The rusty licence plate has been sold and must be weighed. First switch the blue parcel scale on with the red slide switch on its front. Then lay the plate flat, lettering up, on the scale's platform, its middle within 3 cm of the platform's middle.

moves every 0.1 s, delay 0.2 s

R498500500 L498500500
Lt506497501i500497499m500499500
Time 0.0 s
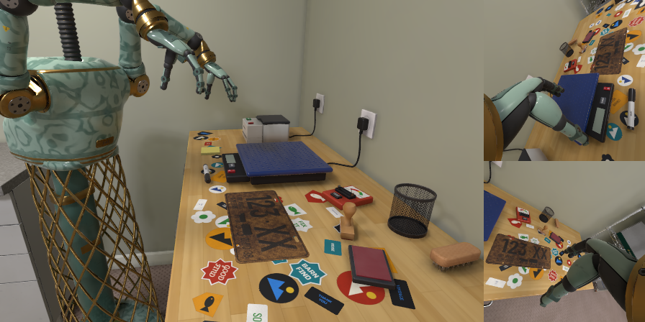C520 R468517410500600500588500452080t513490603i518589604m503590605e391474409 L482535495500600499412500547081t513510603i518411604m503411605e420471482

Lt531478501i501492497m500492499
Lt548452489i503480488m500481496
Lt541431472i504474481m500470487
Lt509426461i504477481m500472483
Lt487446468i502486487m500485490
Lt484474486i501496496m500492493
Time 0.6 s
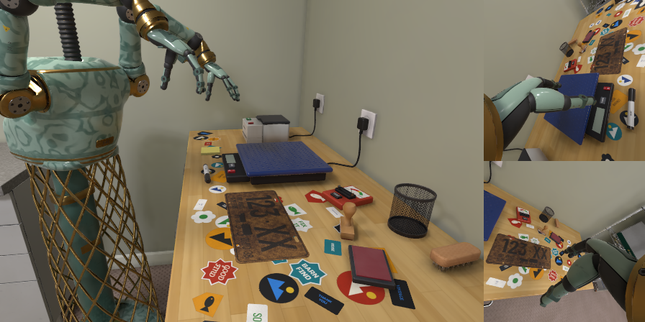C520 R468517410500600500588500452080t513490603i518589604m503590605e391474410 L482535495500600499412500547063t562467594i520394595m503390601e420471482

Lt490493498i499500500m500497497
Lt495506506i494520515m500518512
Lt492518510i492548522m500564514
Lt483529508i494565515m501584484
Lt473535499i498551505m502563462
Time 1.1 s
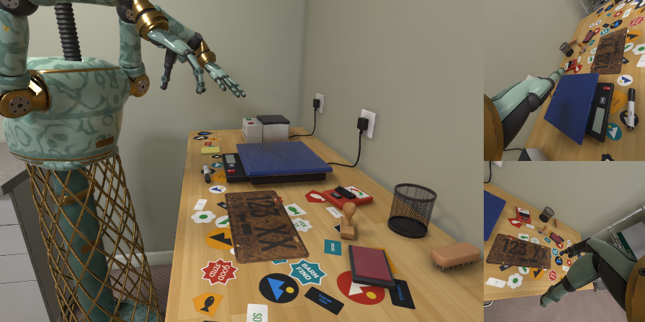C520 R468517410500600500588500452080t513490603i518589604m503590605e391474410 L482535495500600499412500547022t551418567i520388591m503377592e420471482

Lt475536496m501526466
Lt476538495i500513498
Lt478537493i500509498
Lt480537492i500508498m500501498
R494500497 L498503497499501499500t482535492i499508498
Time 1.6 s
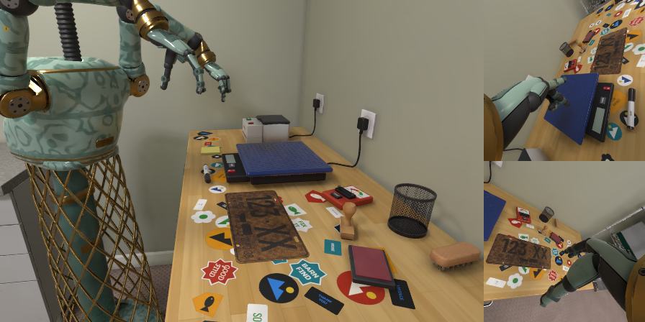C520 R468517410500600500588500452080t513490603i518589604m503590605e391474410 L482535495500600499412500547000t540426576i512446608m505463567e420471482

R489500494 L498507494498502497500t481537490i498506498m501500498
R479500488 L499516488496505495500t483536491m501500498
R468500482 L499526481493508492500t484536492
R460500478 L498532477491509490500t484536491m500500498
R457500475e464501474 L498535475491510489500t483538490i497505498e534508511
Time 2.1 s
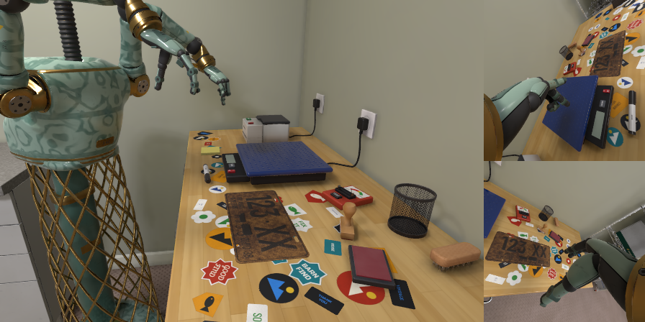C520 R463517407500600500588500452080t513490603i518589604m503590605e387472407 L482539493504600496414505551000t541426576i512447607m505463564e421471484

R457500475e464510465 L499537475491511488500t485537491e544518504
R457500474e465517462 L501537475491511488500t486537491i495505498
R457501474e466524463 L502537475491510488500t485538490i497505498
R457500475e468531465 L501537476491510488500t486537491i495505498
R456499475e471537467 L500536477491510488500t486537490i497505498
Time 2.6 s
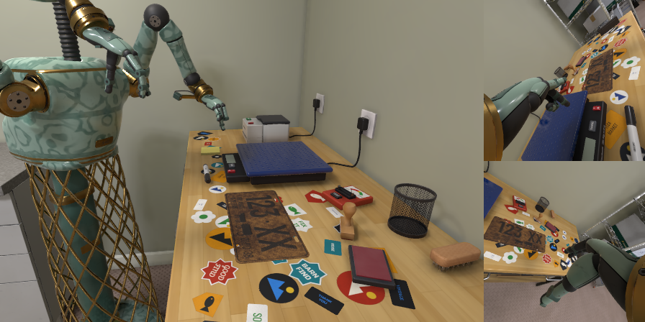C520 R441516395501600500588500453080t513490603i518589604m503590605e365474392 L483558478520595476429531563000t541426576i512446607m505463563e440477489

R456499476e475541470 L500534479491510489500t485538490i495505498
R457500477e480542476 L499527484493508491500t485538490i497506498
R459500478e484539483 L499518489495505494500t485538490i495505498
R467500482e490530489 L499510494497503497500t486536491i497506498
R478500489e496519494 L499504499t486537490i495505498
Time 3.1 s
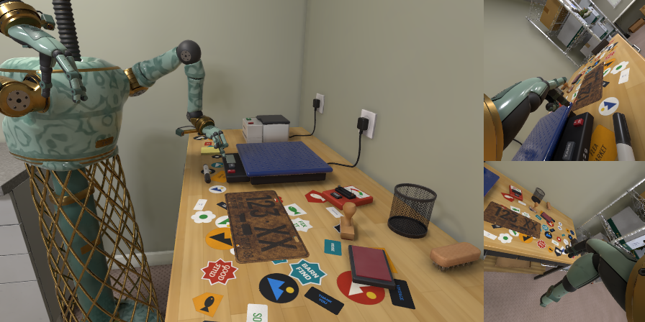C520 R418517381501600500588499453080t513490603i518589604m503590605e348496375 L484576465533584456449555566000t541426576i512446608m505463563e460501489

R488500495 Lt485538490i497506498
Lt486537491i495505498
R499499501 Lt486536491i497506498
Lt485538490i495506498
R499500501 Lt486537490i497506498
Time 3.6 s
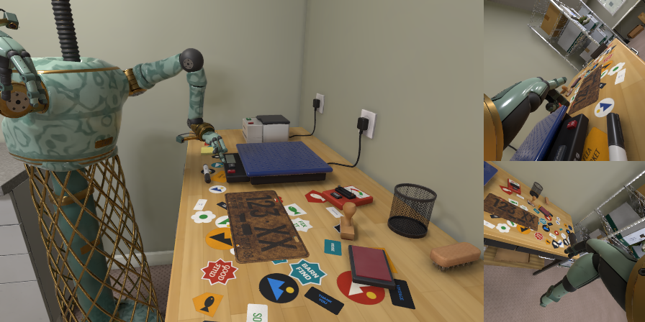C520 R407517376500600500588500453080t513490603i518589604m503590605e344506372 L484579463534582453452558566000t541426576i512446608m505463563e461506489

Lt486537490i495506498
Lt485538490
R498500503 L498500502t485538490
Lt486537490i497506498
Lt486536491
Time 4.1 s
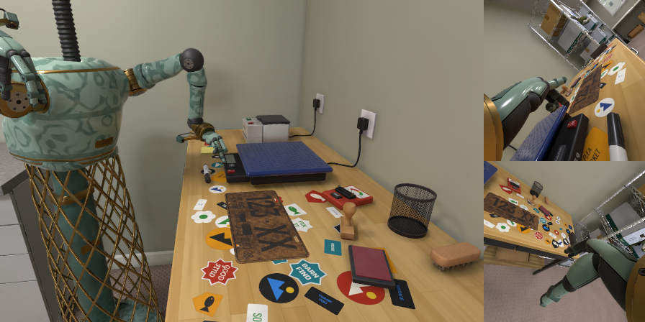C520 R407517375500600500588500452080t513490603i518589604m503590605e344506372 L484579463534582454452557566000t541426576i512446608m505463563e461505489

Lt486537490i495506498
Lt486537491
L500501501t486537490
L502505502t486536491i496506498
L504510502t485538490
L506515502t486537490
L507517503t486536491i497506498
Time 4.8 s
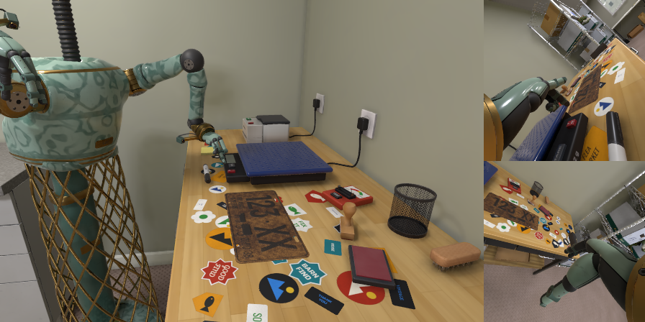C520 R407517376500600500588500452080t513490603i518589604m503590605e344506372 L484580464534582454452557566000t541426576i512446608m505463563e462506490

L507513503t485538490i495506498
L507507502t485538490i497506498
L507504502t486537490i495506498
L507503503t486536491
L508502503t485538490i497506498
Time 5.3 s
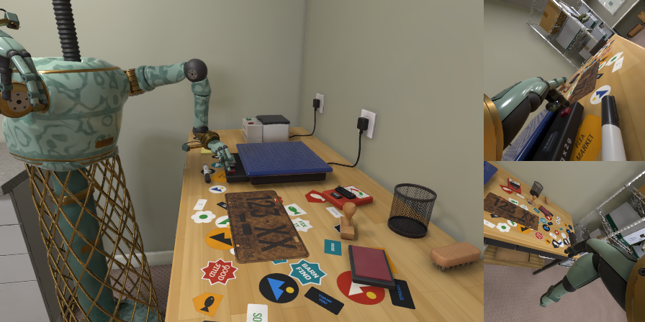C520 R407517376500600500588500452080t513490603i518589604m503590605e344506372 L488587464534582453452557566000t541426576i512446608m505463563e464513490

L508502503t486537491
L507501503t486537490i498508498
L504499502t485538490i498510498
L494497501t486536491i498512497
L486493500t486537491i498513497
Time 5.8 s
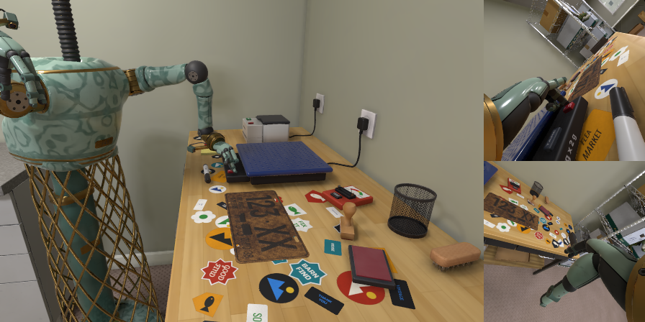C520 R407517376500600500588500452080t513490603i518589604m503590605e344506372 L493588465534582453452558566000t541426576i512446608m505463563e464514491

L485484500t486536491i498515496
L488477500t485538490i498512497
L492478500t485538490i497506498
L496483500t486536491i497504499
L498491500t486536491i497504499
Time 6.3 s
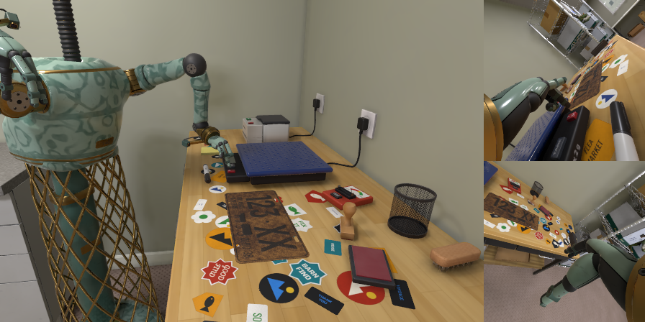C520 R407517376500600500588500452080t513490603i518589604m503590605e344506372 L488583464534582454452557566000t541426576i512449607m505463563e462508490

Lt485538490
Lt486537491
Lt486536491
Lt485538490
Lt486537491i497507498
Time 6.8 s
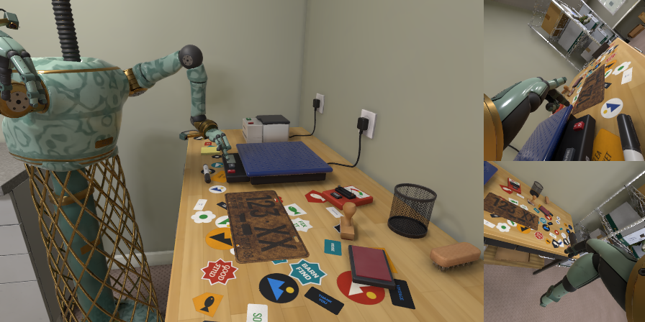C520 R407517376500600500588500452080t513490603i518589604m503590605e344506372 L487577464534582454452557566000t541426576i512446608m505463563e461503490

L498503502500497500500t486537490
L496507503500493500500t485538490i497507498
L494512503500489500500t485538490
L491517503499485500500t485538490
L491519504500485500500t486537491
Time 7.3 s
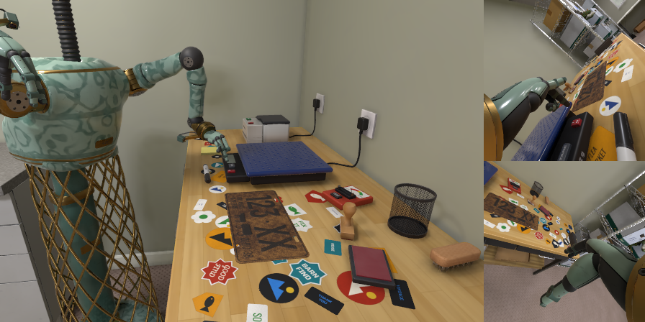C520 R407517376500600500588500452080t513490603i518589604m503590605e344506372 L486579464537582456447557563000t541426576i512447607m505463563e461504490

L494518504500488500500t486537490
L499514503500492500500t485539490
L504510503t486537491
L507506503t486537491
L508504502t485539490
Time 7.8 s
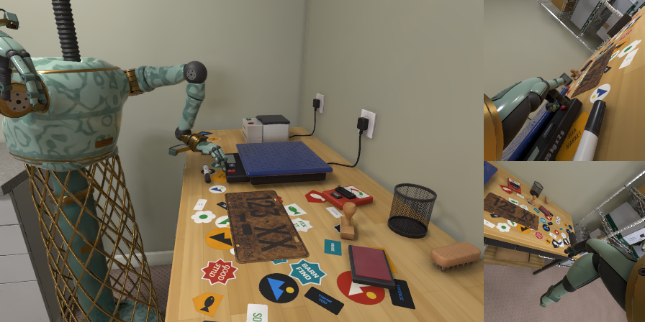C520 R407517376500600500588500452080t513490603i518589604m503590605e344506372 L484588466546582465435557550000t541426576i512448607m505463563e464515489

L510504503t486537490i497506499
R503500502 L513505504t486537490i497507498
L515505505t485539490
L515506505t485539490i497506498
R507500503 L509505504t486537490i497506498
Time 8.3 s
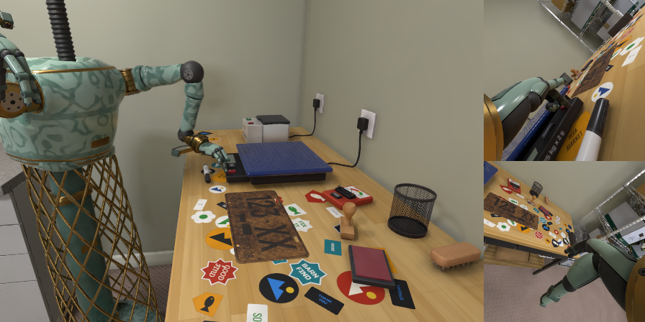C520 R405517375500600500588500452080t513490603i518589604m503590605e344505372 L486588466546581464436558550000t541426576i513453606m505463563e464515490

R507500503 L499502504t486537491i497507498
L494494503t486537490
R500499501 L491482500t486537491
L489476498t486537490
R492500499 L489477498t486537491i497505498
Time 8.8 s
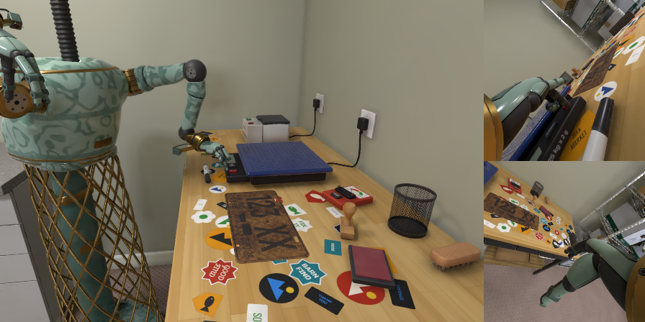C520 R408517376499600500588501453080t513490603i518589604m503590605e345504372 L486586467545582465435557550000t541426576i513452607m505463563e464514491

R493500499 L491485499t485538490i497502499
L496494499t486537491
R501500501 L501500501t486537491i497504499
Lt485538490
L501501503t485538490
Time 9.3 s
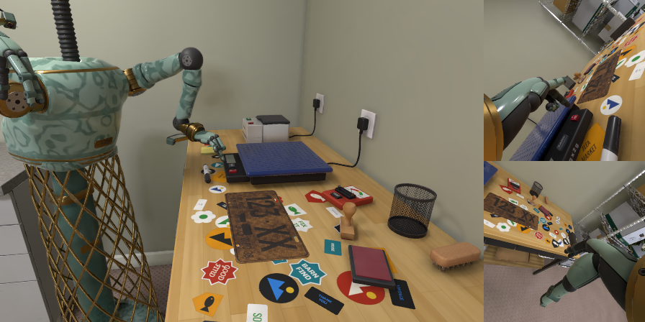C520 R406517375500600500588500452080t513490603i518589604m503590605e344506372 L483578465546582465435557550000t541426576i512448607m505463563e461505490

Lt486537490i497506498
L498500501500499500500t486537491
L499501500500496501500t485539490i497506498
L501502499500491502500t486537491
L502504499501486503500t486538490i497506499
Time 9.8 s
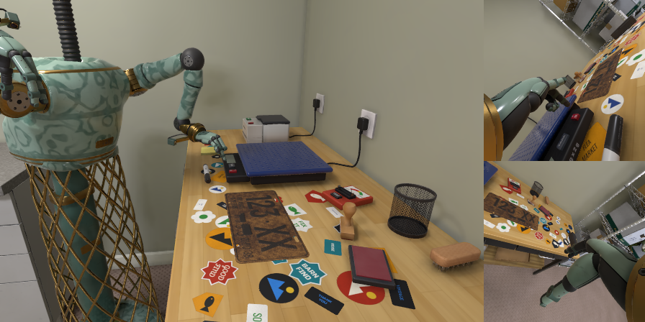C520 R407517376500600500588500452080t513490603i518589604m503590605e344506372 L483579466546582466434557549000t541426576i512447607m505463563e461505490

L503506499501483503500t485539490
L504506498501482504500t486537491
R499500502 L504506498501481504500t486537491i497507498
L503506499502481504500t486537491i497506498
L503506500502482503500t485539490i497506498
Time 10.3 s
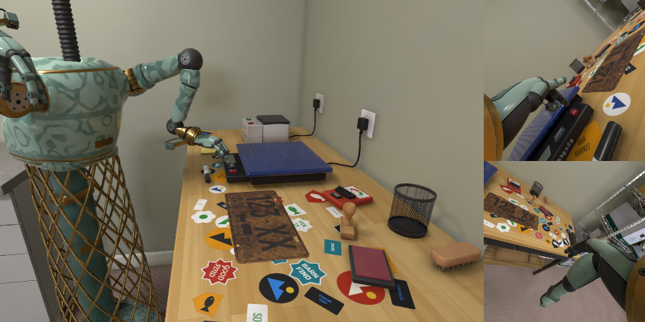C520 R407517376500600500588500452080t513490603i518589604m503590605e344506372 L485581465548586481419552528000t541426576i512446608m505463563e461506487

L504506500501486502500t485539490
L505507501500491502500t486537491i497506499
L506507502t486537491
L506506503500499500500t485539490
L506506503t486538491i497507498
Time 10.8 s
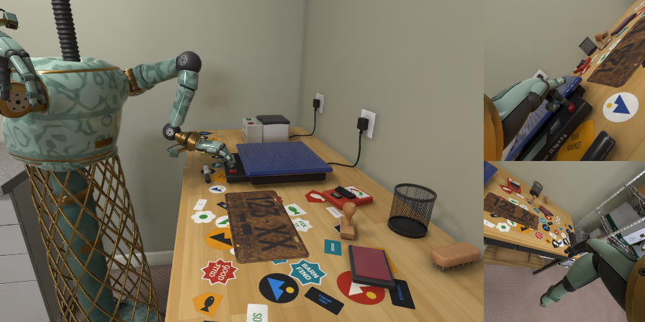C520 R407517375500600500588500452080t513490603i518589604m503590605e344506372 L488585464547588495412547508000t541426576i512446608m505463563e460508484

L506505503t486537491
L507504503t485539490i497508498
L510504503t486537491i497509498
L511505503t486538491i497509498
L510505503t486537491i498509497
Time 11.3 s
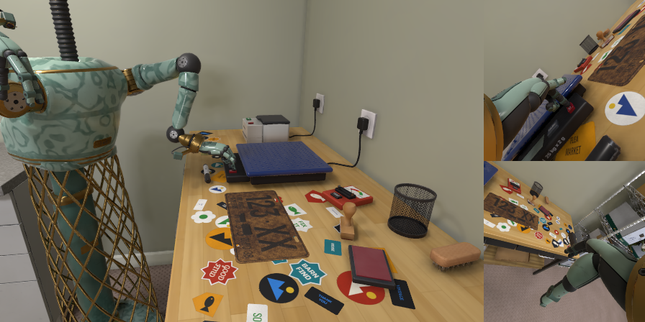C520 R406517376500600500588500452080t513490603i518589604m503590605e344506372 L490586465548588495412548507000t541426576i512449607m505463563e461509485

R504500502 Lt484539490
L505506503t484538490i497508497
Lt486537491i497510497
Lt486537491i498510497
L501505502t484539490
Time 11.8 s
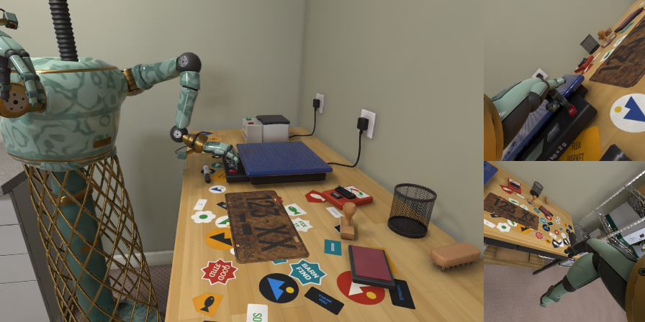C520 R406517376500600500588500452080t513490603i518589604m503590605e345505372 L493586465548588495412548507000t541426576i513454606m505463563e461509486

L500503502t486537491
L498501502t486537491i499511496
L495497501t484538490
L490493500t486537491i499512496
L482494499t486537490i500512496
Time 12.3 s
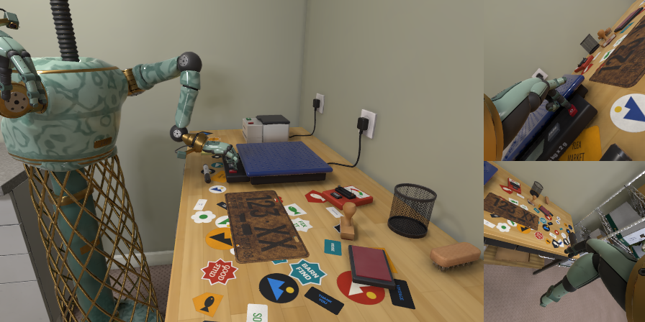C520 R407517376500600500588500452080t513490603i518589604m503590605e345505372 L493586465547588496412547507000t541426576i513454606m505463563e461508486

L477497498t484538490i497504498
L480502499t484538490i496500499
L486505499t485537490
L494504500t486536491
Lt486537490i497504499
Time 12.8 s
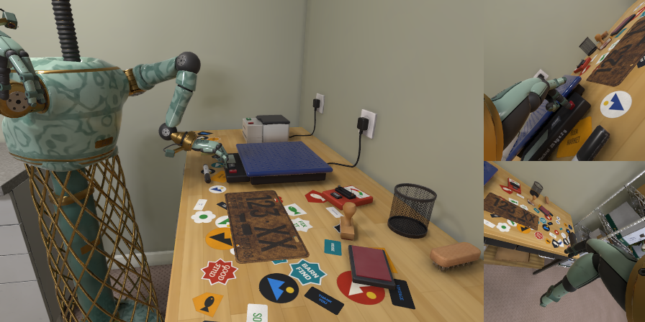C520 R406517376500600500588500452080t513490603i518589604m503590605e344506372 L484585464547588496412547508000t541426576i513451606m505463563e460508482

Lt486537491
Lt486537490i497505499
Lt486537491
Lt485538490
L499502501t486537491i497506498
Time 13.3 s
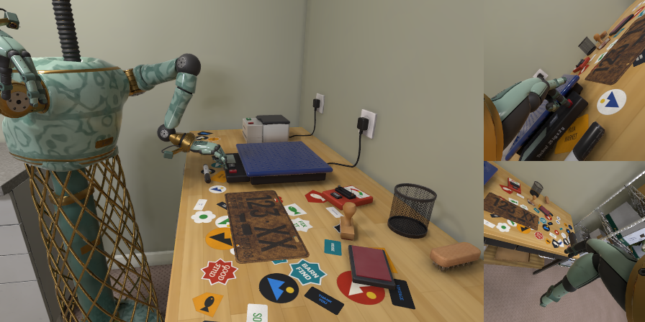C520 R407517376500600500588500452080t513490603i518589604m503590605e344506372 L483585464547588496412547508000t541426576i512447608m505463563e460509482

L501505502t486537491
L503507503t485538490i497506498
L505507503t485539490
L507505503t486537490
L508503503t486537491i497506499
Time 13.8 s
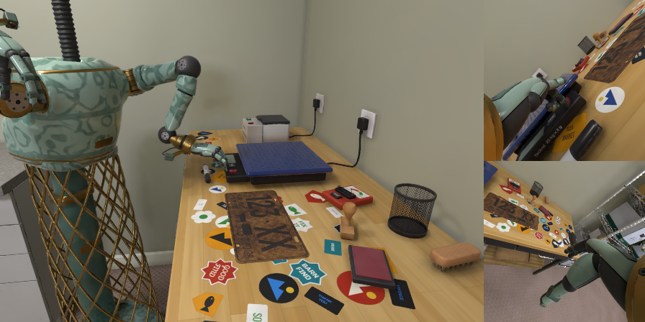C520 R407517376500600500588500452080t513490603i518589604m503590605e344506372 L484588464547588496412547508000t541426576i512448607m505463563e460511481

L509504503t485539490i497507499
L511504503t486537491i497507498
L514504503t486537490
L516505504t485538490i497505498
L515506504t485537491i496501499
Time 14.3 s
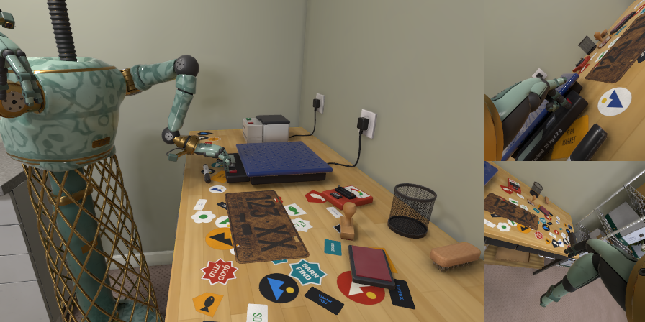C520 R405516376500600500588500452080t513490603i518589604m503590605e344505372 L487587464548588495412548508000t541426576i513455606m505463563e461511483

L513507503t485537491i496504499
L510507503t486536491
Lt484538490
Lt484537490
Lt485536491
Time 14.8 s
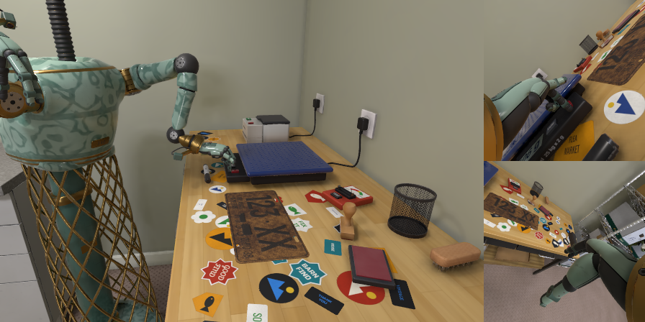C520 R406517376500600500588500452080t513490603i518589604m503590605e345504372 L490587465548588495412548507000t542426576i515462604m505463563e461510485

L505507502t485536490i495501499
Lt485536491i497504498
Lt485536490i495502499
Lt484537490
Lt485536491i497507498
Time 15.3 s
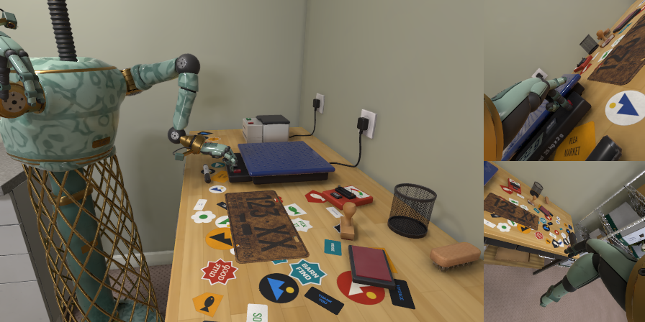C520 R406516376500600500588500452080t513490603i518589604m503590605e345505372 L491587465548588495413548507000t542426576i514458605m505463563e461510485

L503506502t485536490
Lt484537490i499510496
Lt484537490
Lt485536490
Lt486535491i498518492
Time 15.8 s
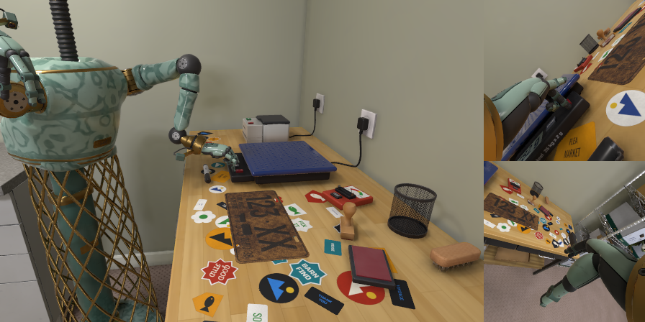C520 R406517376500600500588500452080t513490603i518589604m503590605e345505372 L492587465548588495413548507000t542426576i513455606m505463563e461510485

R501500501 Lt484537490
Lt485536491
L497506499t483535490
L493505499t481536490i490511494
L489503500t481536490i491510494
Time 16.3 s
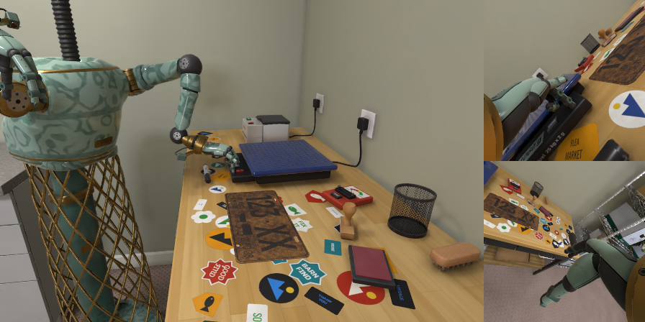C520 R407517376500600500588500452080t513490603i518589604m503590605e345505372 L493587465548588495413548507000t545427575i521462604m505463563e461510485

L485499500t482534491
L486494501t482534491
L491483501t482534491i494495502
L494479501t481535490i494491504
L496481502t482535490i493494502
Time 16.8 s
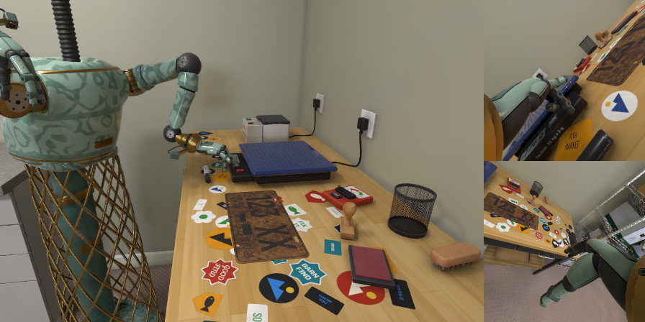C520 R407517375500600500588500452080t513490603i518589604m503590605e344506372 L487585464547588496412547507000t545427575i517469600m505463563e460509483

R498500502 L498487502t485535491i496500499
L499494501t485534491i496501499
Lt484536490i496502499
Lt486535491
Lt486535491i496504499
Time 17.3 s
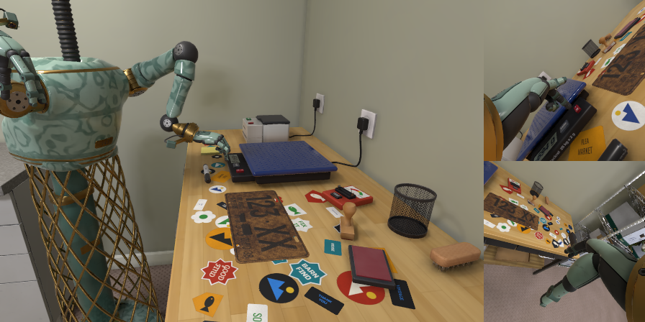C520 R407517376500600500588500452080t513490603i518589604m503590605e344506372 L486578464547588496412547508000t542426576i513453606m505463563e458501485

Lt485536490
Lt486535491
L500501502t486535491i497505498
Lt484537490
Lt485537490i497505498
Lt486536490
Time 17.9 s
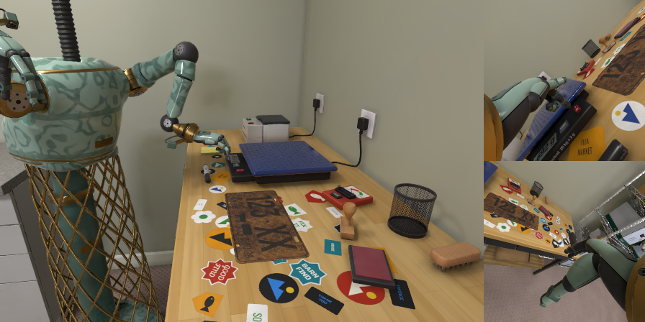C520 R407517376500600500588500452080t513490603i518589604m503590605e344506372 L486578464547588496412547508000t542426576i513451607m505463563e458501485

Lt486536491
L500500502t485537490
L504501502t486536491
L509503503500499500500t486536491
L517505504t485537490
L524507505500499500500t486536491
L525510505500499500500t486536490
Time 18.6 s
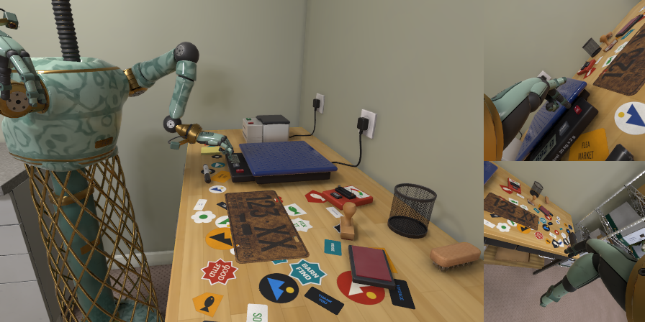C520 R407517376500600500588500452080t513490603i518589604m503590605e344506372 L489579465547588496412547507000t541426576i513452606m505463563e458501486

L521511504t485538490i496503499
L514511503t485538490
L507510503t486537490
L502509502t486536491
L499508501t486537490
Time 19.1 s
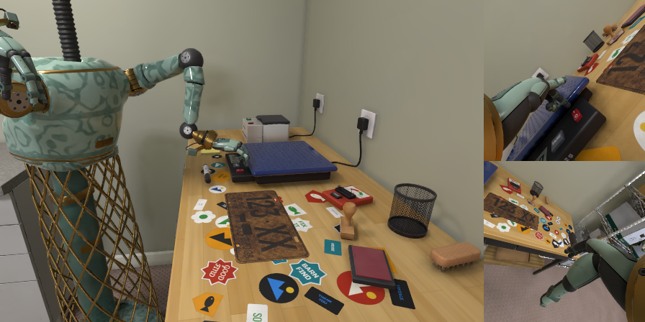C520 R407517376500600500588500452080t513490603i518589604m503590605e344506372 L501584466547588497412547506000t541426576i513450607m505463563e461505488

L495507501t486537491
L492505500t486537490
L490504500t485538490
L489503500t486537491i497508498
L488502499t486537491
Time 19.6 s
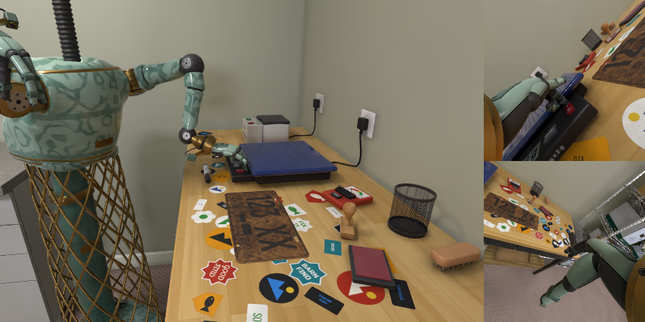C520 R407517376500600500588500452080t513490603i518589604m503590605e344506372 L499588466547588497412547506000t541426576i512447607m505463563e462509487

L487502499t486537491i499515497
L487502499t485539490i499519496
L489502499500500501500t492540485i499520495
R497500500 L491502500t493527495i500522494
Lt494510499i501523494
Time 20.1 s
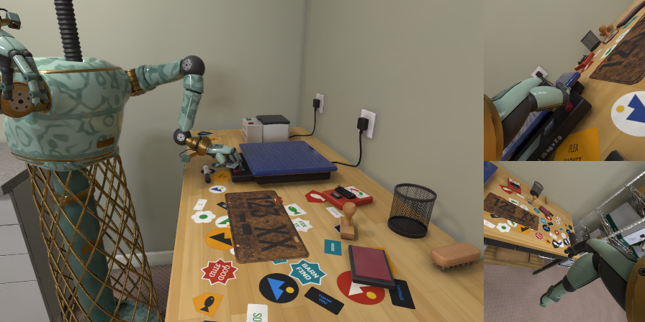C520 R407517376500600500588500452080t513490603i518589604m503590605e344506372 L495588465547588497412548506000t531446569i511442608m505463563e461510485

L497500500t496504500i503529491
L500498500t496502500i501529491
L503496500
L503493497t498500499i489524490
L494490494501501504500t497500499i490518491
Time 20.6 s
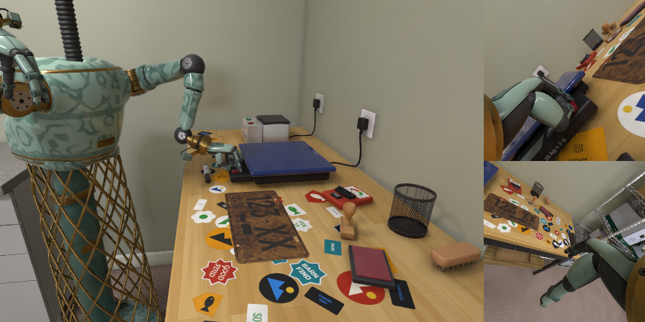C520 R408516377500600500588500453080t513490603i518589604m503590605e344506372 L497587467548588497412548504000t522464568i526455606m505463563e461509485

R496500498 L484487495501500507500t499500500i495515492
L477489497501500511500i498512493
L477495499501500514500t500499499i498503498
R501500503 L483501499500500511500i497495502
L490505500499500506500i496491504
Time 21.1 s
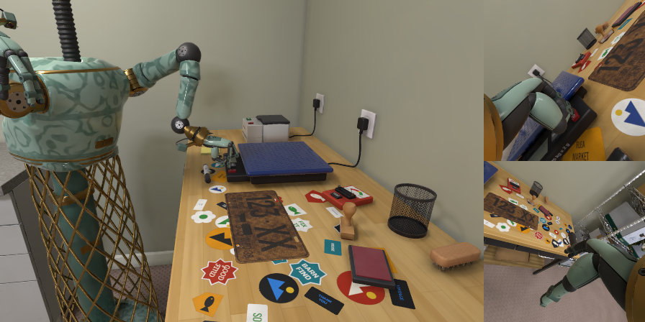C520 R406516375500600500588500452080t513490603i518589604m503590605e344506372 L490583464535594498407535506000t520465568i516471600m505463563e459501487

L495505501i496493503
Li497496501
Lt499499500i498497501
hold
hold
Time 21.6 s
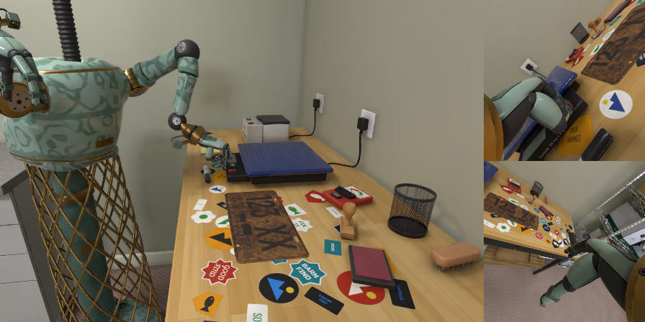C520 R407517376499600500588501452080t513490603i518589604m503590605e344506372 L486584464527596498404527506000t520464568i515462604m505463563e458499488

L499500502t499500500i499499500
L500501502
R501500502 L502503502
L504504503
L505504504501501500500i500501500
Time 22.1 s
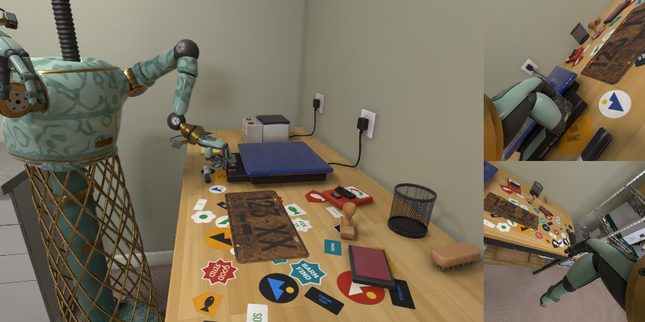C520 R407517376500600500588500452080t513490603i518589604m503590605e344506372 L486584464528596498404528506000t518463568i514460605m505463563e458499488

L505504504
L506503503500500500500i500501500
L508502503
L510501503
L511501504
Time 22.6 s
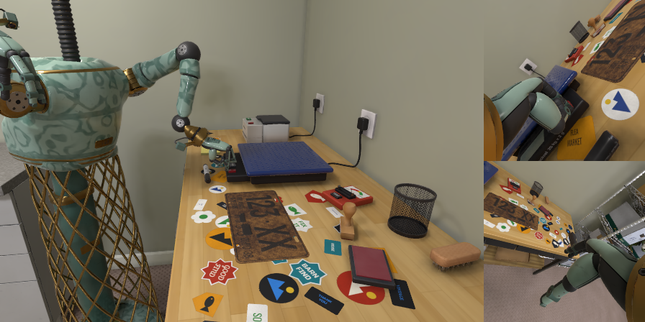C520 R406517376500600500588500452080t513490603i518589604m503590605e344506372 L489586465527596498404527507000t518463568i515464603m505463563e459501489

L510501504i498491503
L508501503
L506501503i498488504
L503501503i498488504
L499500502i498487504
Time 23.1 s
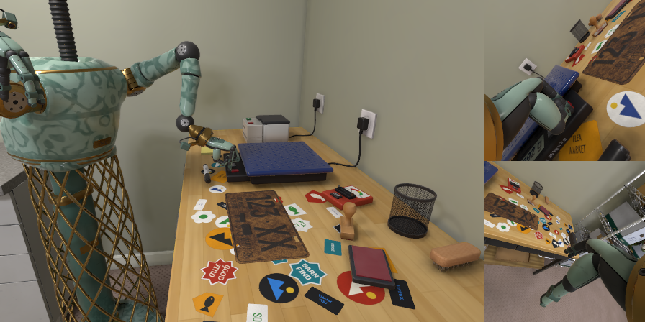C520 R407517375500600500588500452080t513490603i518589604m503590605e345505372 L492586465527596498404527507000t518464568i516466602m505463563e460501490

L495498501i498487504
L492495501500500497500i498488504
L491489500500500494500e498497496
L492482500499500490500
L493480501499500487500i500502500
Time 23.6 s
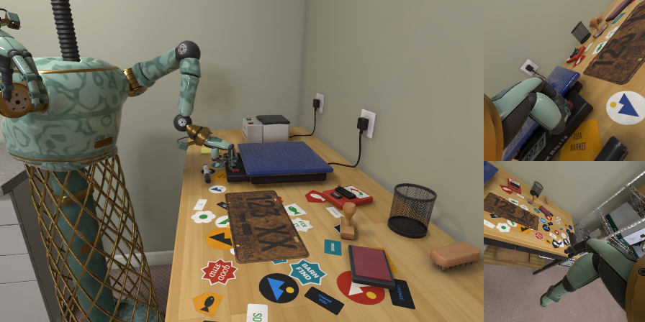C520 R407517376500600500588500452080t513490603i518589604m503590605e345505372 L490585465530595498405530507000t518463568i514457606m505463563e459500490

L495484501499500488500i501504499
L498490501499500492500i501506498
Li500504499
Li500501500
hold
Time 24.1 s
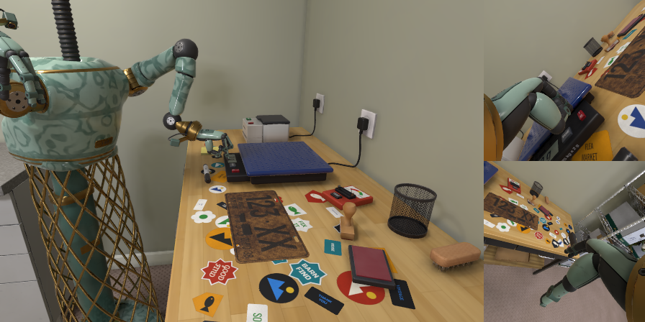C520 R406517375500600500588500452080t513490603i518589604m503590605e344506372 L488576465546588497412547506000t518463568i515460604m505463563e458499487

hold
L502496498500501499500
L505492493500502499500
L511487486500504499500
L517481480499506498500
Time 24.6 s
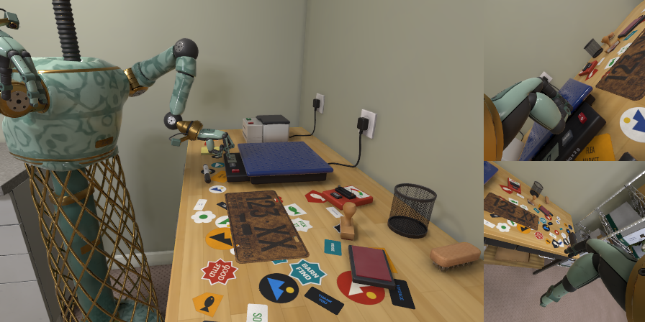C520 R407517376500600500588500452080t513490603i518589604m503590605e344506372 L490575464547588496412547507000t518463568i515460605m505463563e458499487

L521475475499508497500
L524472472499509497500
L525472470499509497500
L526473469498510497500
L526476469498510497500
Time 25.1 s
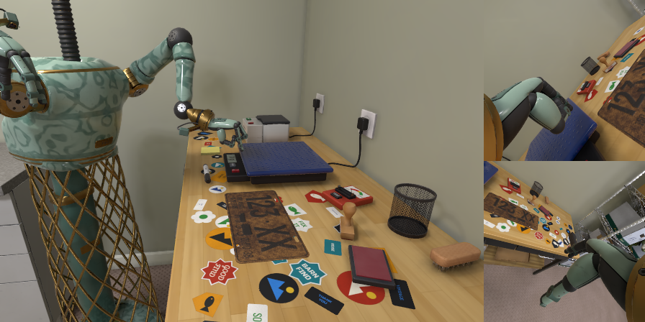C520 R407517376500600500588500452080t513490603i518589604m503590605e344506372 L499565452549586490415550517000t518463568i515460605m505463563e454491488

L527480469498510496500
L528484467498510496500
L528487466499510496500
L528491466499511496500
L529494466498511497500
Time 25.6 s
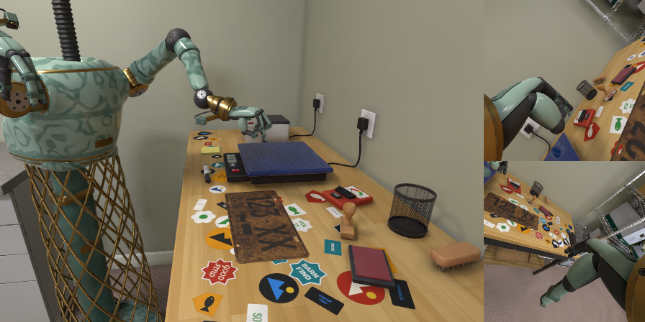C520 R407517376500600500588500452080t513490603i518589604m503590605e344506372 L516552430551583478423556532000t518463568i515460605m505463563e453492485

L527495469498509497500
L524497474499508497500
L517499483499506498500
L507498490498504498500
L500498496
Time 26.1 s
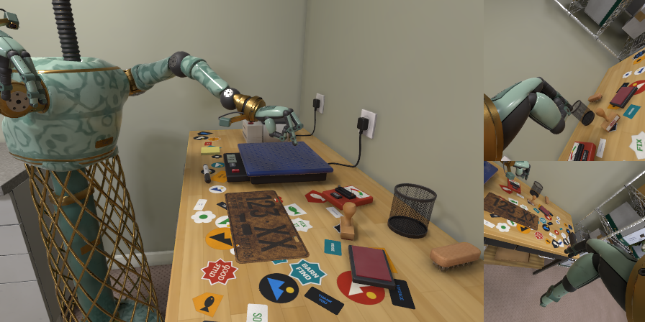C520 R407517375500600500588500452080t513490603i518589604m503590605e344506372 L531548412551580468433560543000t518463568i515460605m505463563e456508475

hold
hold
hold
L497501504
hold
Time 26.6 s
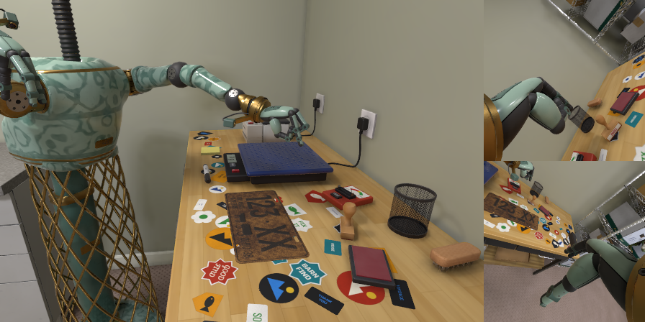C520 R407517376500600500588500452080t513490603i518589604m503590605e344506372 L532547409551579466435562544000t518463568i515460605m505463563e455515472

R499501502 L497502504
R499505502e502506499 L497506505e501508501
R499512502e502512499 L496512505e501514501
R499518502e501518500 L496518504500501500500e500520500
R499522502e501522500 L497522504e500525499
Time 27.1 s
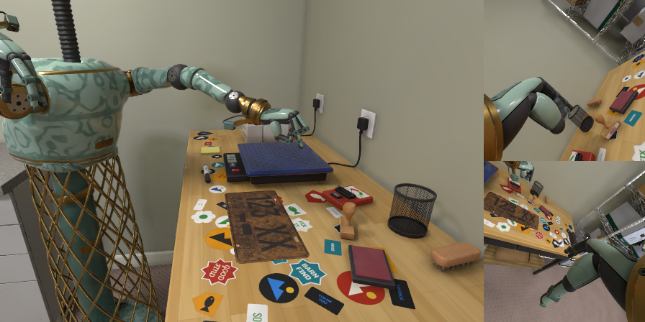C520 R407519376500600500588500452080t513490603i518589604m503590605e344507372 L533550409551579466435562544000t518463568i515460605m505463563e455516472

R500527502e500525499 L497527504500500500500e501528499
R500524502e500523499 L497525504e501526500
R499519502e501519500 L497519504e500522499
R499518502e501518500 L497518505e499521499
R499519502e501519500 L496519504e500522499
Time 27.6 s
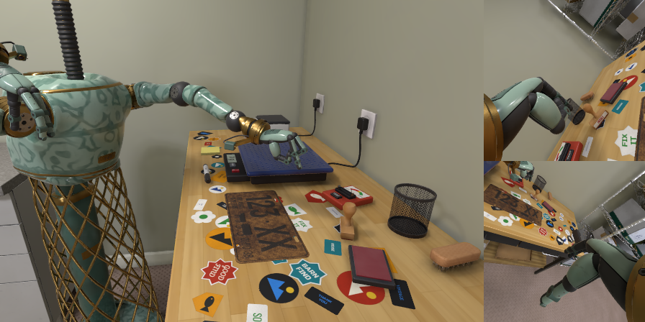C520 R407530376500600500588500452080t513490603i518589604m503590605e344519372 L533562409551579466435561545000t518463568i515460605m505463563e456528472

R499520502e501520500 L496520504e500522499
R499520502e501520500 L497520504e500522499
R499518502e501518500 L497518504e500521499
R499519502e501519500 L497520504e500521499
R499517502e502518500 L497518504e500520499
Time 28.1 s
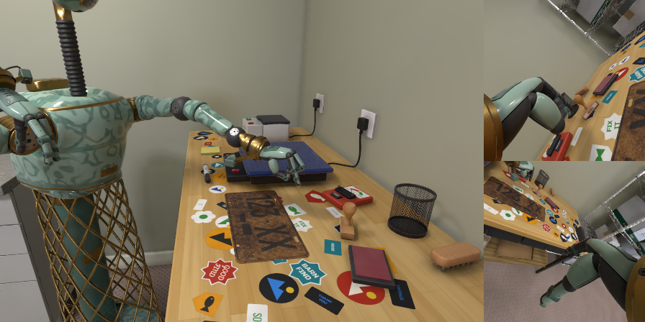C520 R407541376500600500588500452080t513490603i518589604m503590605e344530372 L533572409551579466435562545000t518463568i515460605m505463563e456539472

R500517501e501517500 L497517504e500520499
R500517501e501517500 L496517504e500520499
R499518502e501519500 L496519504e499521499
R499517502e502518500 L497517504e499521499
R499511502e502513500 L497512504e499516499
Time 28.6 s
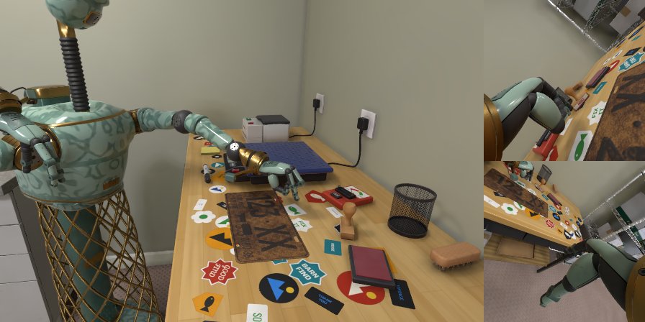C520 R407552376500600500588500452080t513490603i518589604m503590605e344540372 L532583409551579465435561545000t518463568i515460605m505463563e456549472

R499505502
L497501504
hold
hold
L497504503
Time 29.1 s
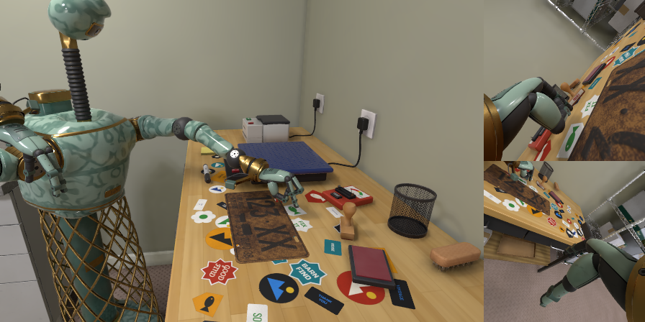C520 R407556376500600500588500452080t513490603i518589604m503590605e344546372 L532587409551579465435561545000t518463568i515460605m505463563e455555472

L496507503
L496511504
L496514504
L494514504
L491512503
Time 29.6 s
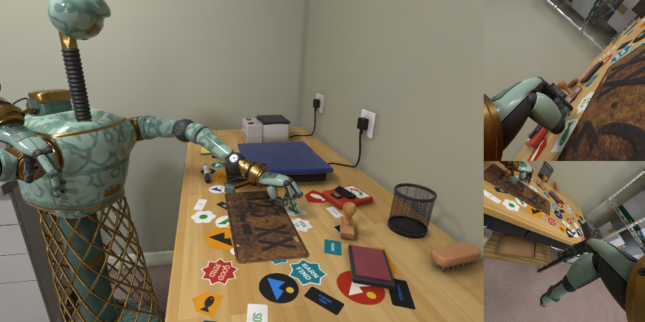C520 R407557376500600500588500452080t513490603i518589604m503590605e344546372 L532591409551579466435561545000t518463568i515460605m505463563e456556472

L483506501500501500500
L473502500
L466501498500501501500
L462501497501501502500i501504499
L461501497
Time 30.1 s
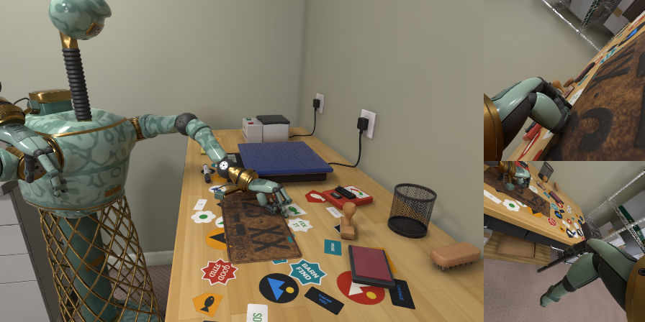C520 R407557376500600500588500452080t513490603i518589604m503590605e344546372 L524595409551579465435562545000t518463568i514457606m505463563e457552475

L462501497501501502500i501505498
L463501497501501502500i500506498
L463501497501501502500
L463501497
L464501496501501502500i501506498e490493493
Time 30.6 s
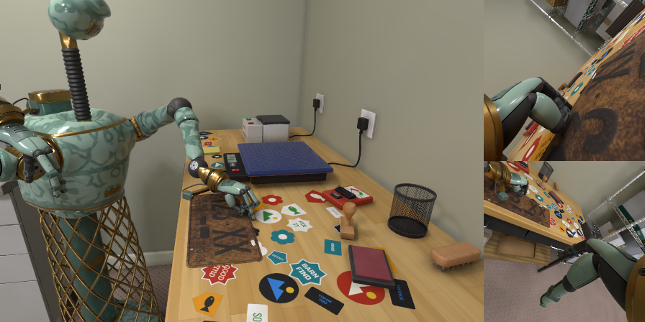C520 R407557376500600500588500452080t513490603i518589604m503590605e344546372 L503595407548580466435559547000t518463568i514457605m505463563e452540475

L470502497e492496494
L478501498i501506498e494497495
L488494499
L494486500
L490476500500499500500i500502499
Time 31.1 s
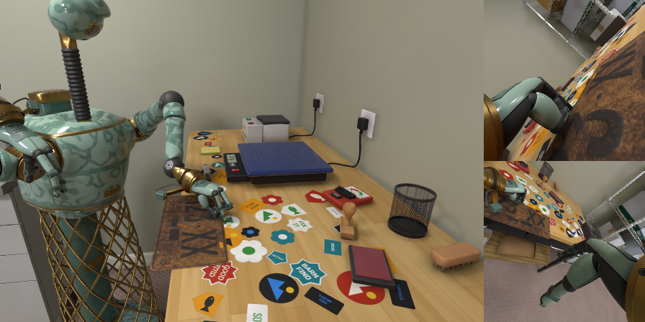C520 R407557376500600500588500452080t513490603i518589604m503590605e344546372 L488594405547582466434558548000t518463568i515461604m505463563e447535472

L483470500i500499500
L483474500500499500500
L488483500
L495492500
hold
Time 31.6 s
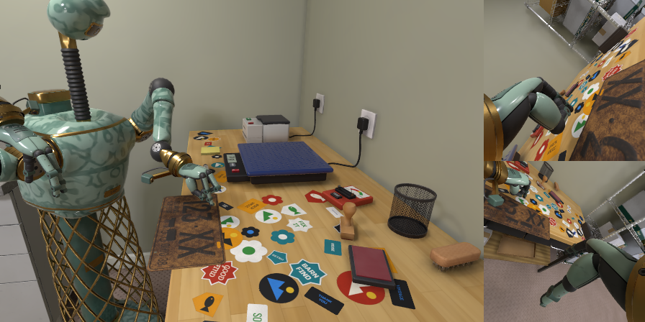C520 R406557376500600500588500452080t513490603i518589604m503590605e344546372 L481582404547582467433557548000t518464568i515463603m505463563e440526474

L500501502
hold
R499499502 L499499502
R499496502 L499496502
R499491502e500492500 L499491502e502494498
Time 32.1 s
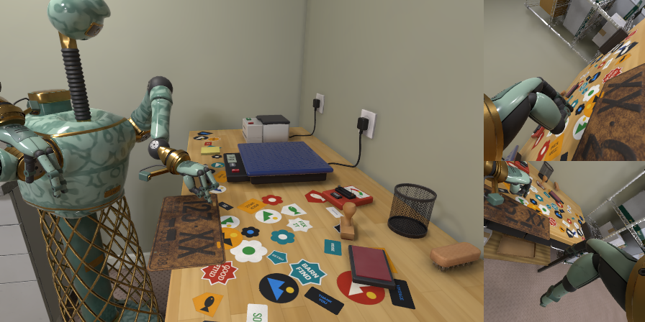C520 R407557376500600500588500452080t513490603i518589604m503590605e344546372 L480581404547582467433557548000t518464568i515463603m505463563e439525474

R499485502e500485499 L500485502e502487497
R500479501e500480499 L500480502e501482497
R500475501e501477500 L499475501e500480499
R499474502e501477501 L499474501e499479500
R499479502e501480500 L499479502e500482498
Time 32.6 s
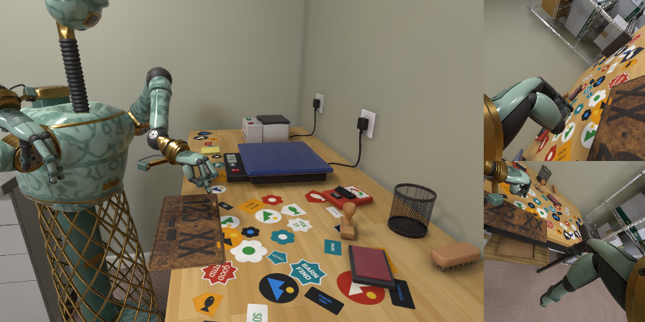C520 R407549376500600500588500452080t513490603i518589604m503590605e344539372 L480573404547582467433557548000t518464568i515463603m505463563e439518474

R500481502e500482499 L500481502e501483497
R500480502e500481499 L500481502e501482497
R499478502e500479500 L499478502e500481498
R499480502e500481500 L499479502e501482498
R499481502e500482499 L499481502e501483497
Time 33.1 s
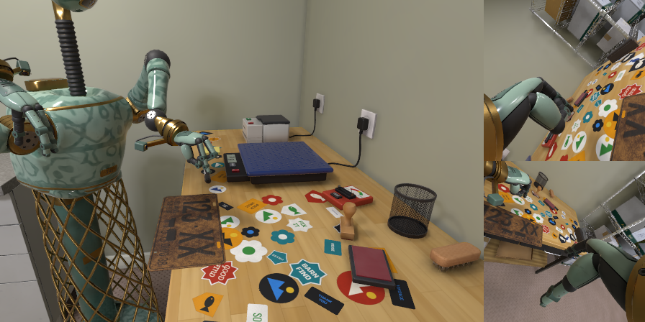C520 R407536376500600500588500452080t513490603i518589604m503590605e345527372 L480561404547582467433557548000t518464568i515463603m505463563e439507475

R500479502e501481499 L499480502e501482497
R500479501e501480500 L500479502e500481498
R499480501e500481500 L500480502e500482498
R499481502e500482499 L499481502e501484497
R499481502e500482499 L499481502e501483497
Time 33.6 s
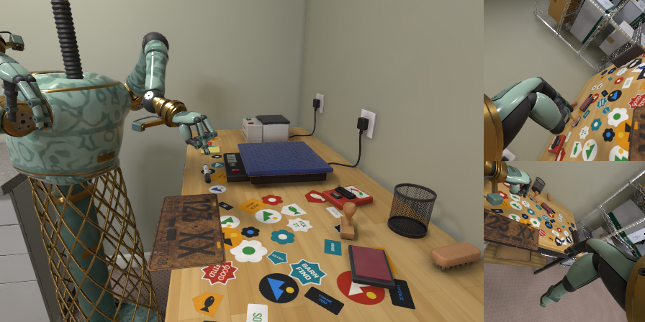C520 R407525375500600500588500452080t513490603i518589604m503590605e345516372 L481549404547582467433557548000t518464568i515463603m505463563e439495475

R500483502e500483499 L499483502e502484496
R500488502e499487498 L499488502e503488495
hold
R499499502
hold
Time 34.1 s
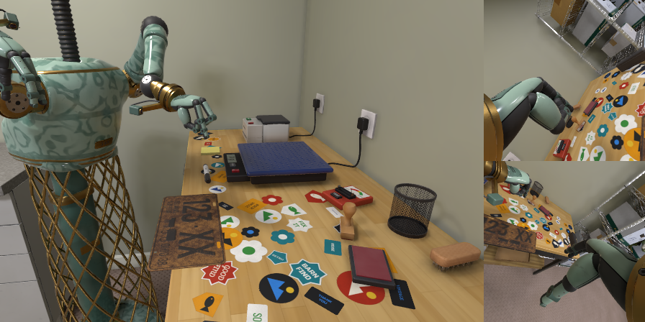C520 R407517376500600500588500452080t513490603i518589604m503590605e344506372 L480541404547582467433557547000t518464568i515463603m505463563e439485474

hold
hold
Lt500499501i500498501
Lt499499509i499487504m499500507
Lt498510529i498474505m499493524
Lt496534535i501457501m498470538
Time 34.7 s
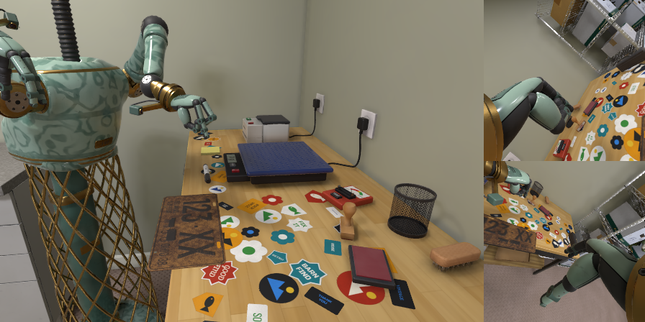C520 R407517376500600500588500452080t513490603i518589604m503590605e344506372 L480541404547582467433557548000t518463568i515462604m505463563e439485474

Lt496543525i503461498m499450533
Lt497535508i502476496m499455517
Lt499520498i502488497m500475503
Lm500491499
hold
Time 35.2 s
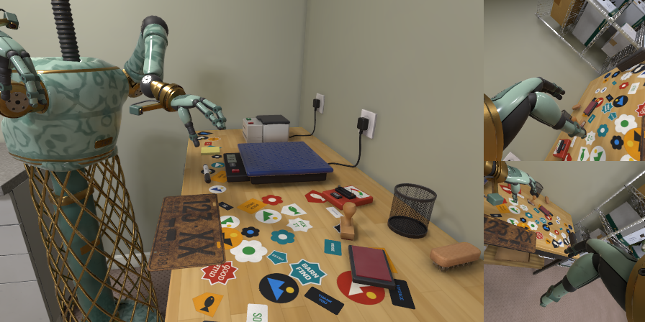C520 R407517376500600500588500452080t513490603i518589604m503590605e344506372 L480541404547582467433557548078t513505605i516414605m503416606e439485474

Li501500500m500498500
hold
L498502502498498501500t500497501i500504501m500503500
L494506503494496503500m500504500
L488514505488492507500t500495501i500504501m500505500
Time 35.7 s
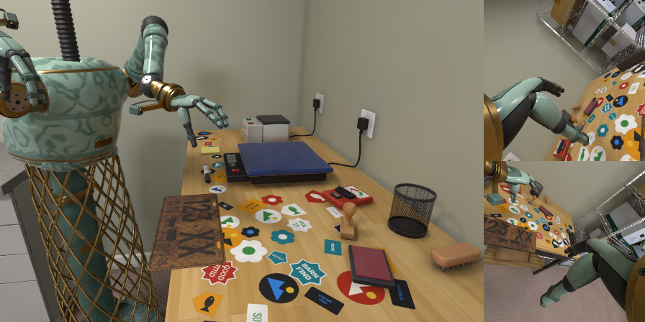C520 R407517376500600500588500452080t513490603i518589604m503590605e344506372 L480541404547582467433557547081t513510603i518411604m503410605e439485474

L481523507481487512500t500493501i500503501m500501500
L476530508477484515500t500485502i500509502m500503501
L474533509475483516500t500496501i500502500m500502500
L473534509474482517500t500489501i500507501m500505500e512536484
L473534508473481517500t500502499i500498499m500502500e516547486
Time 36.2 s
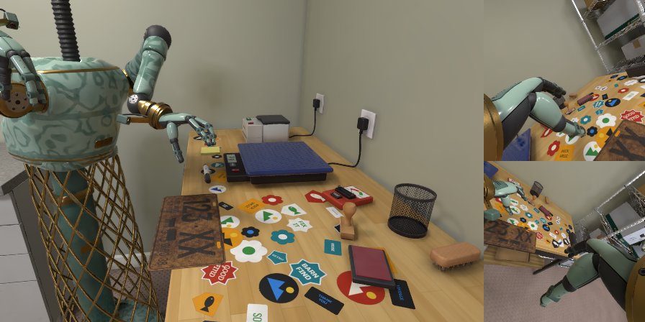C520 R407517376500600500588500452080t513490603i518589604m503590605e344506372 L471552406540578451415551513068t513498605i517420607m504416606e442491470

L473534509473481517500t500502499i500501499m500505500e510548486
L473534509474482516500t500503499e501545486
L474532508474482516500t500498499i500502499m500504499
L475529506473482517500i500504500m500505500
L478525505473482517500t500496500i500505500m500505500
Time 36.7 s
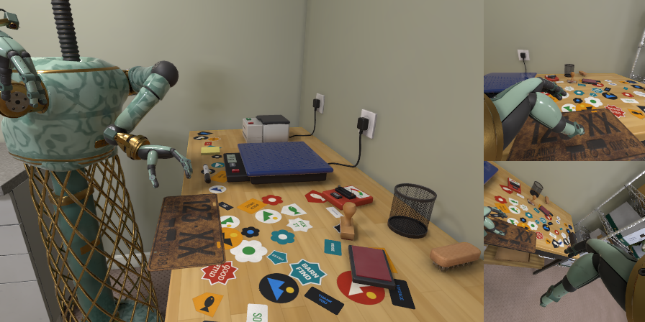C520 R407517376500600500588500452080t513490603i518589604m503590605e344506372 L456571409538560430408516463063t513498605i517422605m504422605e446514462

L481521504474482517500t500496500i500503500m500502500
L484516502474482517500t500485500i500509500m500504500
L486513500473482517500t500497500i500503500
L486511500473481517500t500499500i500504500m500505500
L486511500473481517500t500495500i500505500m500503500
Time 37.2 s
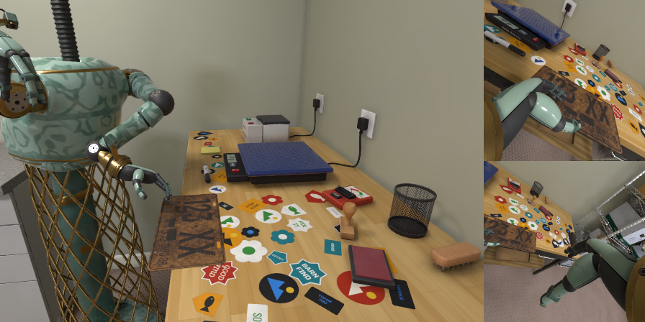C520 R407517376500600500588500452080t513490603i518589604m503590605e344506372 L446582410550535421430462439046t513487605i517430605m504428605e443533459

L487511499473482517500t501485498i500510499m500505499
L489511499474483516500t500498500i500502500m500502500
L493511500475483516500t500491498i500507499m500507499
L497512501475483516500t499505500i500499500m500503500
L500513501475483515500t499502500i500501500m500504500
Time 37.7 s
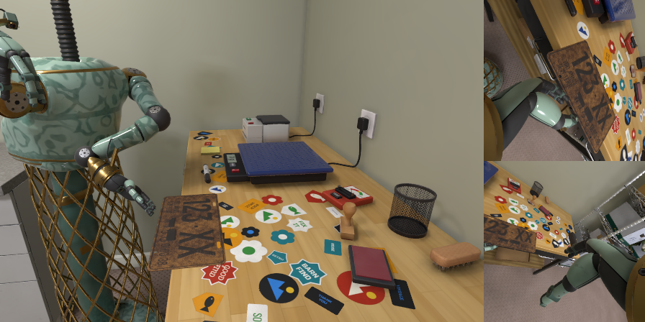C520 R407517376500600500588500452080t513490603i518589604m503590605e344506372 L440587409567517428466420450031t514479604i517438605m504433605e439545461

L503514501476484515500t500501500i500501500m500499500
L504512501480487513500t501490499i500507499m500502500
L504509501485490510500t500498500i500501500m500501500
L502506502490493506500t501489498i500507499m500505500
Lt499505501i500498501m500502501
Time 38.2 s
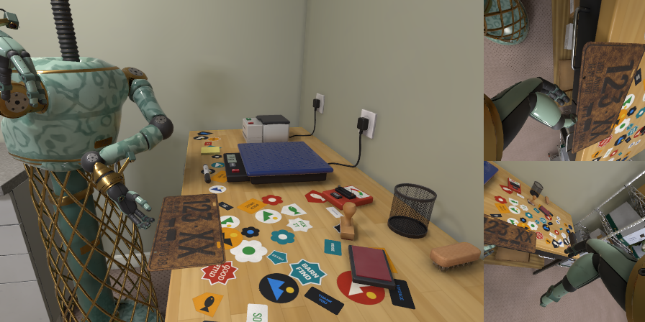C520 R407517376500600500588500452080t513490603i518589604m503590605e345506372 L442594409584511447505401489024t513477603i517442604m504438605e439553466

hold
hold
hold
hold
L502500502m500501500
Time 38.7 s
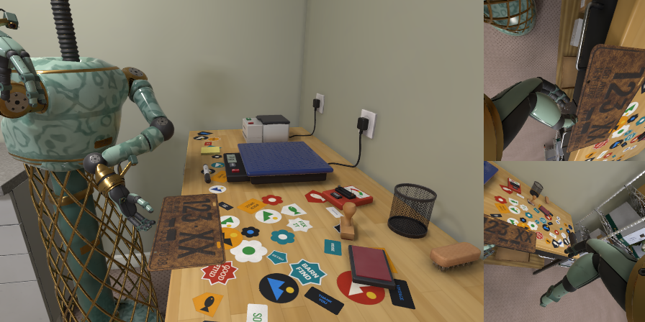C520 R407517376500600500588500452080t513490603i518589604m503590605e344506372 L442595410586511450509401495027t512480604i517441605m504440606e439554467

L505500502t501500500i500501500
L508500502t501494499i500504499m500503499
L511500503t500497500i500504500m500504500
L512500503t500494499i500504499m500503499
L512500503t501485496i500510497m500506498
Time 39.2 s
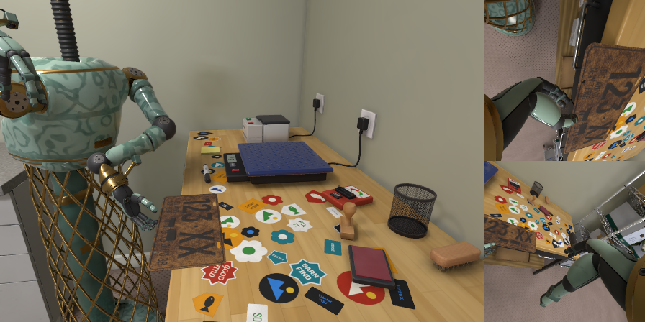C520 R407517376500600500588500452080t513490603i518589604m503590605e344506372 L445596410586511449509401495023t513478604i517443605m504442605e441554468

L512500503t500501500i501500500m500501500
L512501503t501494498i500504499m500503499
L509501503500501500500t499504502i500498502m500501501
L506500503t500494499i500503500m500502500
Lt502483494i499511496m500506498
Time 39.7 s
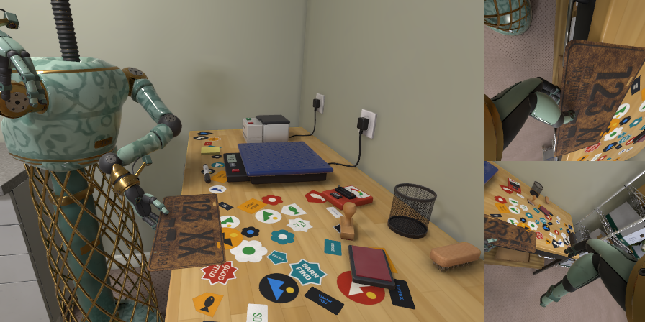C520 R407517376500600500588500452080t513490603i518589604m503590605e344506372 L452596410586511449509401495010t513470602i518449604m504447604e445553470

Lt500499500i500502500m500501500
Lt499508503m500501502
Li501494502m500502502
Lm500504500
Lm500506499
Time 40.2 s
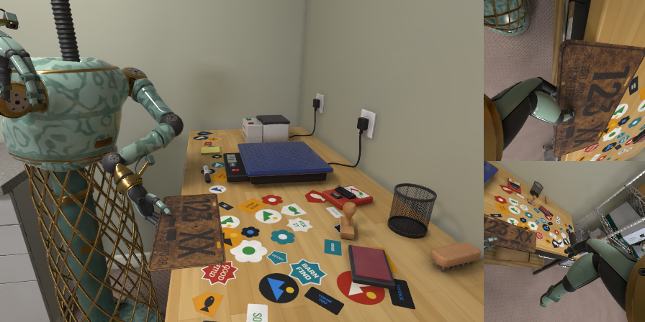C520 R407517376500600500588500452080t513490603i518589604m503590605e344506372 L453596411585511449509401495007t513470604i518451605m504450605e446552471

Lt500501500i500499500m500505500
Lm500504500
Lt501491498i499504499m500501499
Lt502477492i499513496m500505496
Lt504468484i499520491m500509494
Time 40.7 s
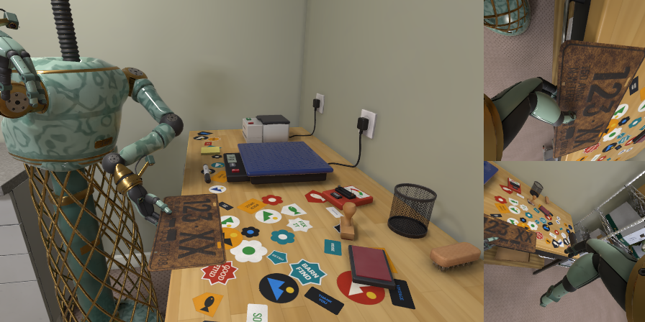C520 R407517376500600500588500452080t513490603i518589604m503590605e344506372 L453596411585511449509401494010t512474605i518448605m504455606e446552471

Lt504472484i499517491m500511494
Lt504473484i500515492m501512493
hold
hold
L500497501499500498500
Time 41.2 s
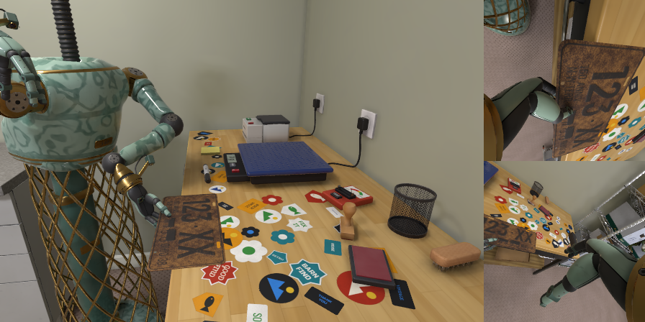C520 R407517376500600500588500452080t513490603i518589604m503590605e344506372 L453596411585511449509401494000t513464602i517455603m502455605e446552471

L500493501497500496500
L499488501496500494500
L500483502495500492500
L501477501495500492500
L502472500495500492500
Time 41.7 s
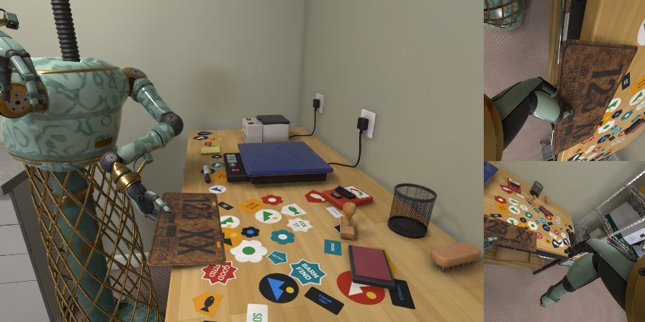C520 R407517375500600500588500452080t513490603i518589604m503590605e344506372 L453592410586503449502400498000t513464602i516455603m503455604e446552471

L504468499495500492500
L505467498496500493500
L504473499497500495500
L502482500498500496500
L501491501
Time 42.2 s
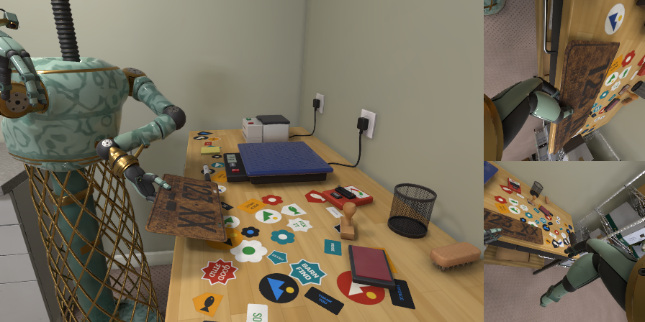C520 R407517376500600500588500452080t513490603i518589604m503590605e344506372 L455576409585488449489401506000t514465603i516455603m503456604e448546470

hold
L499499502499500499500
Lt501473484m501511494
L500499502
L505498505
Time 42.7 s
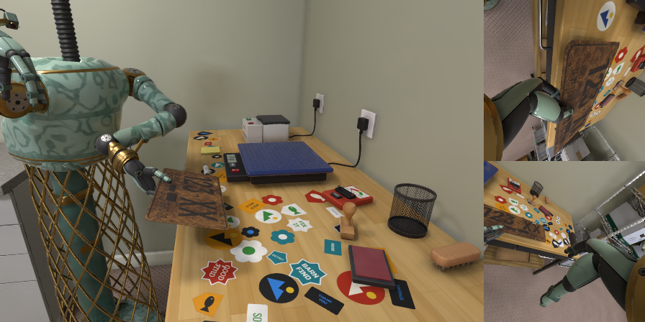C520 R407517376500600500588500452080t513490603i518589604m503590605e344506372 L455572409585485449487401508000t514465603i516455603m503456604e449544469

L511497510
L521495519
L531492526499499499500
L537490531
L540489534
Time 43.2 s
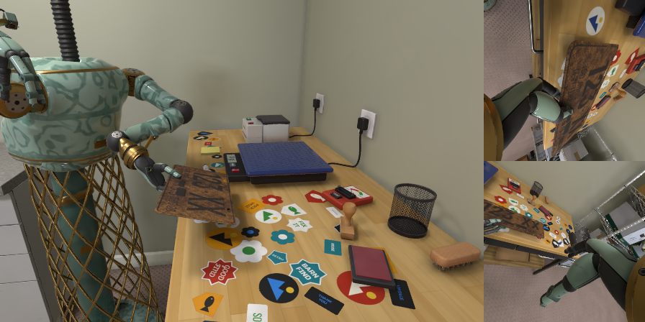C520 R407517375500600500588500452080t513490603i518589604m503590605e344506372 L463571414585485449487401508000t513465603i516455603m501457604e454542474

L540490537
L537492538
L534493540
L532495543500500500500
L530497546t500473484i501516492
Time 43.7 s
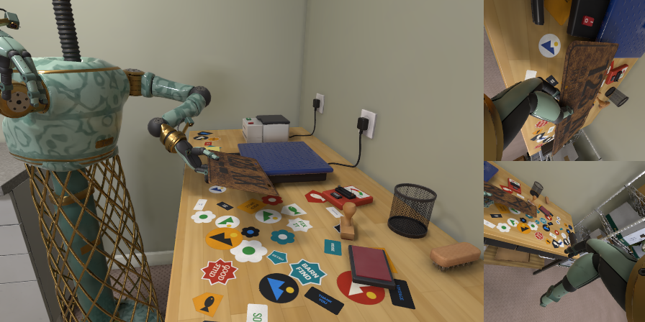C520 R407517376500600500588500452080t513490603i518589604m503590605e344506372 L485566433585484449487401508000t513465603i516455603m501457604e465535498

L529499547
L528500548501499500500
L527500548501499501500
L525501546
L522502545500499501500
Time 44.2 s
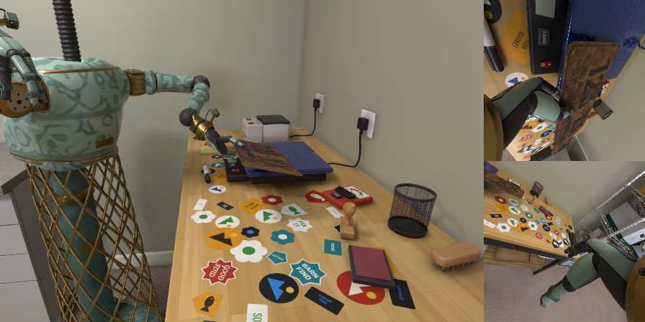C520 R407517376500600500588500452080t513490603i518589604m503590605e344506372 L502565458585486449488401507000t513465603i516455603m501457604e462528527

L520502543501500501500
L518503541501500501500
L516504540501500501500
L515505540501499501500
L514505539501499501500
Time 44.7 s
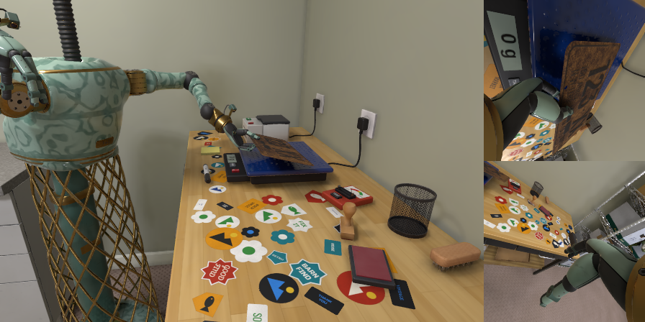C520 R407517376500600500588500452080t513490603i518589604m503590605e344506372 L514567482585489448491401506000t513465603i516455603m501457604e450526545

L513505535501500502500
L508507524502500503500
L504508512503499504500
L501508504505499507500
L499506501506500510500t499473484m503511494
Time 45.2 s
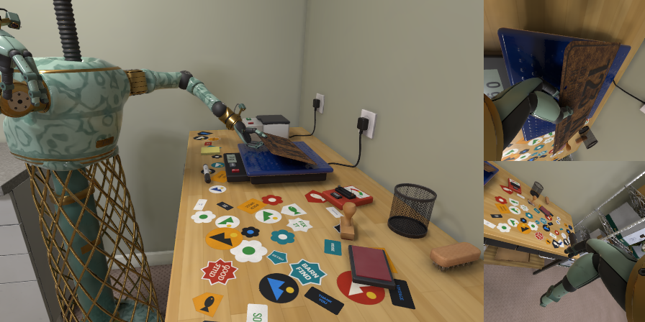C520 R407516376500600500588500452080t513490603i518589604m503590605e344506372 L521571499586495448496400503000t513465603i516455603m501457604e444525550

L499504500508500513500
L499502499509500515500
L499503500509500516500m501509495
L499503500509500516500
L499502500510500516500
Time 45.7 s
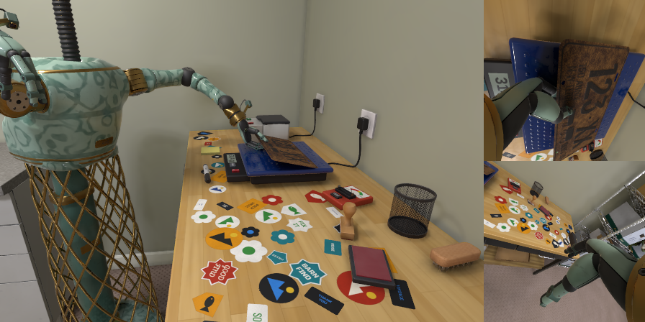C520 R407517376500600500588500452080t513490603i518589604m503590605e344506372 L522575499584522450519402489000t512464603i516455603m505456604e448522547

L500502500509500515500
L500501500507500512500
L498500499505500508500
L498499499503500504500
L498500500
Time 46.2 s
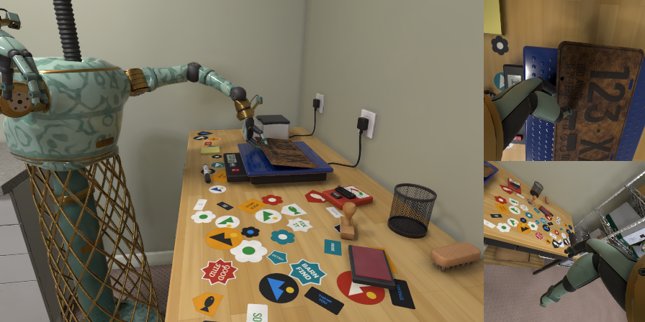C520 R407517376500600500588500452080t513490603i518589604m503590605e344506372 L522577500574551455544414474000t513463602i517454604m507455605e455517539

L498500500
hold
Lt499478487i500515492m497509495
L498500500501500502500t498483492i500511495m497507497
L499500499502500503500t498489495i501508497m498505498
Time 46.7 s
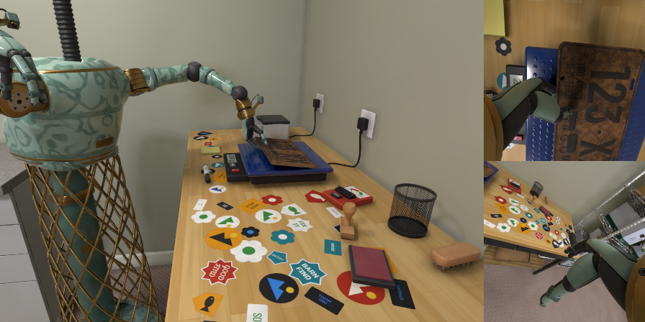C520 R407517376500600500588500452080t513490603i518589604m503590605e344506372 L522577500573553456545415473000t513463602i517454604m507455605e456517537

L500499499503500503500t500496499i501503499m501502499
L500498499503501504500t501500500i499500500m502500500
L500498499503501505500t500501500i499499500m502498500
L500499499503500505500t500499499i500501499m501500499
L500498498503500504500t499500499i500500499m501499499
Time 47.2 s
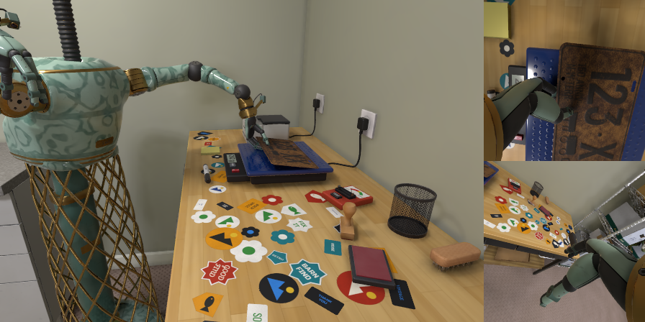C520 R407517376500600500588500452080t513490603i518589604m503590605e344506372 L522577499570557457549418470000t513466603i516452604m506454606e457516535

L500498498503500504500t499503499i500497500m501496500
L498498498502500504500t499511501i500489501m500490500
L497498498502500504500t499511502i501489502m499493501
L496498498503500504500t500512502i501490501m498491500
L495498498503500504500t500506501i501497500
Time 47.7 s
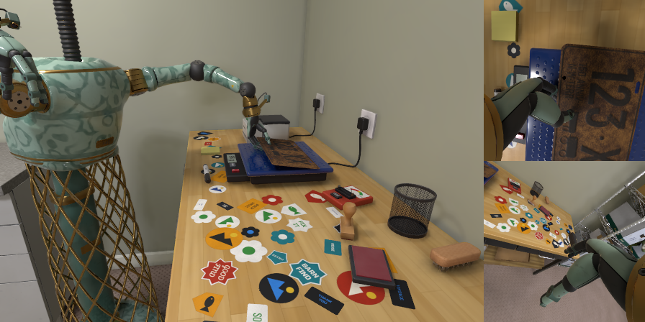C520 R407517376500600500588500452080t513490603i518589604m503590605e344506372 L523577498565565460555424467014t512473603i517445604m506448605e460515530

L495498499502500504500t500506500i500496500m498489500
L494499498502500503500t500503500
L493499498502500502500t500504500i500495500m498489500
L491499499501500502500t500504500i500495500m498488500
L490500499i500496500m498489500
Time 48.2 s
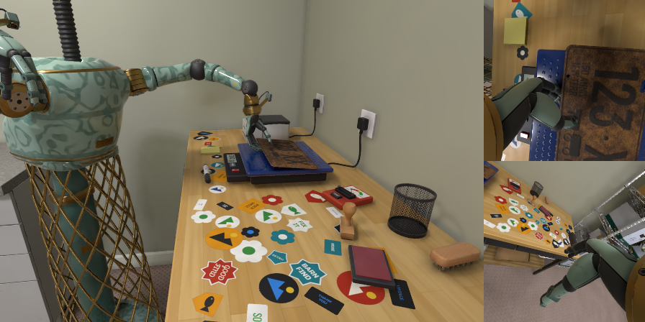C520 R407517376500600500588500452080t513490603i518589604m503590605e344506372 L521576497561570463560429464031t512482604i518436605m504440604e461514527

L490500499t501504500i500496500m499489501
L489500499501500500500
L489499499t500505500i500495500m500489501e498502505
L488493499499500498500
L487487499497500496500t500505500i500498500m500490500
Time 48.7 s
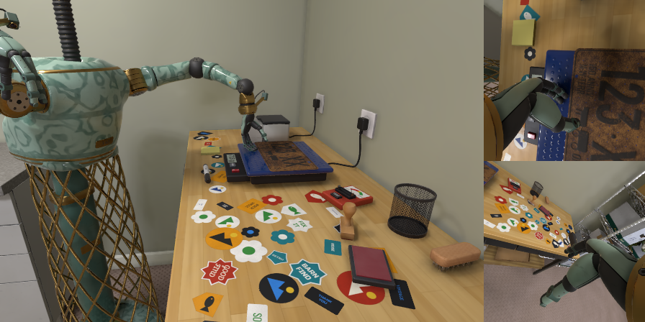C520 R407517376500600500588500452080t513490603i518589604m503590605e344506372 L516575496559572464561431462045t513488604i518430605m502431605e460513529

L486480501496500495500m501498500
L485476504496500494500t500505500i500498500m501501500
L484474506496500493500m501504500
L484473507496500493500t500505500i500496500m500501500
L485473508496500493500m500499500
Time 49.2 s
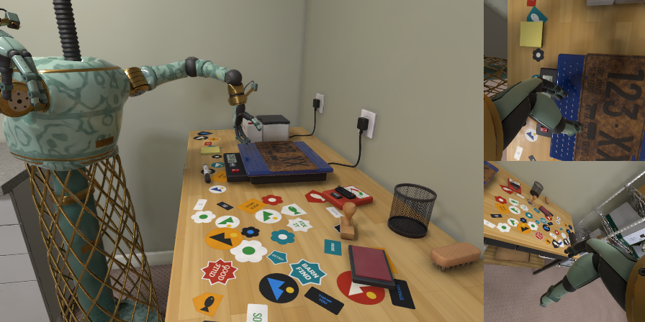C520 R407517376500600500588500452080t513490603i518589604m503590605e344506372 L509565497565565460555424466057t513494604i518426605m503423605e454512539

L486474507496500493500t500504500i500497500m500498500
L489479505496500495500i500498500m500498500
L492485504497500496500
L495493502
L498498500
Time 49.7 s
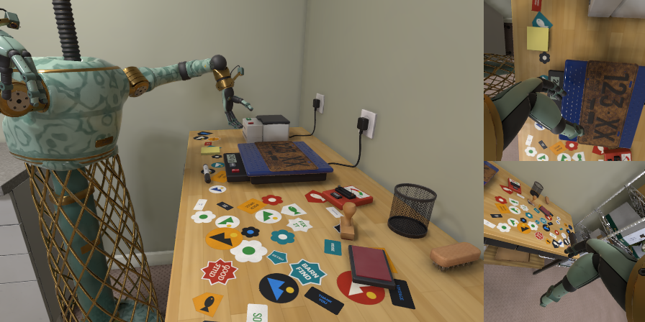C520 R407517376500600500588500452080t513490603i518589604m503590605e344506372 L503552501572553456546415473065t512499604i518422605m503422605e445517549

hold
hold
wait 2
L498499500
L497499499
hold
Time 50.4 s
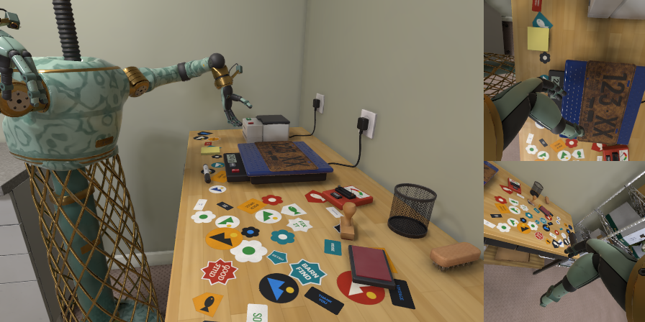C520 R407517376500600500588500452080t513490603i518589604m503590605e344506372 L502551501573552456545415473065t512500604i518422605m503422605e444518550

hold
hold
hold
hold
hold
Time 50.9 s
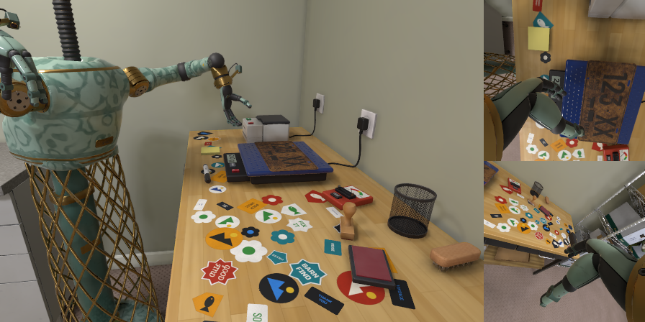C520 R407517376500600500588500452080t513490603i518589604m503590605e344506372 L502550501573552456545415473065t512500604i518422605m503422605e444518550

hold
hold
hold
hold
hold
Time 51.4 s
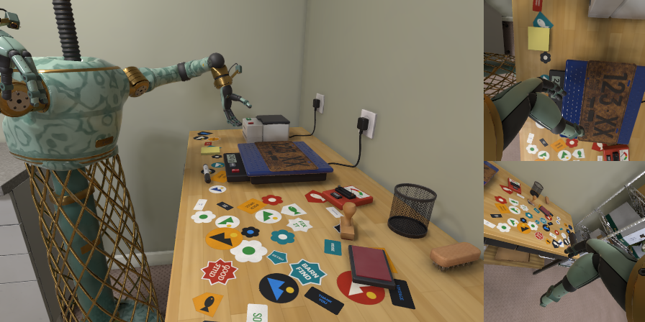C520 R407517376500600500588500452080t513490603i518589604m503590605e344506372 L502550501573552456545415473065t512500604i518422605m503422605e444518550

done
